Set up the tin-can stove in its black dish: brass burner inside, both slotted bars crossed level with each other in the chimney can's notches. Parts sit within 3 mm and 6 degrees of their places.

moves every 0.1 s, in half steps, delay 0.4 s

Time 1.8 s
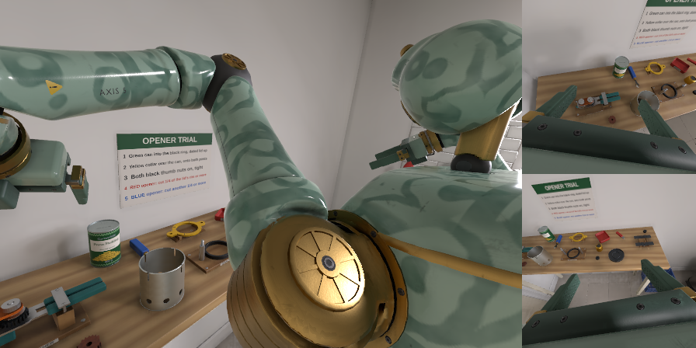C515 R587528421432556547552492585110e678546396 L421540329463566565589507544110e483492351

hold
B501498502
B504491506
B508482511
L504498503 B513474517
B517466523
R500500502 B521458528
B524452531
B527447535
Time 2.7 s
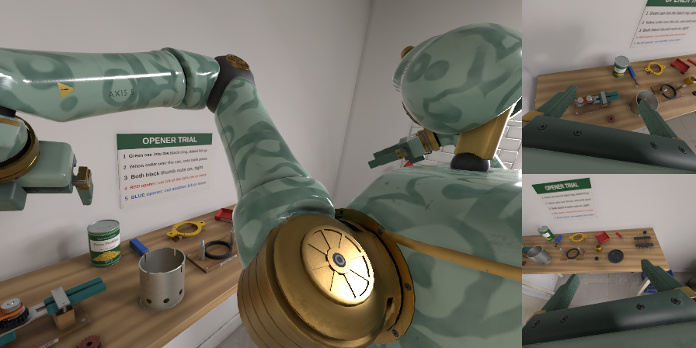C515 R588528426431556546550492586110e679546401 L423541330462566564588506546110e485492353

B529443538
B531440540
B532439541
B532438542
B532439541
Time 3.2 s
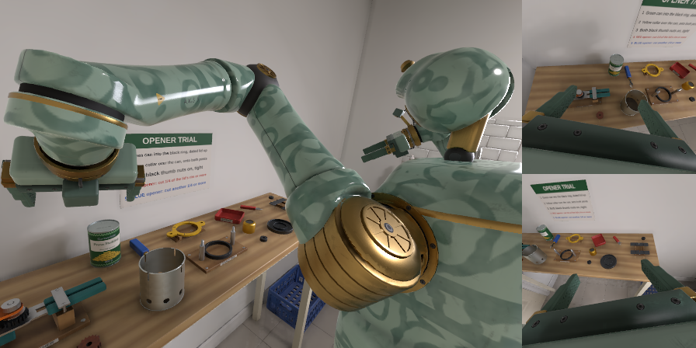C515 R590528449426556537540492591110e683546433 L438540335454566560583506556110e495492364

B530441539
B528445537
B526449534
B523455530
B519461526
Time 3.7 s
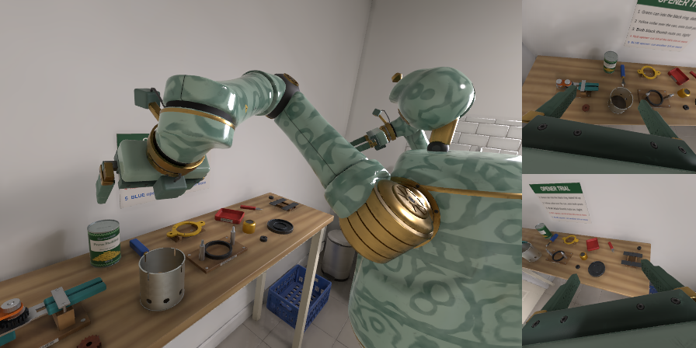C515 R588528478421556527527492596110e682546479 L454540344447566553574507567110e508492382

B516469521
B512477515
B507485509
hold
hold
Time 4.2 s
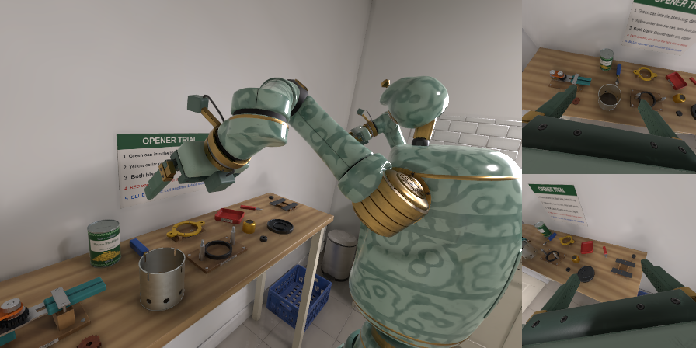C515 R584528504419556516514492599110e677546514 L467540354440566545565507576110e516492397

hold
hold
hold
hold
hold
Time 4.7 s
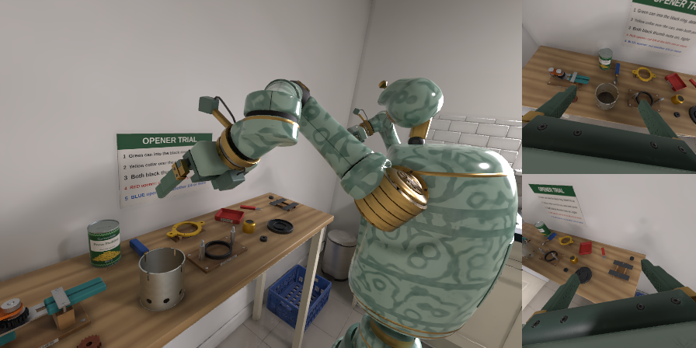C515 R583528509418556514512492599110e675546524 L470540356439566544563507577110e517492402

hold
hold
hold
hold
hold
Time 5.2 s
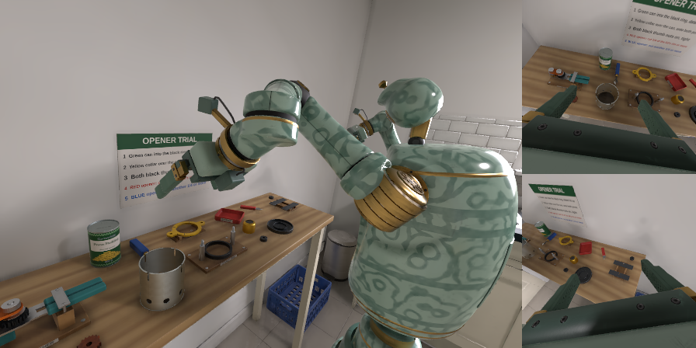C515 R582528509418556515512492599110e675546524 L469541356439566544563507577110e517492402

L500500498
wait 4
L496500499498500500500e504496499
L487500496494500503500e504496499
L481502492491500505500e502498502
L474502489487500506500e500502502
L470504486485500506500e500500500
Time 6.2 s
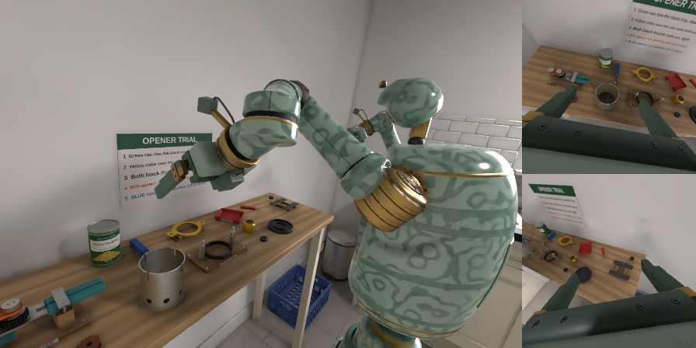C515 R582528509418556515512492599110e675546524 L469541356439566544563507577110e517492401

L463504483481500509500e501502504
L457504479475500509500e501504506
L451506478471500510500e501504506
L449506476465500511500e501506506
L446506473461500511500e501506508
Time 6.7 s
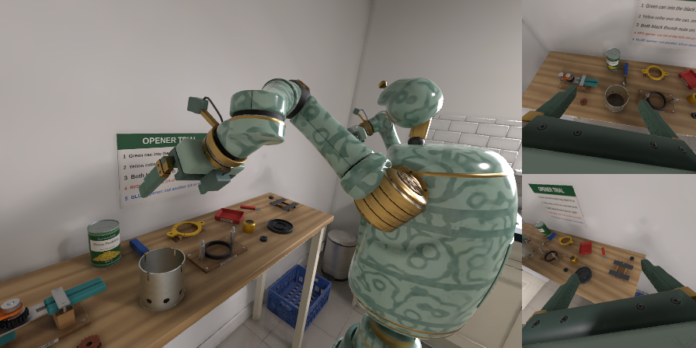C515 R582528509418556514512492599110e675546524 L464541354437568538563516576110e518492401

L442504471455502510500e501506506
L440502470451502510500e503504506
L439498468447502511500e503504508
L438492470443504510500e501506508
L438484472437504508500e503506510
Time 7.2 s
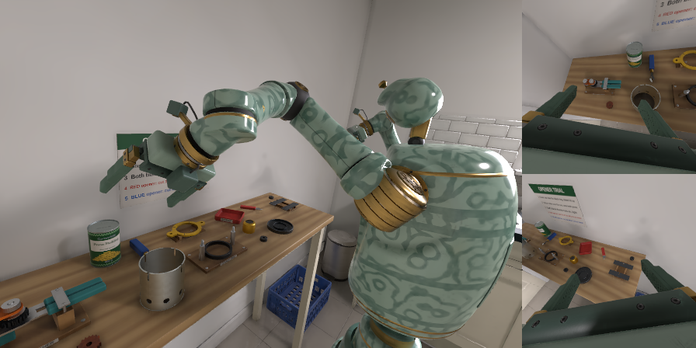C515 R582528509418556515512492599110e675546524 L449544347430570516561546565110e517493402

L440478476434504507500e503506510
L443470479432504507500e503506510
L444462485430502507500e503508510
L448456491428502505500e503508510
L452446500428500505500e503506510
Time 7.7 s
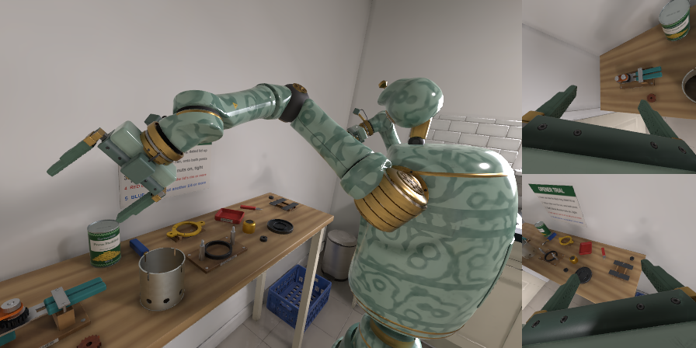C515 R582528509418556515512492599110e675546524 L432542339425564483558576529110e517494404

L459438507430498505500e503506510
L466434517430496505500e501508510
L471430526432494505500e503506508
L478428535436490506500e503506508
L487426540442488508500e503506508
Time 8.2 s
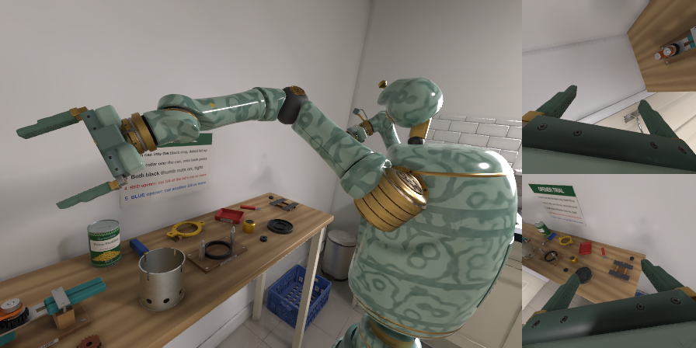C515 R582528509418556515512492599110e675546524 L418531336422539451555580476110e518495405

L494430545446486507500e501506506
L502432546450484506500e501504504
L510438547456484506500e501502504
L514442547463482507500e503502504
L520446544469482506500e501502504
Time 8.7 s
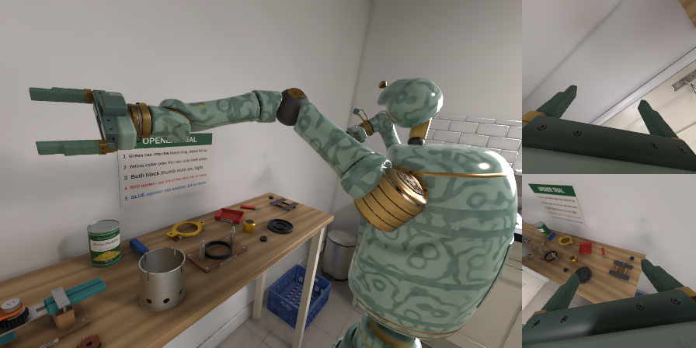C515 R582528509418556515512492599110e675546524 L412512345425501434555556439110e519496407

L523454539474482505500e498502502
L523458537479482507500e498504502
L524466531483484506500e500502502
L524472527487486506500e498500500
L521476521491488505500
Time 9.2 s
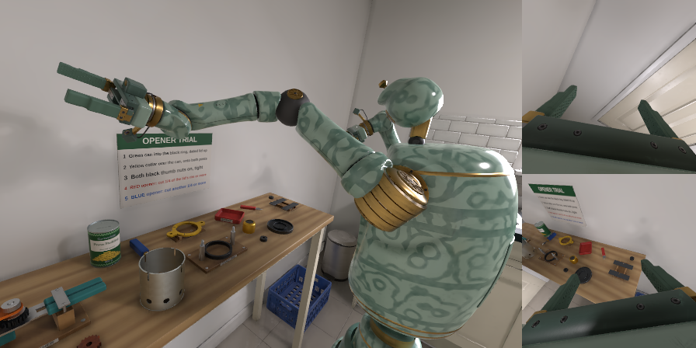C515 R582528509418556515512492599110e675546523 L415497357437472428564535431110e519497408

L518484516492490503500e498500500
L514490512494492503500e500498498
L509492505
L504496501
L502498500500498502500
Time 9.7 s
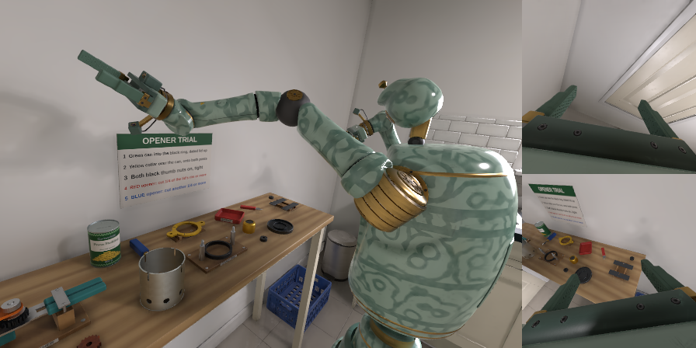C515 R582528509418556515512492599110e675546524 L420489365448461424570530436110e520497408

hold
L500500498500500500500
hold
L500498500498500500500
L498498500494502499500
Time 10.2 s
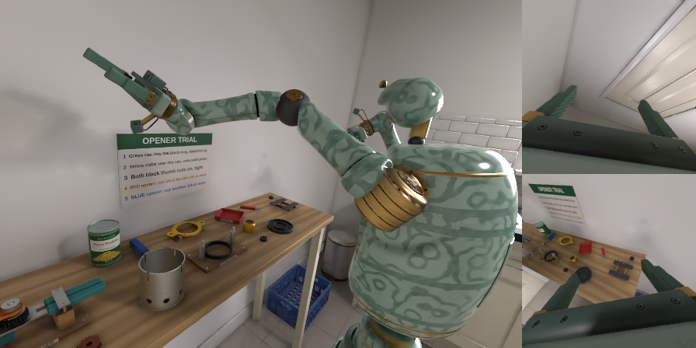C515 R582528509418556515512492599110e675546524 L422488367452458423573530438110e520497408

L494500501486504498500
L492502501476506499500
L488502504470508500500
L486502504466508498500
R496504497 L486502504464508499500
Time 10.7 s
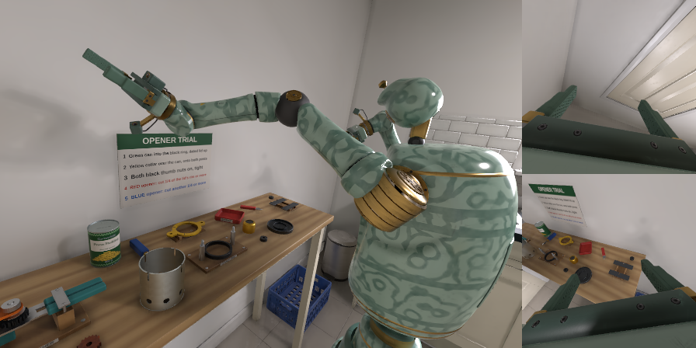C515 R582528509418556515512492599110e675546524 L422488367450456425572527436110e520497409

R487512490500500498495 L486504504464510499500e482530502
R469526480499500492500 L484504504463510497500
R450544470496500488495 L486506504463508497500
R435556462496500486500 L487508506464508499500
R428564455496498484496 L489508508464510499500
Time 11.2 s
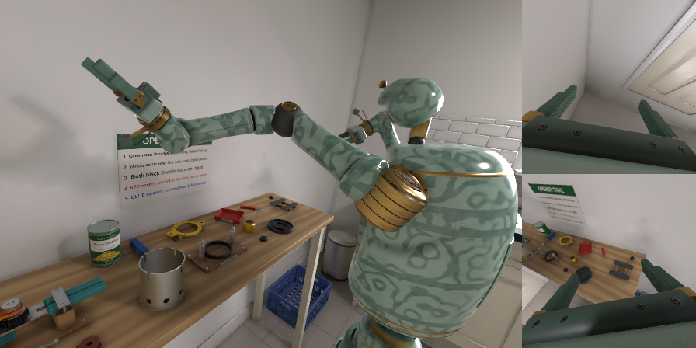C515 R582529508418556515512492599110e675546524 L418488368445437445567505426110e518504411

R425568453498498484500 L491510505464508499500
R425568451498500484496 L493510505464508499500
R425568453496500484500 L495512507464508499500
R425568453496500482496 L495516507463506497500
R425570453496500482500e408500488 L497518506463506497500e479568491
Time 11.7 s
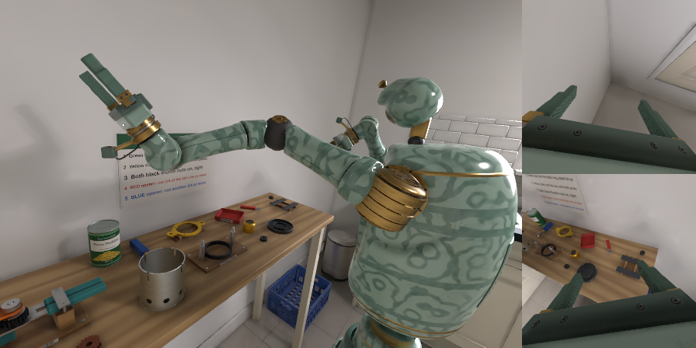C515 R566542499426566512510493599097e657547529 L415490369440424475560478423110e513514412

R425568453496498484496e418484487 L499520506464508499500e480584486
R426568455496498484500e419484482 L499522508464508499500e479588479
R426568455496500484496e418484476 L499522508464506499500e480586470
R426568455496500484500e417488470 L499522506463506497500e481584462
R426566455496500484496e419492464 L501524506463506497500e484582454
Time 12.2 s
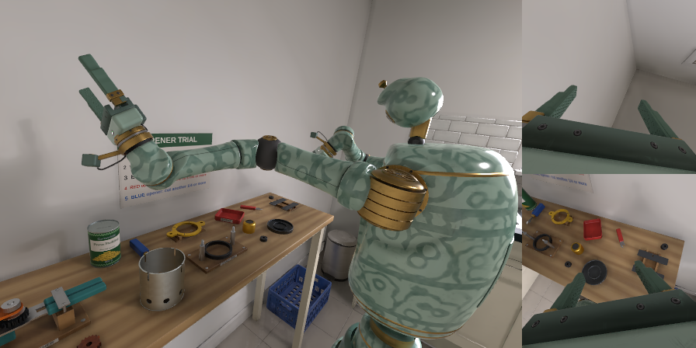C515 R545561487437577510510495599085e629549528 L413494371437423505554451432110e507528410

R426566455496500484500e420504456 L503526506463506497500e485580446
R425566453494498485496e423506450 L505528505464506499500e488576439
R423566454494498485500e424508443 L507532505463506497500e489572433
R424564456496500484500 L507532505463506497500e493562428
R428562457496500486500 L509534505463506497500e494554426
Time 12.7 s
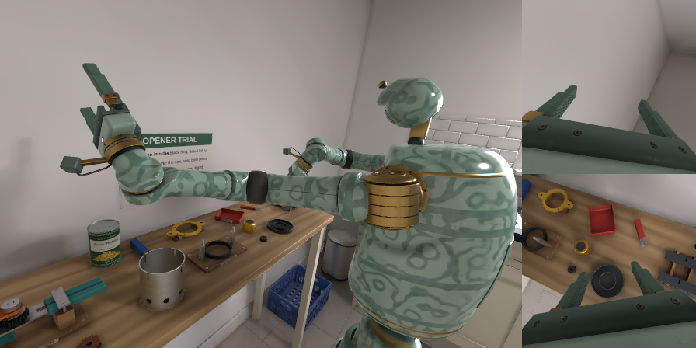C515 R525579475450586508509496600077e607545521 L412501373436431534549429449110e502551401

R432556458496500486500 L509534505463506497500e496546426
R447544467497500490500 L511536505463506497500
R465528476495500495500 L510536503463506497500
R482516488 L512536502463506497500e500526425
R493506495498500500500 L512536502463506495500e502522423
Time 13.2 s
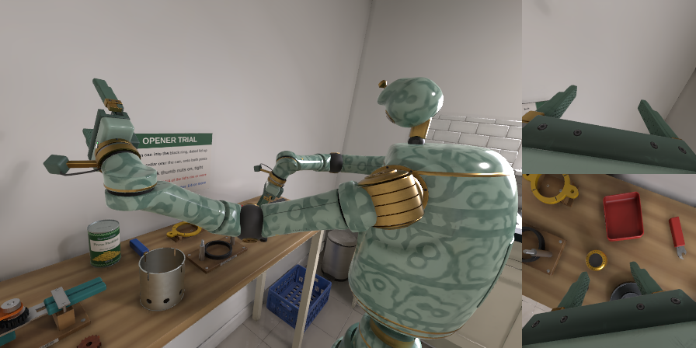C515 R505596463463593504507498600073e586548505 L414509374436450558544414474110e500568384

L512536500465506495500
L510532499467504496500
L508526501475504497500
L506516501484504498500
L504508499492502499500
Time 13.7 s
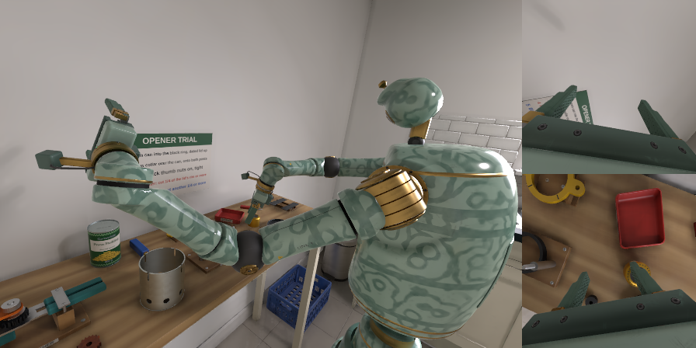C515 R498602459467594503507500600073e579551494 L416519375438475574540408503110e500576365

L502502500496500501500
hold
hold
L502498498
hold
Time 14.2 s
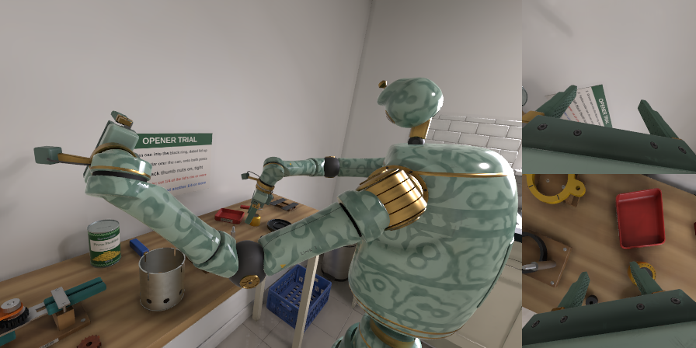C515 R498602459467594502507500600073e579551494 L418524375439490579538409517110e500577355

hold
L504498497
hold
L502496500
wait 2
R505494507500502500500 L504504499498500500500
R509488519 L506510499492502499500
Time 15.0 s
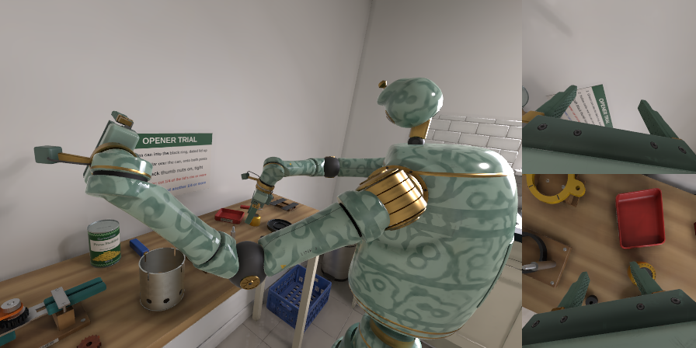C515 R498602459467594502507500600073e579551494 L418524375439490579538409518110e501577355

R515478538500504500500 L510518499484502498500
R521472550500508498500 L512526500479502497500
R523482553500508498500 L516536500473504495500e511504446
R520498548500508500500 L518542500469506494500
R514512530500506500500 L520542495467504492500
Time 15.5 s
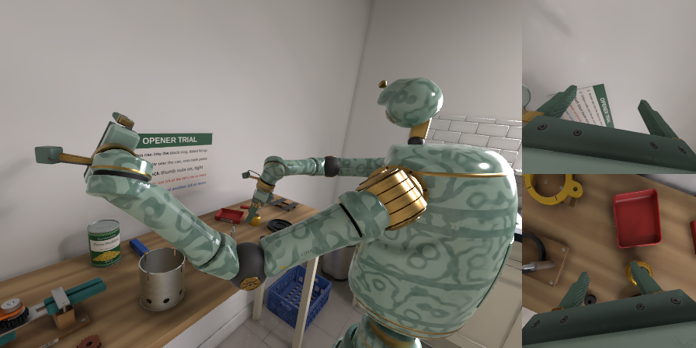C515 R499600461467594503508500600073e580550496 L418525375440492579538410520110e501578354

R508516515 L520540497467504494500
R505512507 L516538498469504496500
L514532498473504495500
L512522498481504496500
R500498498500502500500 L508512497490502497500
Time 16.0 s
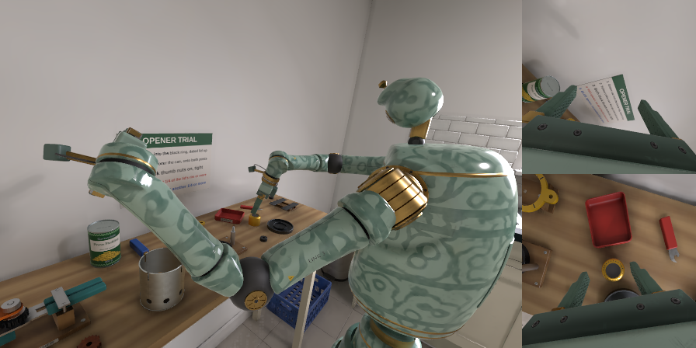C515 R503597472467594505514500599073e586548504 L422533375442512581536415538110e503578341

L504506497
hold
hold
hold
hold
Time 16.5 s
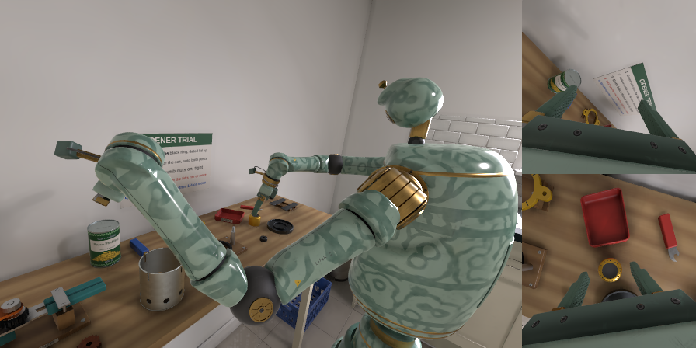C515 R504600474468595505515500599073e586549504 L425542375445533577534425557110e505576333

hold
L500498502
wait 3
R502512500
R502526502
R500538502
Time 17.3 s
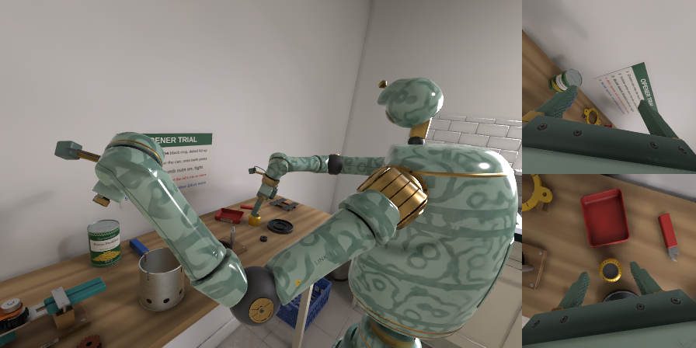C515 R504600474468595505516500599073e586549504 L425542375446534577533425557110e505576333

R500542500
R502538498
R502530500
R502516500
hold
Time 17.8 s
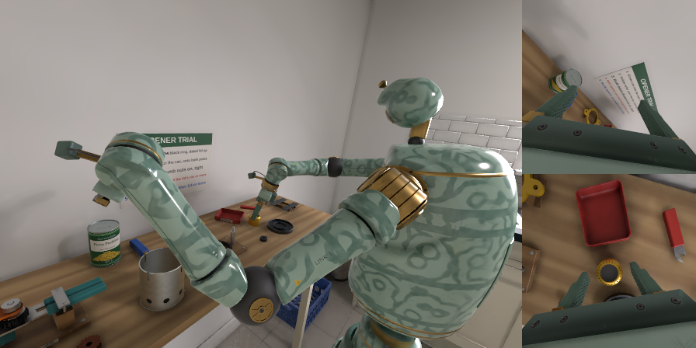C515 R504605474468595505516500599073e586552504 L425542375446534577533425557110e505576333

hold
R500498500500500500464
hold
hold
hold
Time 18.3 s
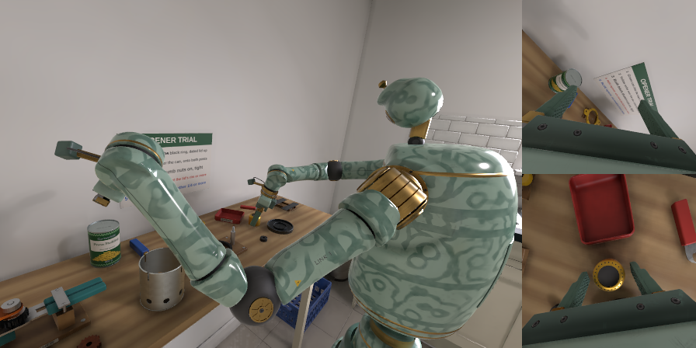C515 R504611474468595505516500599073e587556503 L425542375445534577533425557110e505576333

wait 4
R502498500
hold
hold
R506486499 L504504499496500501500
R512472498 L510512499490502499500
R526456497 L516524498483504496500
R546446494 L522534497477504493500e511488460
R571454491 L526542497471504494500e514484452
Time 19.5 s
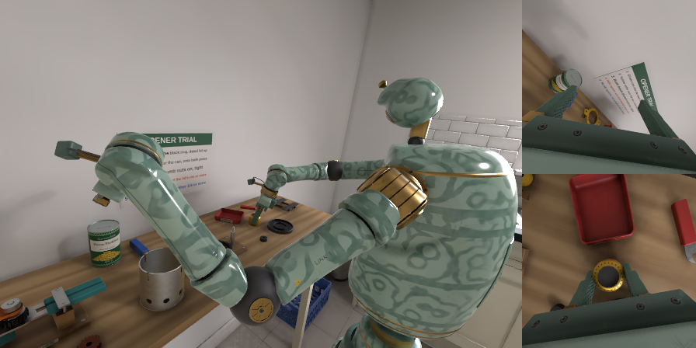C515 R504611474468595505516500599049e587556503 L425542375446534577533425557110e505576333

R593474488 L529548494467506492500e513484458
R593502488 L531550494467508492500
R577522490 L531550494466506490500
R551528491 L529550494466506490500
R528524496 L529548492464506491500
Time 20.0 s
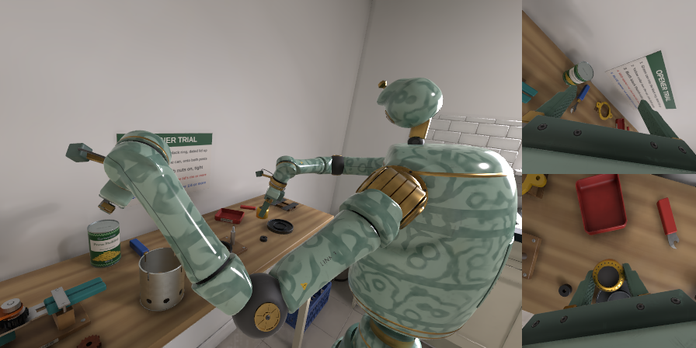C515 R513601473467594505516500599049e592550510 L429550375449549571532434568110e507574326

R512514498 L531546492465506493500e509462461
L531548492467506492500e507460465
R502500500 L531548492466506490500e503464475
L529546492466506490500e498466482
L529546492467508492500e496458482
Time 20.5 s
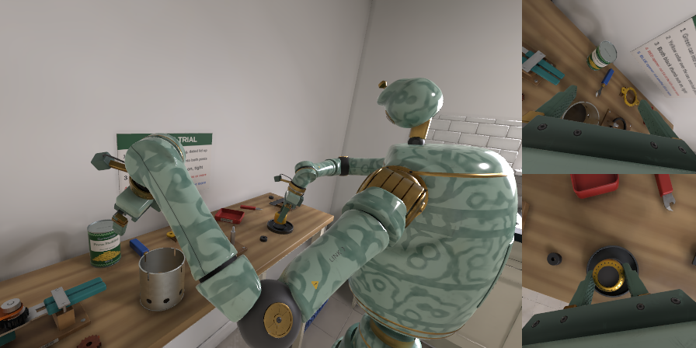C515 R530605471468595505516500599049e601553517 L437563373458573554532456584110e510569317

L531544492467508492500e496450482
L529538490469506492500
L525532493473504493500
L520522495481502494500
L512512496490502497500
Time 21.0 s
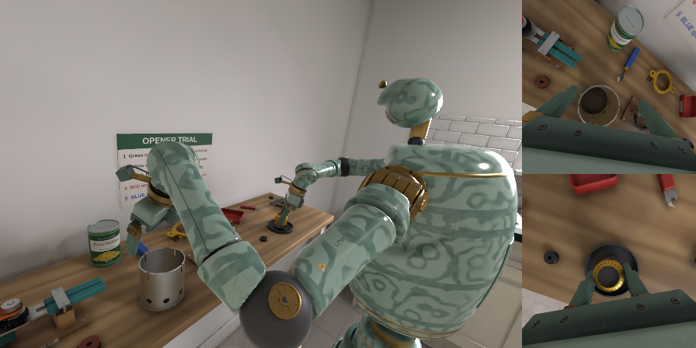C515 R531606471468595505516500599049e602553517 L445576372466589531535482592110e511559310

L506506497496502499500
hold
hold
hold
R502500500 L502498500
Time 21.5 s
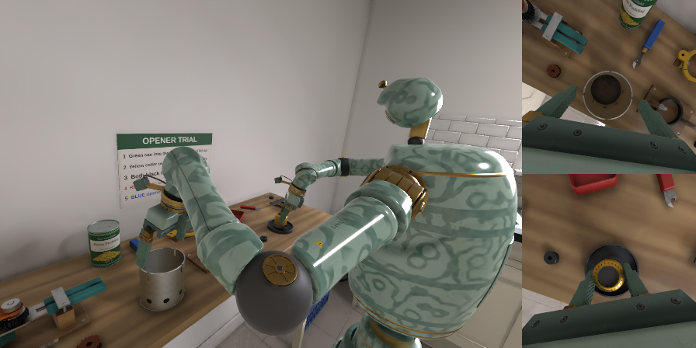C515 R531606471468595505516500599049e602553517 L450584370472595512538500593110e509552309

R504502501
R504506501
R502508502
R500510500
R500510500
R502510498
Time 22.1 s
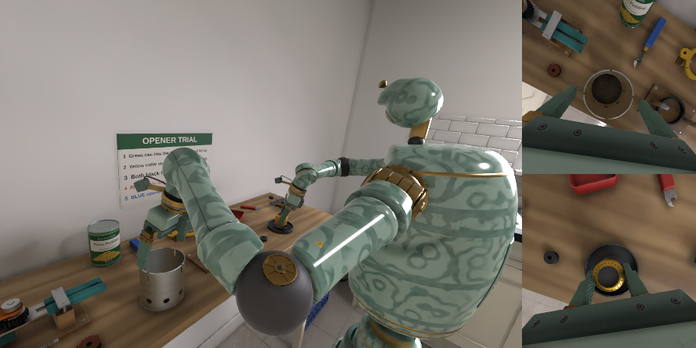C515 R531606471468595505516500599049e602553517 L451584370472595511538500592110e509552309

R502510500
R502510500
R502512500
R500510500
R502498500
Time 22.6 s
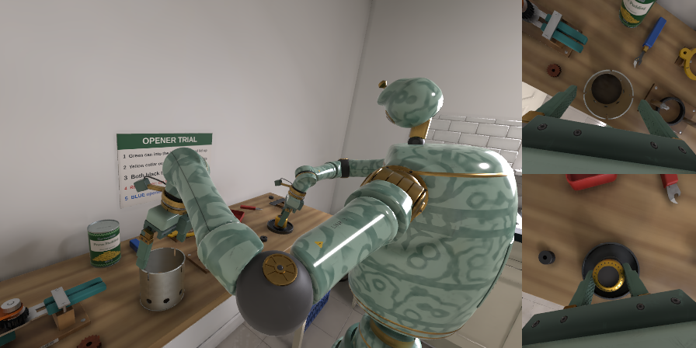C515 R531609471468595505516500599049e603555517 L451584370472595511538500592110e509552309

hold
R500498500
hold
hold
hold
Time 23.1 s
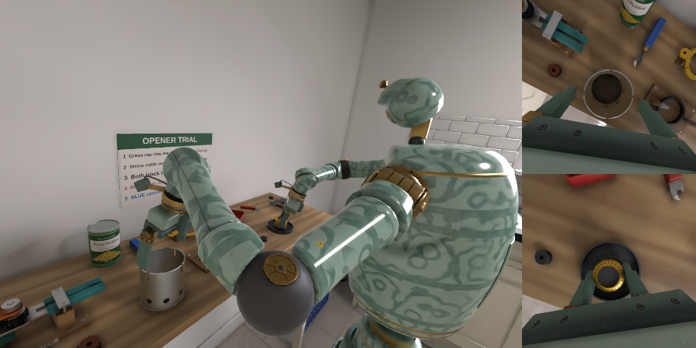C515 R531610471468594506516500599049e603556517 L451584370472595511538500592110e509552309

R500500500500500500517
hold
hold
hold
R502498500
R502490500 L498504502500504500500
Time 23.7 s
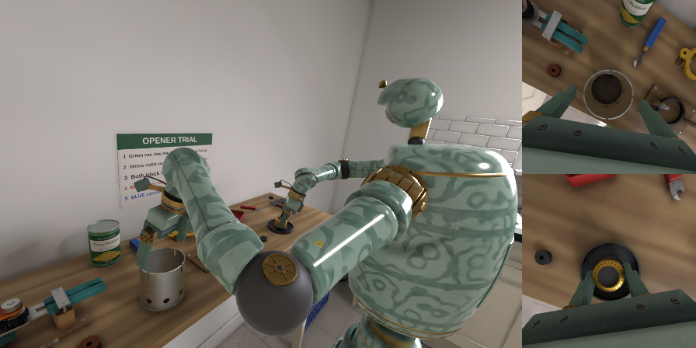C515 R531610471468595505516500599063e603556517 L451584370472595511538500592110e509552309

R500480500 L497512504500506500500
R500462500 L497526504500508500500
R500448500 L496538503500506500500
R500450498 L498542500500504500500
R500466498 L502544500e507508495
R500482500 L502538500e507504493
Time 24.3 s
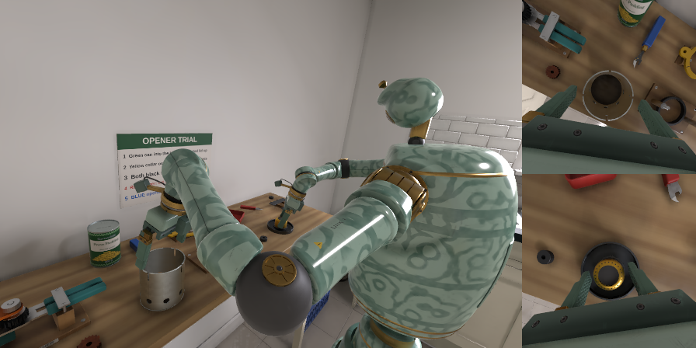C515 R531608471468595505516500599066e603555517 L450585371472595512541500591110e509552309

L502530500
L502518500
hold
hold
L500498500500500500478
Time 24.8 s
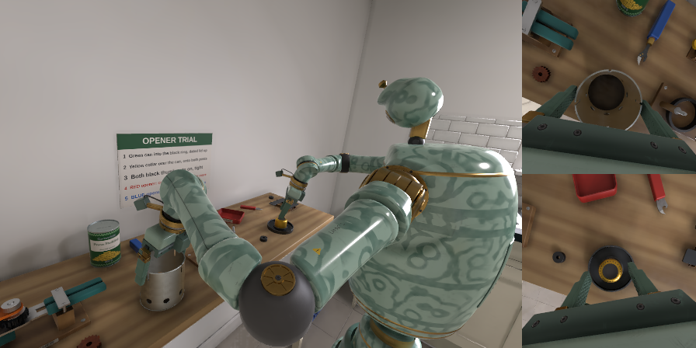C515 R531599471468595505516500599066e602549518 L450596371473595513544500590110e510556309

hold
hold
hold
hold
hold
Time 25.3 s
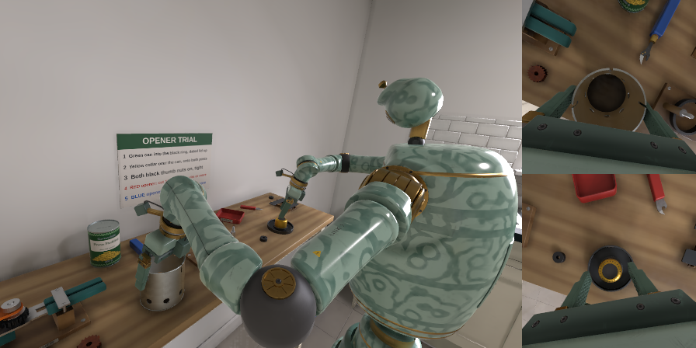C515 R531598471468595505516500599066e602549518 L450599371473595513544500590110e511557309

R503498504500504500500 L504488503
R505498509500510500500 L507472509500502502500
R507498519500518500500 L514448516502504502500
R510498527500526500497 L521428525502506502500
R513500535500532500500 L531418538502508502500
R515500538500536502500e513490510 L543422553502510502500
R515500538500536502500e511480511 L553434566502510502500
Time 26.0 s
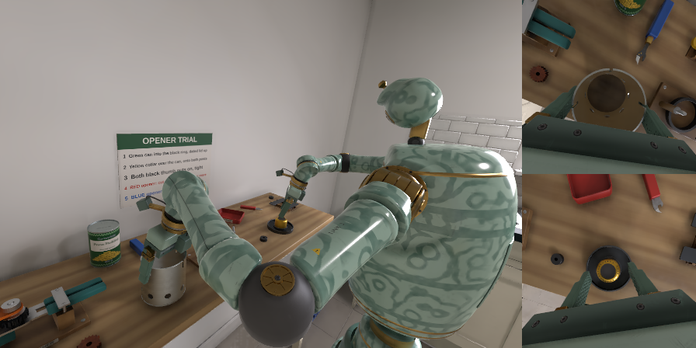C515 R531598473469595507521500598066e602549518 L451595372472595513544500590100e510556309

R513498539500536500497e509476509 L560450575502510502500
R513500539500536500500e509482507 L567472580502510502500e470502546
R515500538500536500500 L569488582502510502500e471496544
R517500538502538500500e509488505 L571498583502510502500e470492550
R515498538502538500497e507480505 L572502585502510502500e469492556
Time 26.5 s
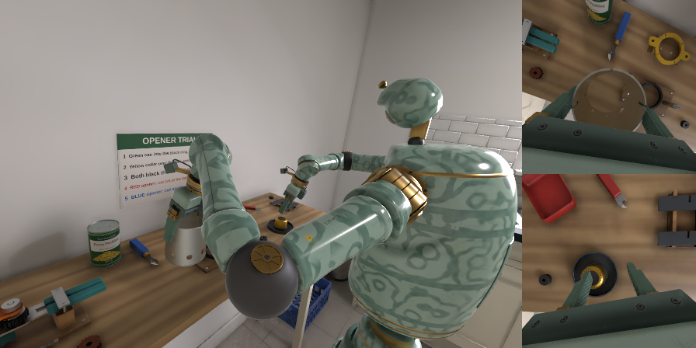C515 R535599482471595516549500587060e605547520 L461576385471594517551500586100e505551313

R515498536500536500500e507484505 L572506585504508501500e470490564
R515500536500536500500e509492505 L571506583504508501500e471486570
R517500538500536500500e507488505 L571504583502510502500e472480576
R517500538500536500497e507482505 L571504583502510500500e475476584
R515498536500536500500 L574506585502508500500e480478591
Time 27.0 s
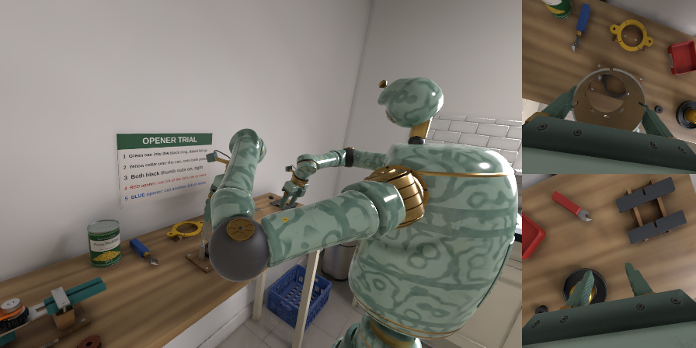C515 R538599492479594525576500565057e608542522 L480574408471593521558500581100e497550327

R515498536502538500500 L572506585502508502500e484474595
R517500536502538500500 L572504585504508501500e493466600
R517500536500536500496 L571504583504508501500e499464597
R517498534500536500500 L571504583502510502500e507464602
R517500534500536500500e506494503 L572504585502510502500e516472603
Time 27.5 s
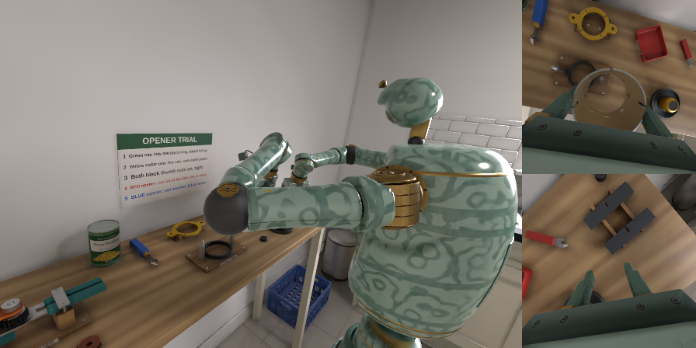C515 R542599502489595530593500536054e610539523 L499576430471593524564500577100e490545349

R515500536502536500500 L572504585504508501500e523474602
R517500536502536500500 L571506583504508501500e531480599
R517500534500536500500 L569514582502510500500e536484592
R514502532500536502497 L562524575504510499500e536492578
R514506532502538502500e502496502 L543546549504508501500e525510549
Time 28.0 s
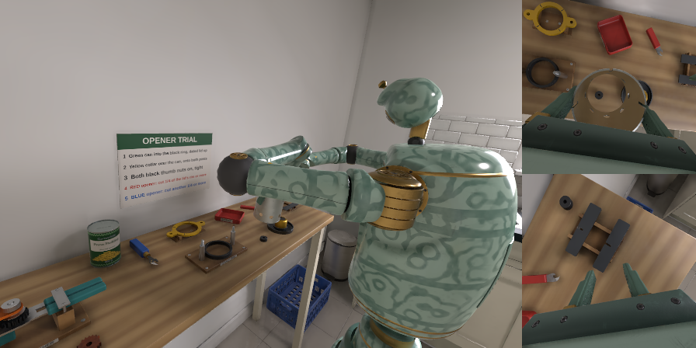C515 R546599512500595532600500502050e612539524 L517577453471591528570500571100e490536376

R516508532502538500500e500490500 L521562521504508501500e511520523
R514508530500536500500 L507556505e503522506
R514510528500536500500 L504538501502504498500
R516512526500534500500 L504518501
R511512523502528500500
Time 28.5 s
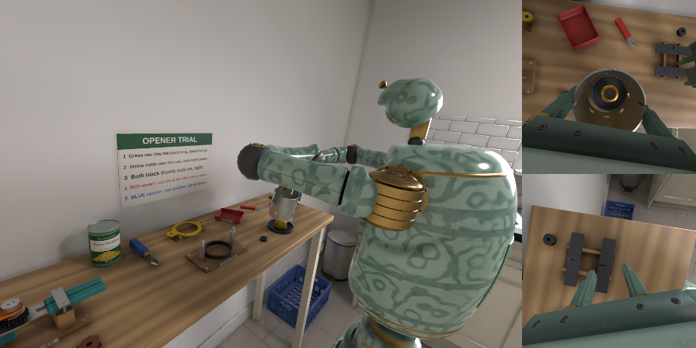C515 R550600522511594531595500468047e613539525 L532585470471590532575501566100e499532398

R508510517502520500500
R505506509500512500500
R503500504500506500500
hold
hold
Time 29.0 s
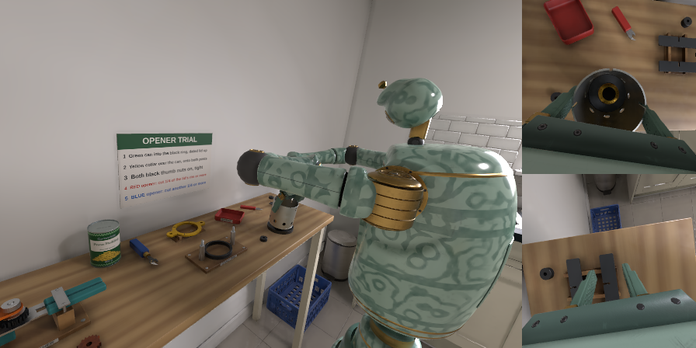C515 R553604529520594527581499441047e613540525 L533592470473590534577500564100e499536399

hold
L500500500
L499502504
L497504508
R502500500 L499504508
L501506504
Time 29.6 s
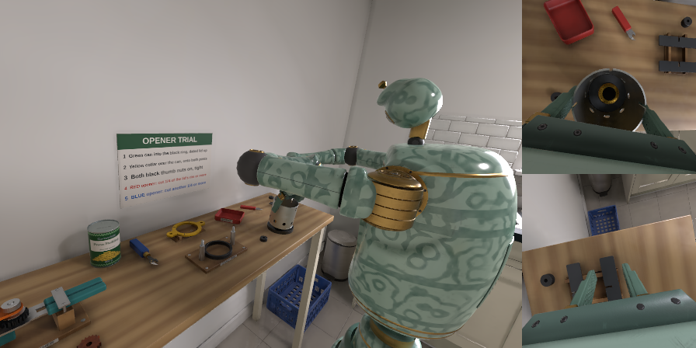C515 R553604530521594526578499438047e613541525 L533592470473590534577499564100e499536398

L502508500
L505506495
L507502491
L507500489e502488502
L505500493498500498500e502484502
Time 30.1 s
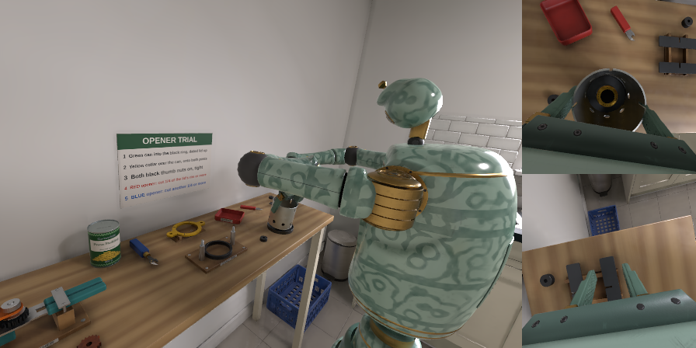C515 R554604530521594526578499438047e613541525 L532594472473590534577500564100e499537399

L502504498493500495500e503488504
L498508502489500491500
L498508502489500491500
L497504504491500493500
L497504504493500493500
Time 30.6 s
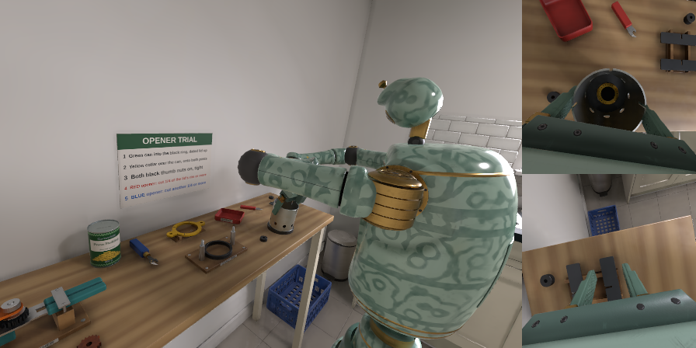C515 R554604530521594526578499438047e613540525 L533595471473590533577499564100e500536399

L498506502495500495500
L500510500
L500510500
L502510500
L502498498
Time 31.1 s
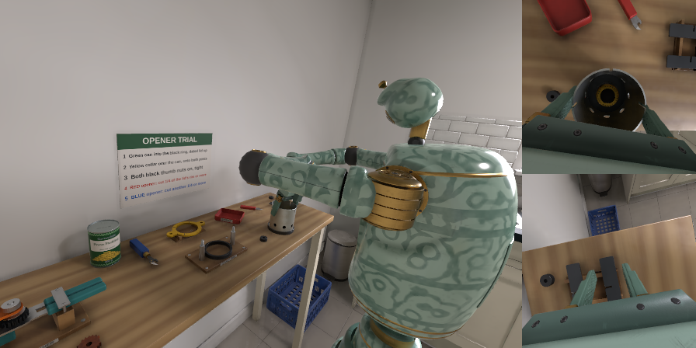C515 R554604530521594526578499438047e613540525 L532597472480595525577500564100e500537400

hold
L500498500
hold
hold
hold
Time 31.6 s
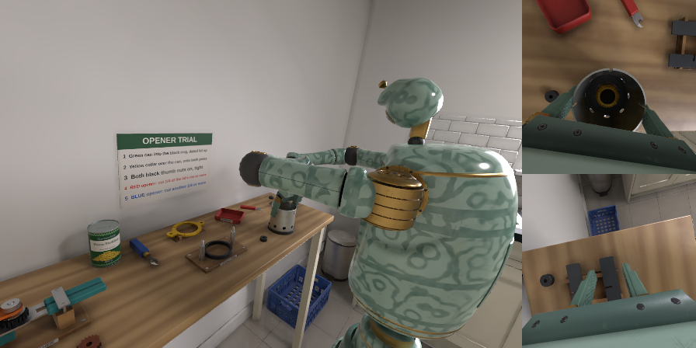C515 R554604530521594526578499438047e613541525 L532598472481595524577499564100e500538401

L500498498498500500510
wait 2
L502500500
R502502502 L502496500
R505508505 L500484500
R508518511500502500500 L500464500
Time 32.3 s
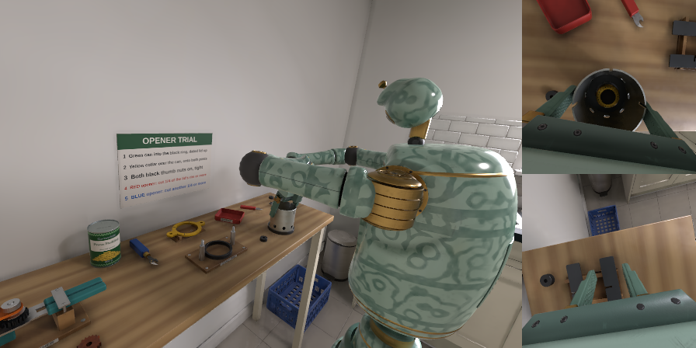C515 R554604530521594526578499438047e613540525 L532598472481595523577500564110e500537401

R508528513 L502444500
R508534511 L502436500
R505530505 L500448500
R502520502 L500468500
R500508500 L500486500
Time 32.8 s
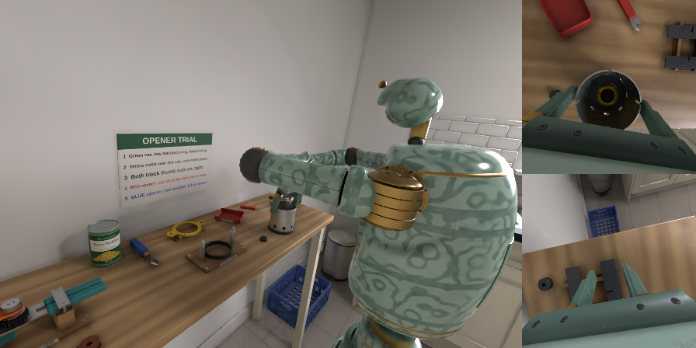C515 R554607531521594526578499437047e614542525 L532593472481595523577500564110e500535401

hold
hold
R502500498500500500470
hold
hold
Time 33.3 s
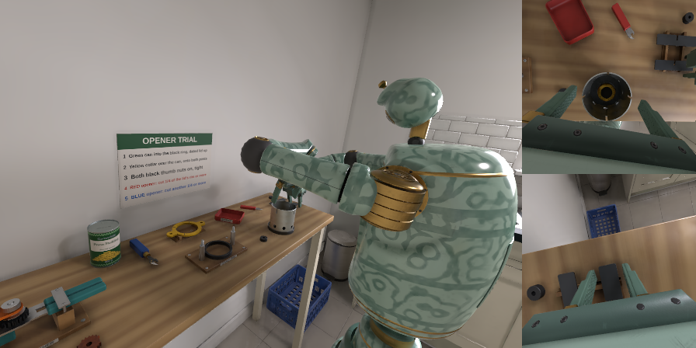C515 R555613533521594525578499437047e614546525 L532583472481595523577500564110e501528400

R500498500
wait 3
R500486500 L503492506504500497494
R500474498500500502500 L504484516505500495474
R497464496499494508500 L508472529509502491500
R493462495500488514500 L514462545513504488472
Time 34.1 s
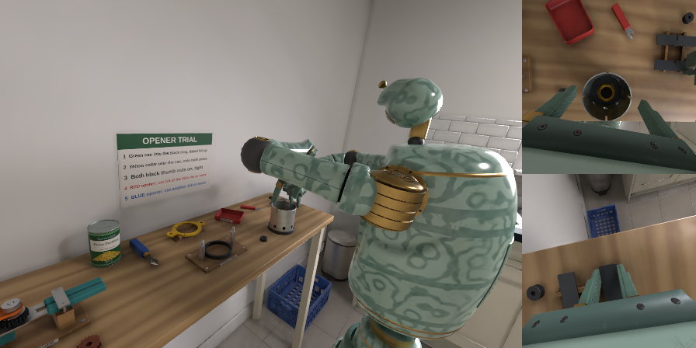C515 R555613533522594525578499437029e614546525 L532583472481595523577500564110e501528401

R489466493499482520500 L516450558518504484500
R483470492499478526500 L517444566520504481480
R483472490500478528500 L516446562518504482500
R482474488500476528500 L515452553516504484494
R482474486500476528500 L511466537513502488500
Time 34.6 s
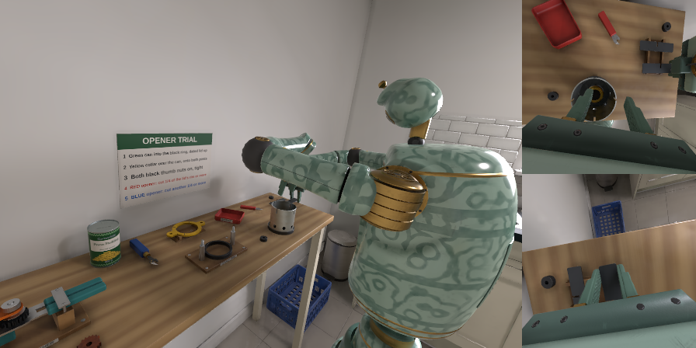C515 R554605532513596527581505442029e617542526 L534577480488594531578489562056e501528402

R480474486500476528500 L505480522507502495500
R480474484500476528500 L501490510
R480476483500476530500 L502494502502500500500
R479476481500476530500 L502498500
R477476479500476528500
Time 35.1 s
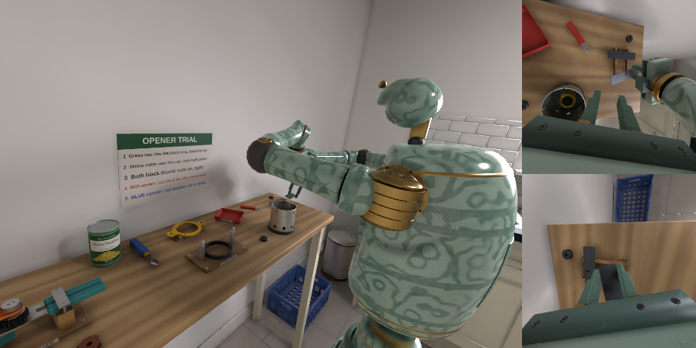C515 R549598529482595526588528461029e629543529 L538565494503590543577470557030e504529406

R477476479500476528500
R477478479500476528500
R479478479500476528500
R479476477500476528500
R479474477500476530500
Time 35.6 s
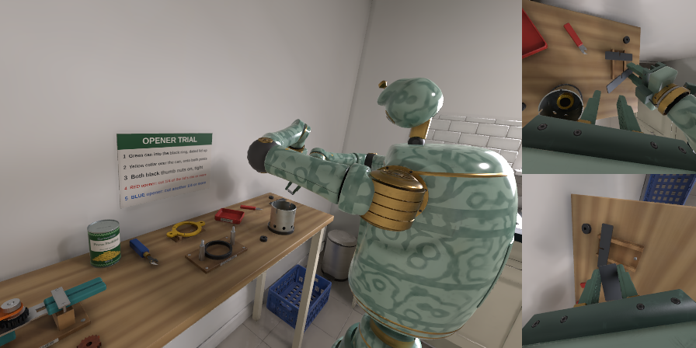C515 R544592525455587520585549478029e639547530 L538564494503590544577470556030e505529406

R479474477502476530500
R479476477502476528500
R481476476500476528500
R481476478500476528500
R481474476500476528500
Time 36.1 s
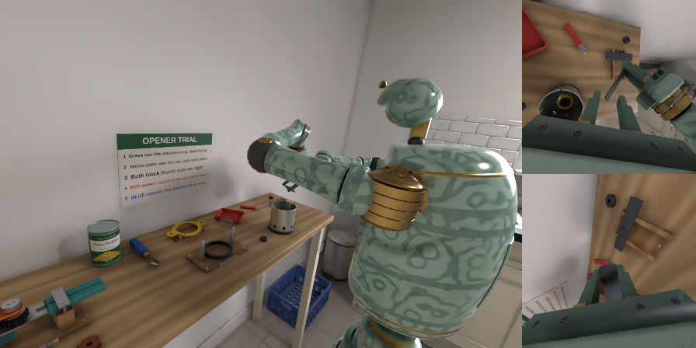C515 R537586519429570506570571497029e647551530 L538564494503590544577470556030e505529406

R481474476500476528500
R483476476500476528500
R485476478499478526500
R487478481501482524500
R490482487500488518500
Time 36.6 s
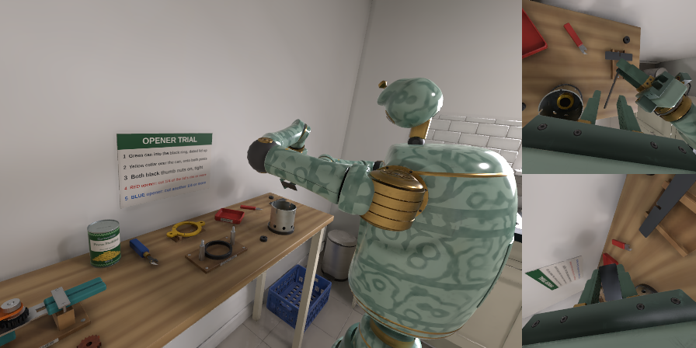C515 R532579513414549489548587511029e651555528 L538564494503590544577470556030e505529406

R495488493499492510500
hold
R500498498500498502500
hold
hold
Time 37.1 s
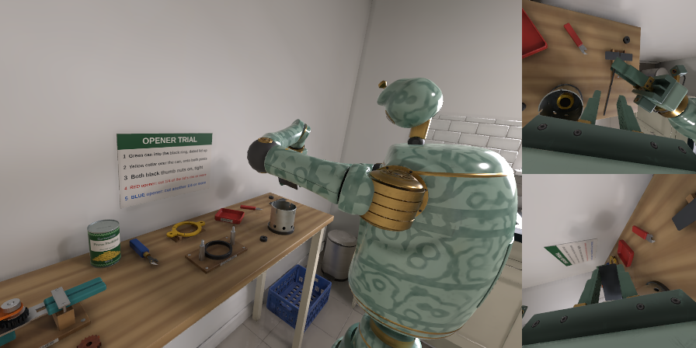C515 R528574509408531474527595518029e651558528 L538564494503590544577470556030e505529406

hold
hold
R502498498
R501500496
hold
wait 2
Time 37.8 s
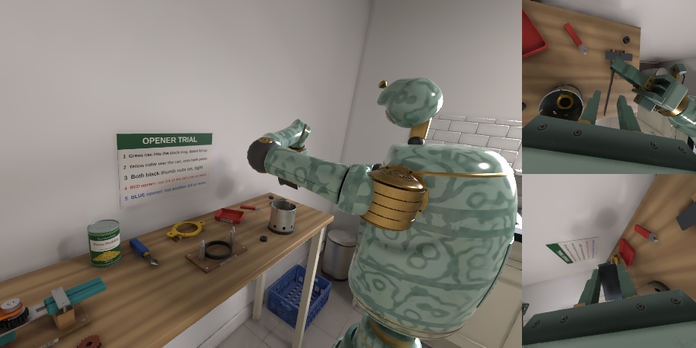C515 R528574509408529473525595518029e651558527 L538564494503590544577470556030e505529406

L504504499
L504506501
L504506501500502500500
hold
hold
hold
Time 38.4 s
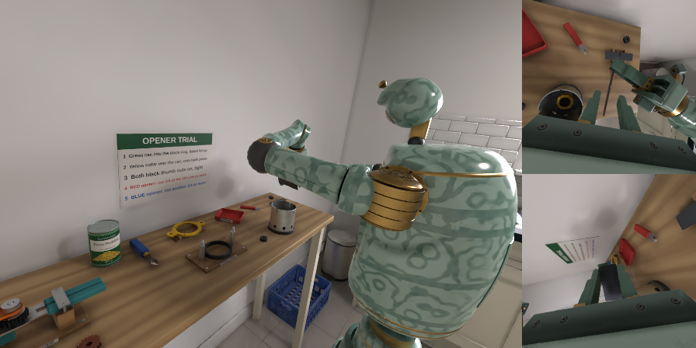C515 R528574508408529473525595518029e651558527 L538565495503590544577470556030e505529406

hold
L502506500500500500491
L504518501500500500486
L508528503
L511532505
L509530505
L506522503
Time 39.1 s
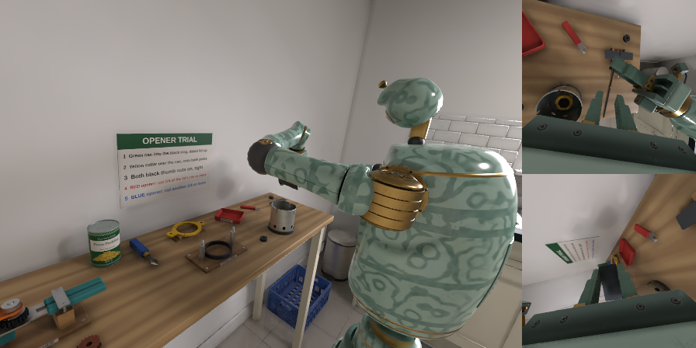C515 R528574508408529473525595518029e651558527 L538567495503590544577470556016e505530407

L504512501
L502504500
hold
L500498498500500500484
hold
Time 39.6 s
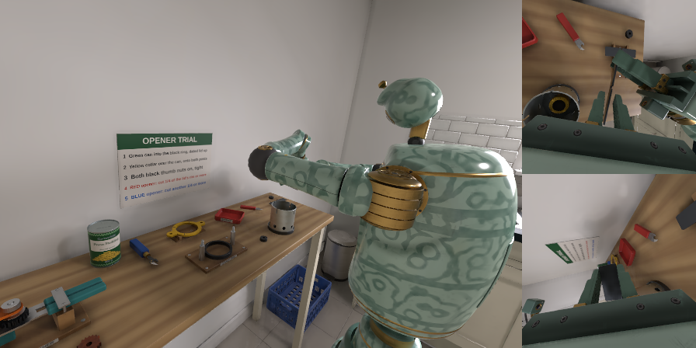C515 R528574508408529473525595518029e651558527 L540574496503590544577470556016e506535408

hold
hold
hold
hold
R500498498500500500517
hold
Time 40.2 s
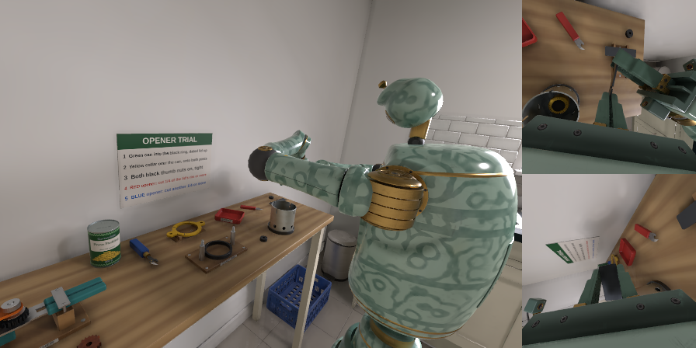C515 R528574508408529473525595518029e651558527 L540574496504590544577469556002e506535408

hold
R502500500
R508498501 L499500494500498502500
R519494504 L498502486499496504500
R530492510500502498500 L496506468493492507500
R541492517501506494500e536470501 L491510449489486511500
R535500520500510486500 L487514433486482516500
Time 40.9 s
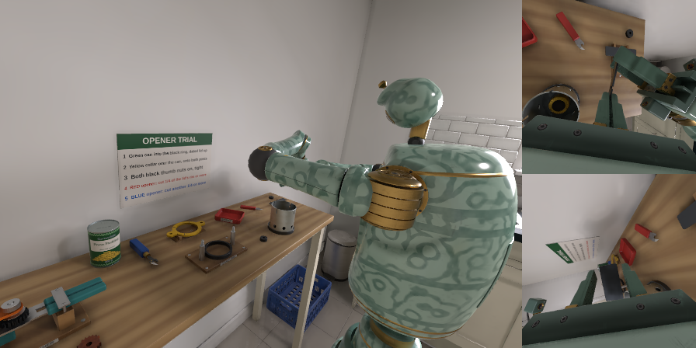C515 R528574508408529473525595518046e651559527 L540574496503590544577470556002e506535408

R517512522499516478500 L486518421482480518500
R501522524498522472500 L484522421480478519500
R497526527500526472500 L485524429482480516500
R499526526500526472500 L489522445486484514500
R499524526500524472500 L495518464489490509500
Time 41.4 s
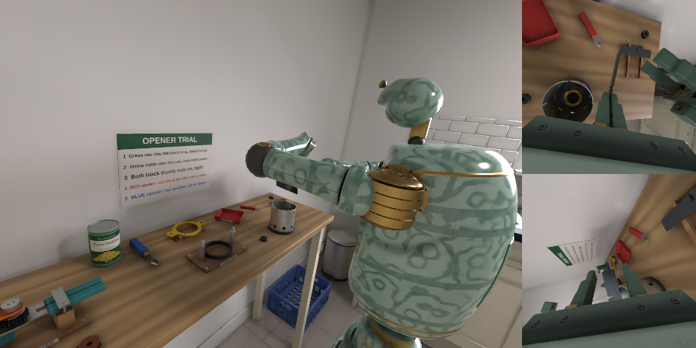C515 R536573512409534477531594517046e658553528 L539577486492592538573480565002e503531405

R499524526500524470500 L500512482493494505500
R501526526500524470500 L499504492
R503524524500524470500
R503522524500524472500
R503524522500526472500
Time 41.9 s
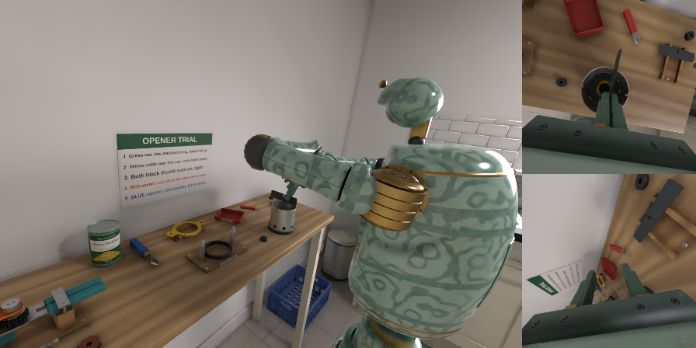C515 R536580518418556496556582507046e653551529 L535583470474594522564499577002e503527403

R503524524500526470500
R503524524500524470500
R505522524500524472500
R505522524500524472500
R505520522500524472500
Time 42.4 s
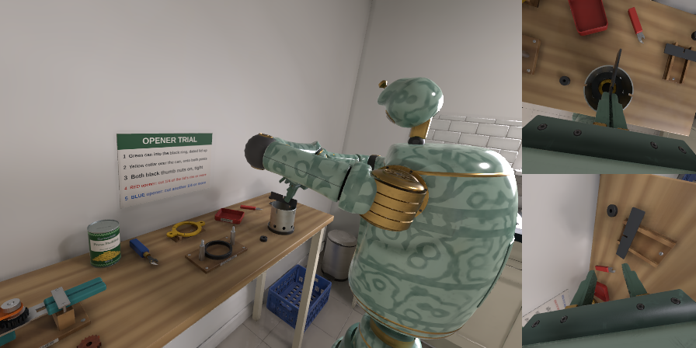C515 R536587525437577512576564491046e642548530 L535583469473594521563501578002e503526403

R505520522500524470500e442476491
R505520522502524469500e444476489
R505520522502524471500
R507520519500524472500
R507518519500524472500
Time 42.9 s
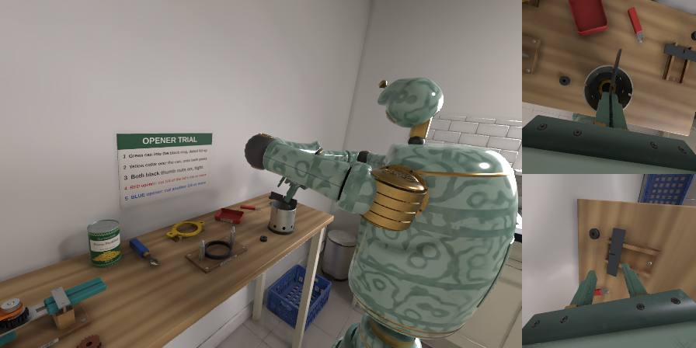C515 R537593532464590522586542472046e629545529 L535583470473594521563501578002e503526403

R507518519500524472500
R506518517500524472500
R506518515501522474500
R504512512501518480500
R503506508502512488500
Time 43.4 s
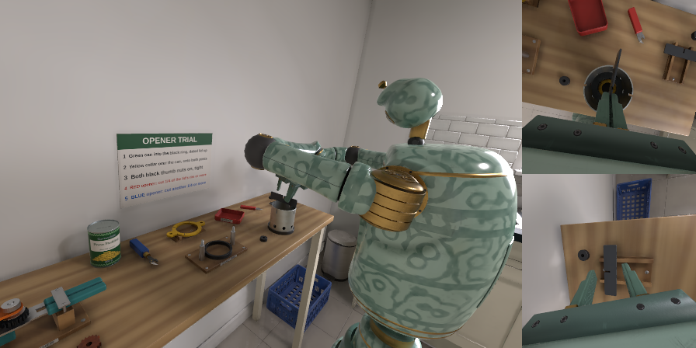C515 R538599537495596527586518453046e613540525 L535583470474594521563501578002e503526403

R503502504501506494500
hold
hold
hold
hold
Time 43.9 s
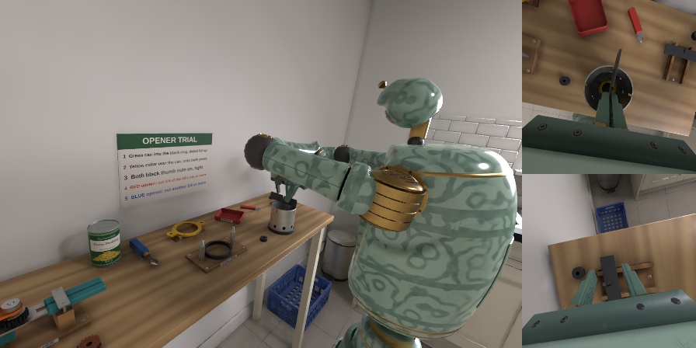C515 R539604541520595526578500438046e599540517 L535583470474594521563501578002e503526403

R502500500
R502500502
R500500502
hold
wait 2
L504500497
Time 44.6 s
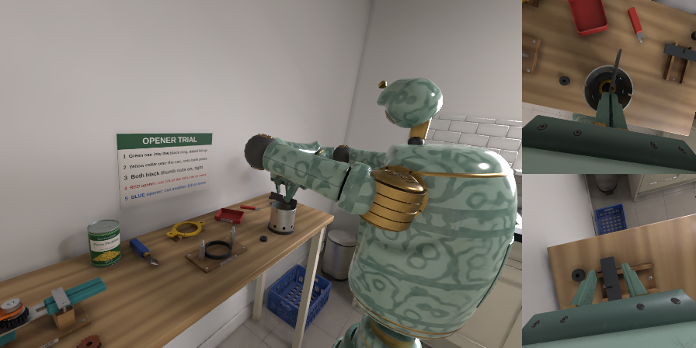C515 R539604541521594525578500437046e599540517 L535583470474594521563501578002e503526403

L505502495
L507502491500502500500
L509504491
L507506495
L504508497
L500510498
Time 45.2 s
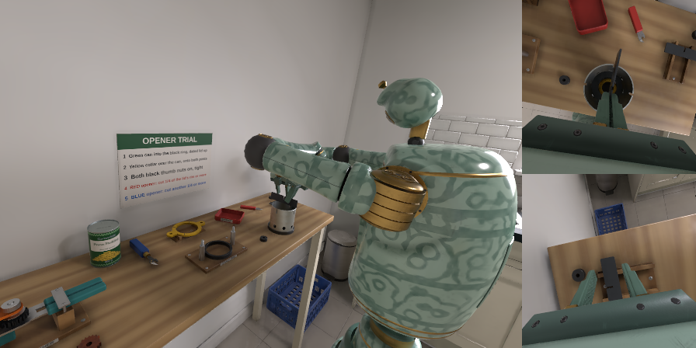C515 R539604541521594525578500437046e598540517 L536584469474594521563501578002e503527403

L500510498
L500510500
L502510500
L502510498
L502510498
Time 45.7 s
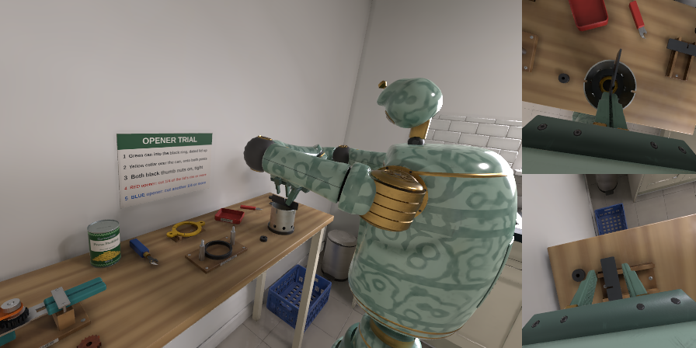C515 R539604541521594525578500437046e598540517 L537586468474594521563501577002e502528403

L500510498
L500510500
L500510500
L502510500
L502510498
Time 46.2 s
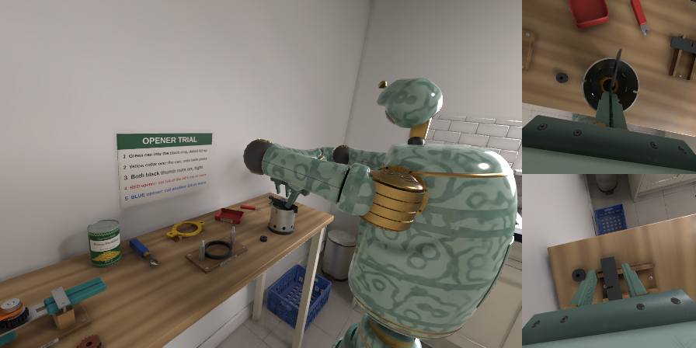C515 R539604541521594525578500437046e598540517 L537589468474594521563501577002e502530403

L502512498
L500500500500500500500
hold
hold
L502500498
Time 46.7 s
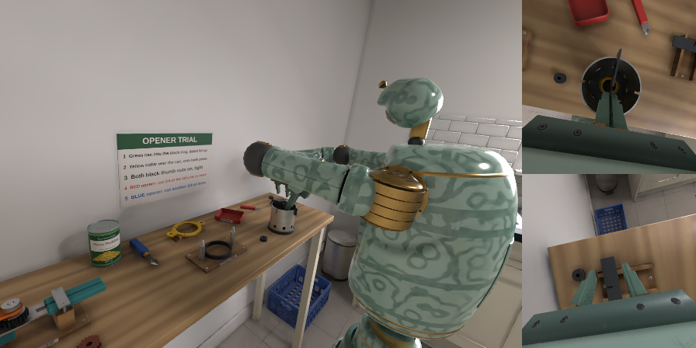C515 R539604541521594526578500437046e598540517 L537591468473594521563500577002e502531404

hold
hold
L500500498500500500514
hold
hold
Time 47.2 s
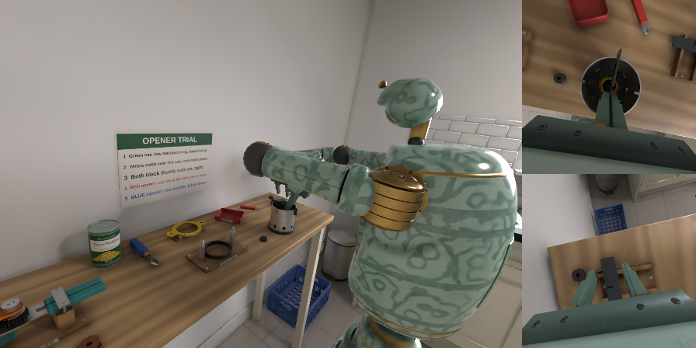C515 R539604541521594525578500437046e598540517 L537591468473594521563500577002e502531404

L502498500
R502502502 L502494500
R505508505 L502488500
R509518509500502500500 L500478500
R509530511 L500462500
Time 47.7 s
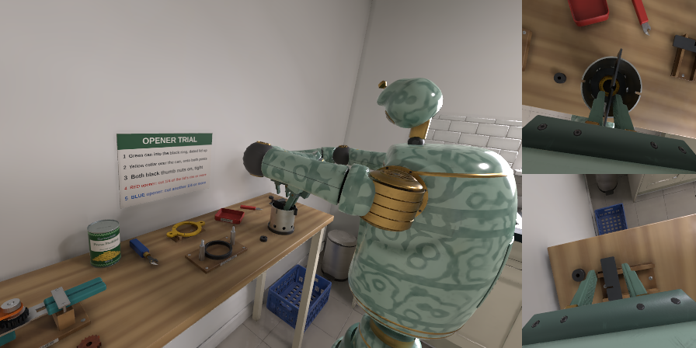C515 R539604541521594525578500437046e598540517 L536592468474594521563500577016e502531403

R507536509 L500456500
R504532503 L502466498
R502520500 L502480498
L500490500
hold
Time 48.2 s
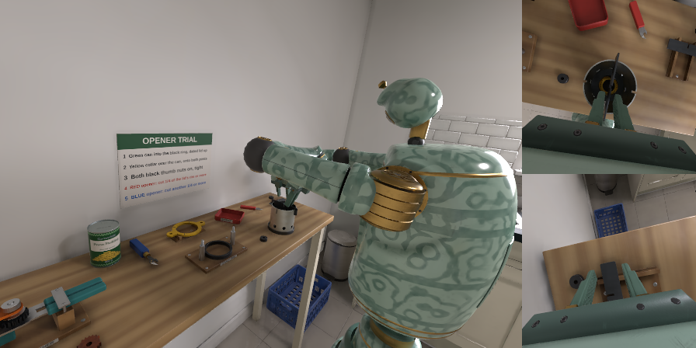C515 R541609544521594525577499437046e599543517 L537585468473594522563500577016e502528403

R500498500
R500500500500502500471
hold
hold
hold
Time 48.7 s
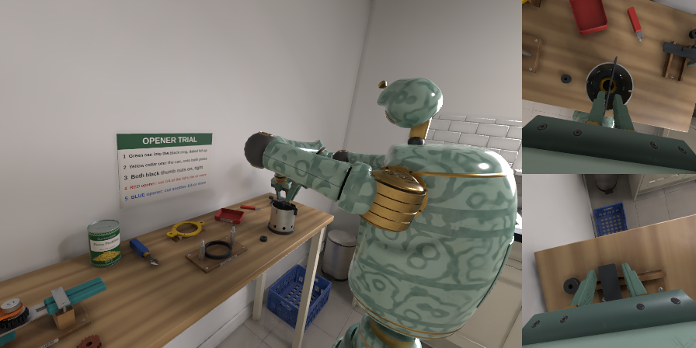C515 R541613544521594525577499437046e599546517 L536582468473594521563500577016e502525403

hold
hold
hold
hold
L502496500498504502500
L504492501499508506500
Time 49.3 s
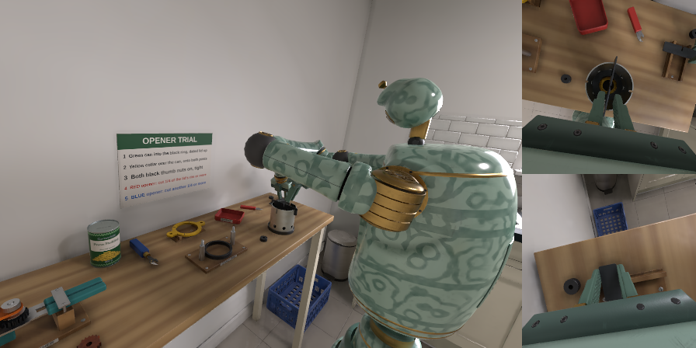C515 R541613544522594525577499436029e599546516 L537582468473594521563500577016e503525403

L507488505498514514500
L509482509494520519503
L509478511493526523500
L510476513495528525500
L512476513495528525500
R502496500 L512474513493528525500
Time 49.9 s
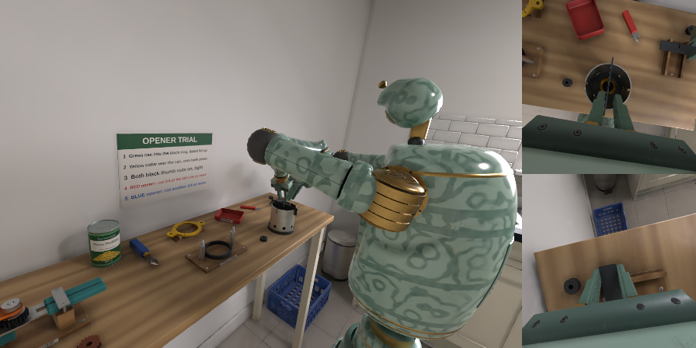C515 R541613544522594525577499436029e599546516 L537580469468592522569506572017e504523404

R500486500 L512474513493528527500
R502474498 L514474512495528527503
R504452485496496497500 L514474512495528525500
R509434473493494491500 L514474512493528525503
R512422456490492485500 L514474512493528525500
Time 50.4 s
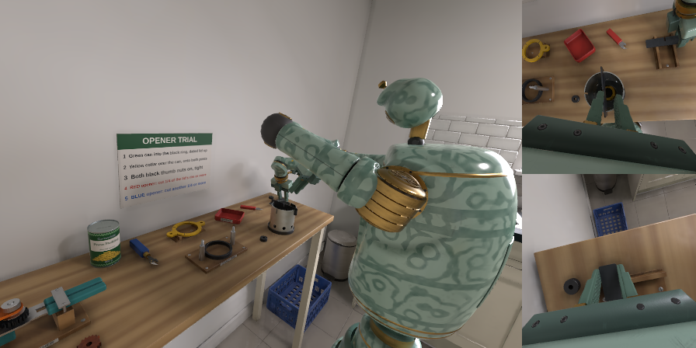C515 R541613544522594525577499436029e599546516 L540574472454585527581528552019e512512410

R519418441487488479500 L514476512495528525500
R521418433485488478500 L514474512495528525500
R521420429485488478500 L514474512493528525500
R523422426485488478500 L514474512493528527500
R523422426487488478500 L516474514495528527504
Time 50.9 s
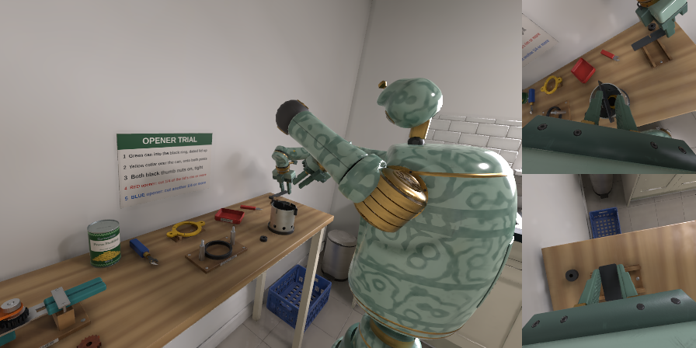C515 R543598537527594521580490441029e599537518 L544567476443574536582550528024e521503414

R522422424487488478500 L516474514495528525500
R523422426485488478500 L516474514493528525500
R519428433485488480500 L516474514493528525500
R519436443487490481500 L516474514495528525500
R513454458492494487500 L516478512495526523500
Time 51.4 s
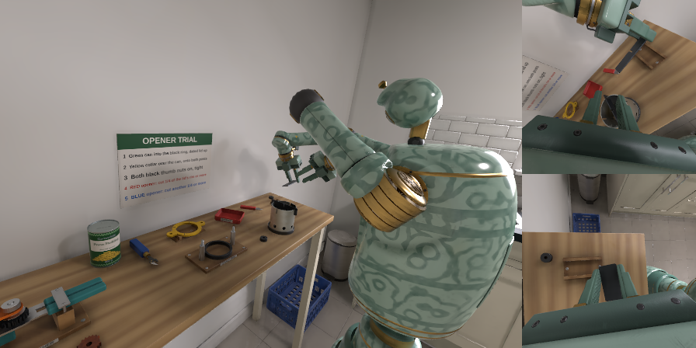C515 R549577519543589515582468453029e598521514 L548561480437561548572570504028e530495415

R507470473495496491500 L513480510495524521503
R504486487 L511484509496518515500
L507490505499510510500
L504494501
L502498500500502502500
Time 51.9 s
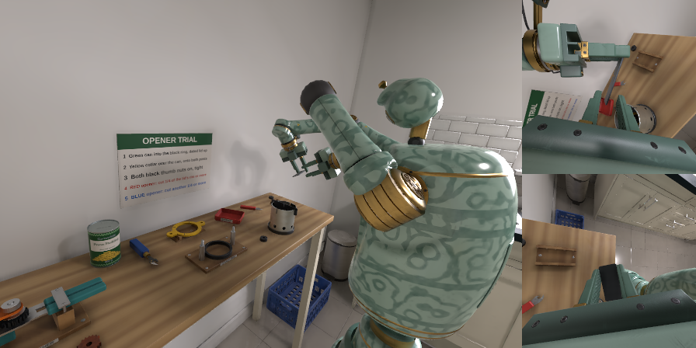C515 R554562505555583511580452464029e595507507 L551555483438551560554583485028e536489414

hold
hold
hold
L499506508498500500492
L496514515496502501485
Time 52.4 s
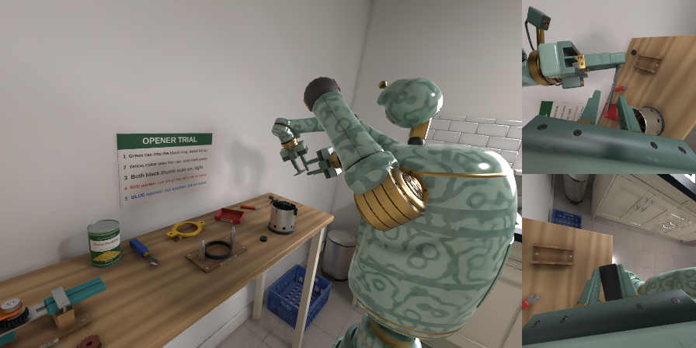C515 R554560503557582511579450465029e594505506 L553553485440547565545587479031e538487413

L488522520
L481524521498502500500
L480520515
L481512509
L490506503
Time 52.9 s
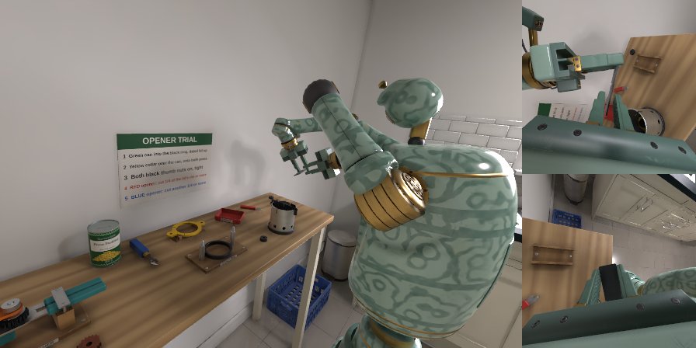C515 R554560503557582511579450465029e594505506 L552555487440548564545586477016e538488414

hold
hold
L502498500500500500484
hold
hold
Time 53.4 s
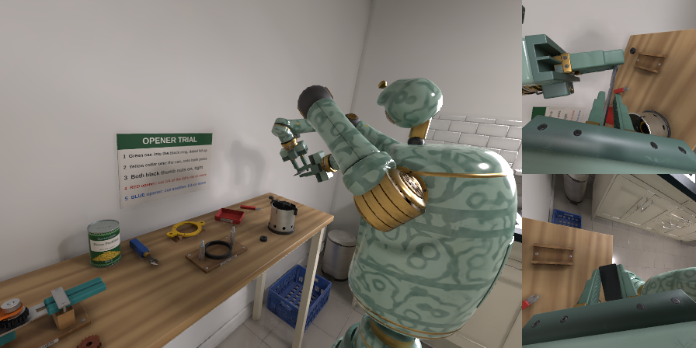C515 R554560503557582511579450465029e594505506 L548559490440548564545586477016e535492416

L500500498
hold
hold
R500498498500500500517
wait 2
R502500500 L502498500
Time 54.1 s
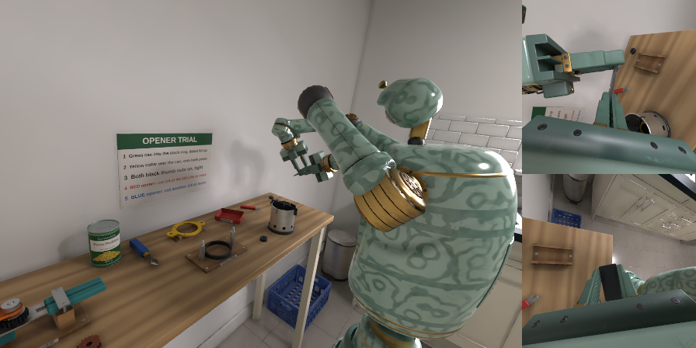C515 R554560503557582510579450465029e594505506 L548559490440548564545586477002e535492416

R498494498 L500500498
R490482497 L497502496497500496500
R484470498500496502500 L495508491494502489500
R478460499500492502503 L490516483489504481500
R481462507499484506507 L485522478487506478500
R492474517497472510500 L482524474484508472500
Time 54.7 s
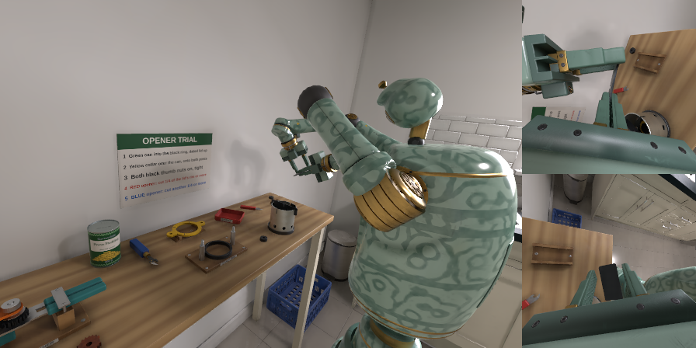C515 R554560503557582510579450465046e594505505 L548559490440548564545586476002e535492416

R503484524495466511506 L482528472482508470500
R507486525493466511500 L482528472482508470500
R507486523494466513505 L482526472482506470500
R505486524494464513500 L484524472482506470500
R505486524496466513504 L484524472482508470500
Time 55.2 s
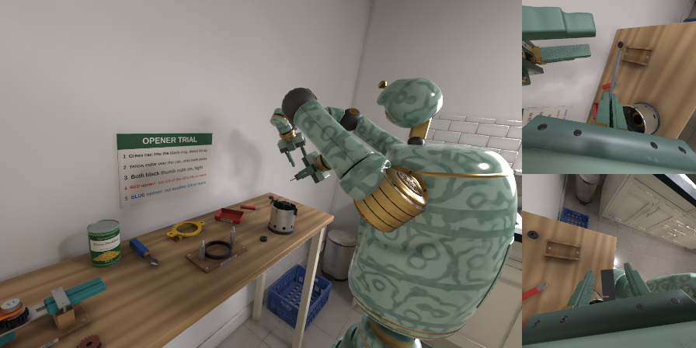C515 R549552504553584514584452473053e594499501 L545563486451562561556577468002e522496409

R505486522495470511500 L482524472482508470500
R504490516497476508500 L482524472482506470500
R503492510497484506500 L484524472482506470500
R503496506499490504500e511504511 L484524470482508470500
L484522470482508470500
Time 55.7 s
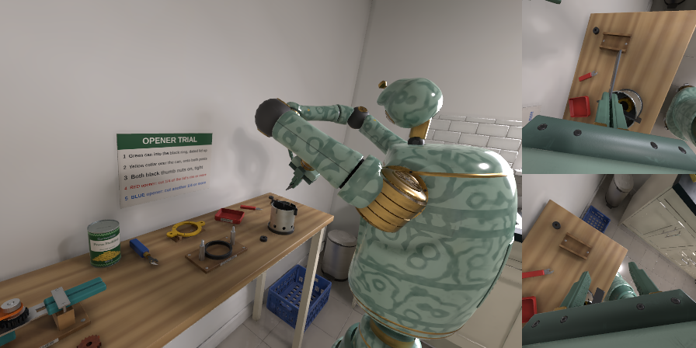C515 R551548511534591525593463508068e604497508 L539571478477583550572549451002e506505398

R500500498500500500503 L484522474484506472500
L487520476486504474500
L489516481487504479500
R502498500 L494510487492504487500
L497504494495502495500
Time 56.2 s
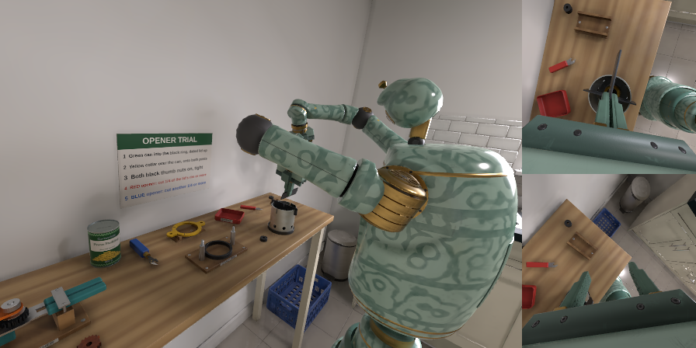C515 R551547514525593527592468522068e609497511 L535578471505593536577519440002e497515388

L499502496498500498500
hold
hold
hold
hold
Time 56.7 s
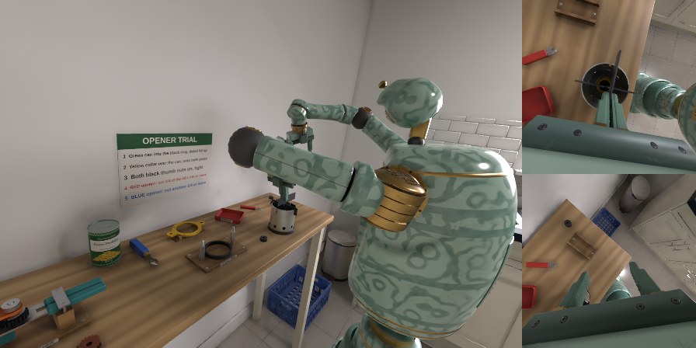C515 R551547514526593527592468521071e609497511 L532582467522594526577500436002e494521385

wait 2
L500498502
L496500503
L493502505
L491504505
L494506503
L498508500
L500508500
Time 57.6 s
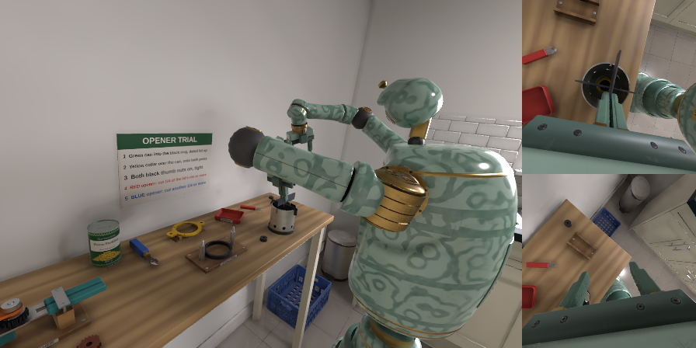C515 R551547514526593527592468521071e609497511 L532582467522594526577500436002e494522385

L502508500
L502510498
L502510498
L500510500
L500510500
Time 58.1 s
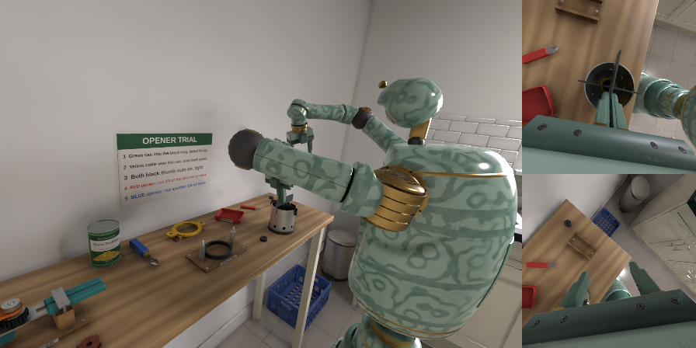C515 R551547514526593527592468521071e609497511 L530584468522594526577500436002e494523386

L500510498
L502510498
L502510498
L502510500
L500510500
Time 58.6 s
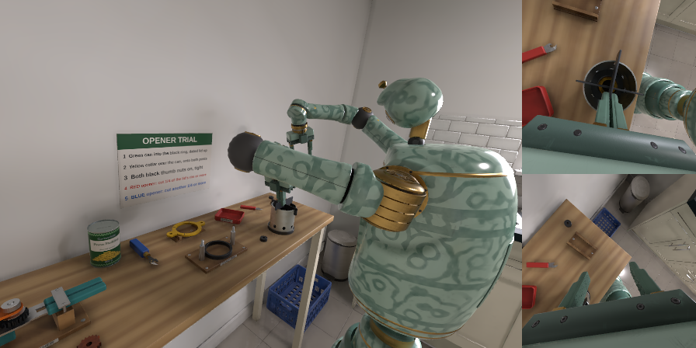C515 R551547514526593527592468521071e609497511 L530587468522594526577500436002e494525386

L500512500
L500510500
L502510498
L500498500
hold
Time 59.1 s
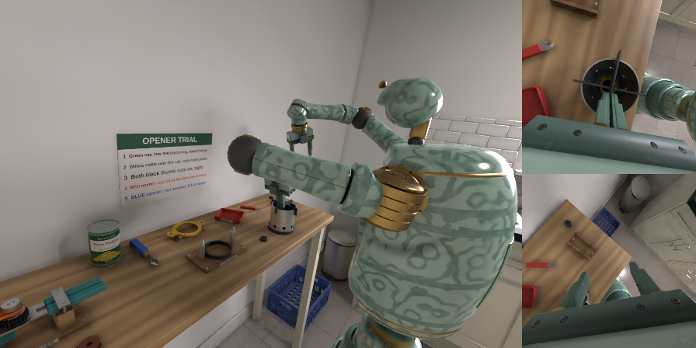C515 R551547514526593527592468521071e609497511 L530590468522594526577500436002e494526386

hold
L502498498
hold
hold
L502498500500500500514
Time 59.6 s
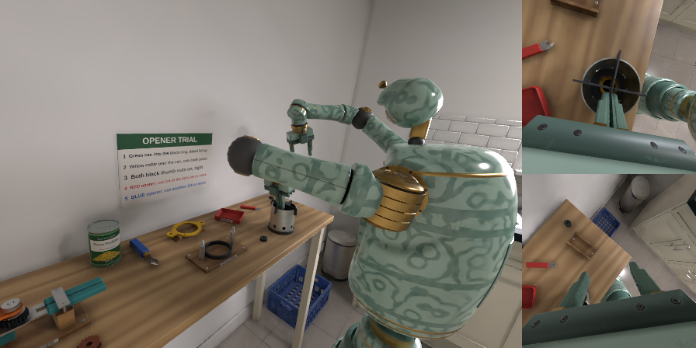C515 R551547514526593527592468521071e609497511 L530591468522594526577500436002e494527386

hold
hold
L500500498
L500494498
L500484500
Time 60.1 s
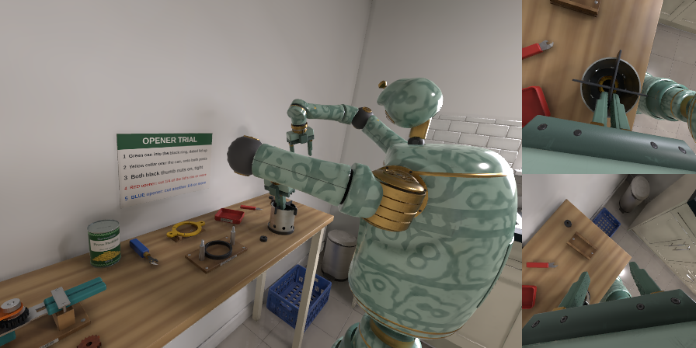C515 R551547514526593527592468521071e609497511 L530591468522594526577500436016e494527386

L502464498500500500509
L505444489
L512434470500500500532
L521434447
L525444432500500500516
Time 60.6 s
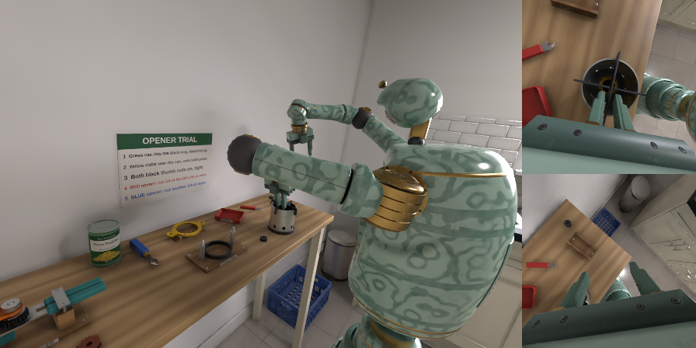C515 R551547514526593527592468521071e609497511 L530589468522594526577500436016e494526386

L525452430
L521464445500502498506
L515476464
L509488479
hold
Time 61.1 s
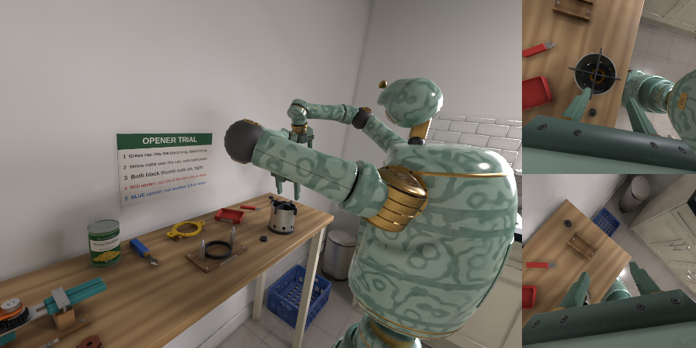C515 R551547514526593527592468521071e609497511 L534574458521594526577501436064e493517377

hold
hold
hold
hold
hold
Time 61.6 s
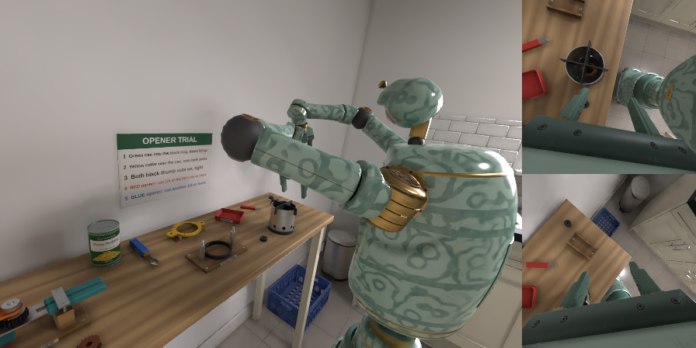C515 R551547514526593527592468521071e609497511 L537568449522594526577500436070e492515369

hold
hold
hold
hold
hold
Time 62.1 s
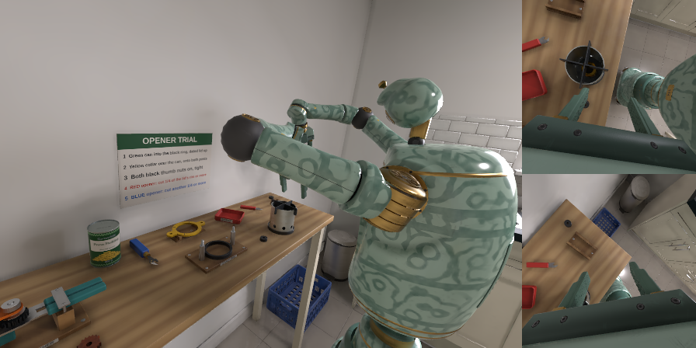C515 R551547514526593527592468521071e609497511 L537569449522594526576500436070e492515370

hold
hold
hold
hold
hold
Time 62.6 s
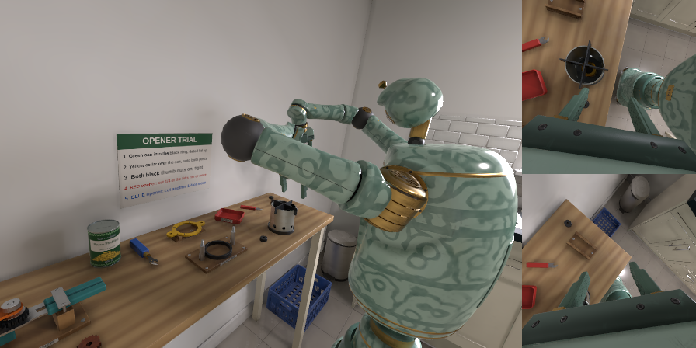C515 R551547514526593527592468521071e609497511 L537569449522594526576500436070e492515370

done
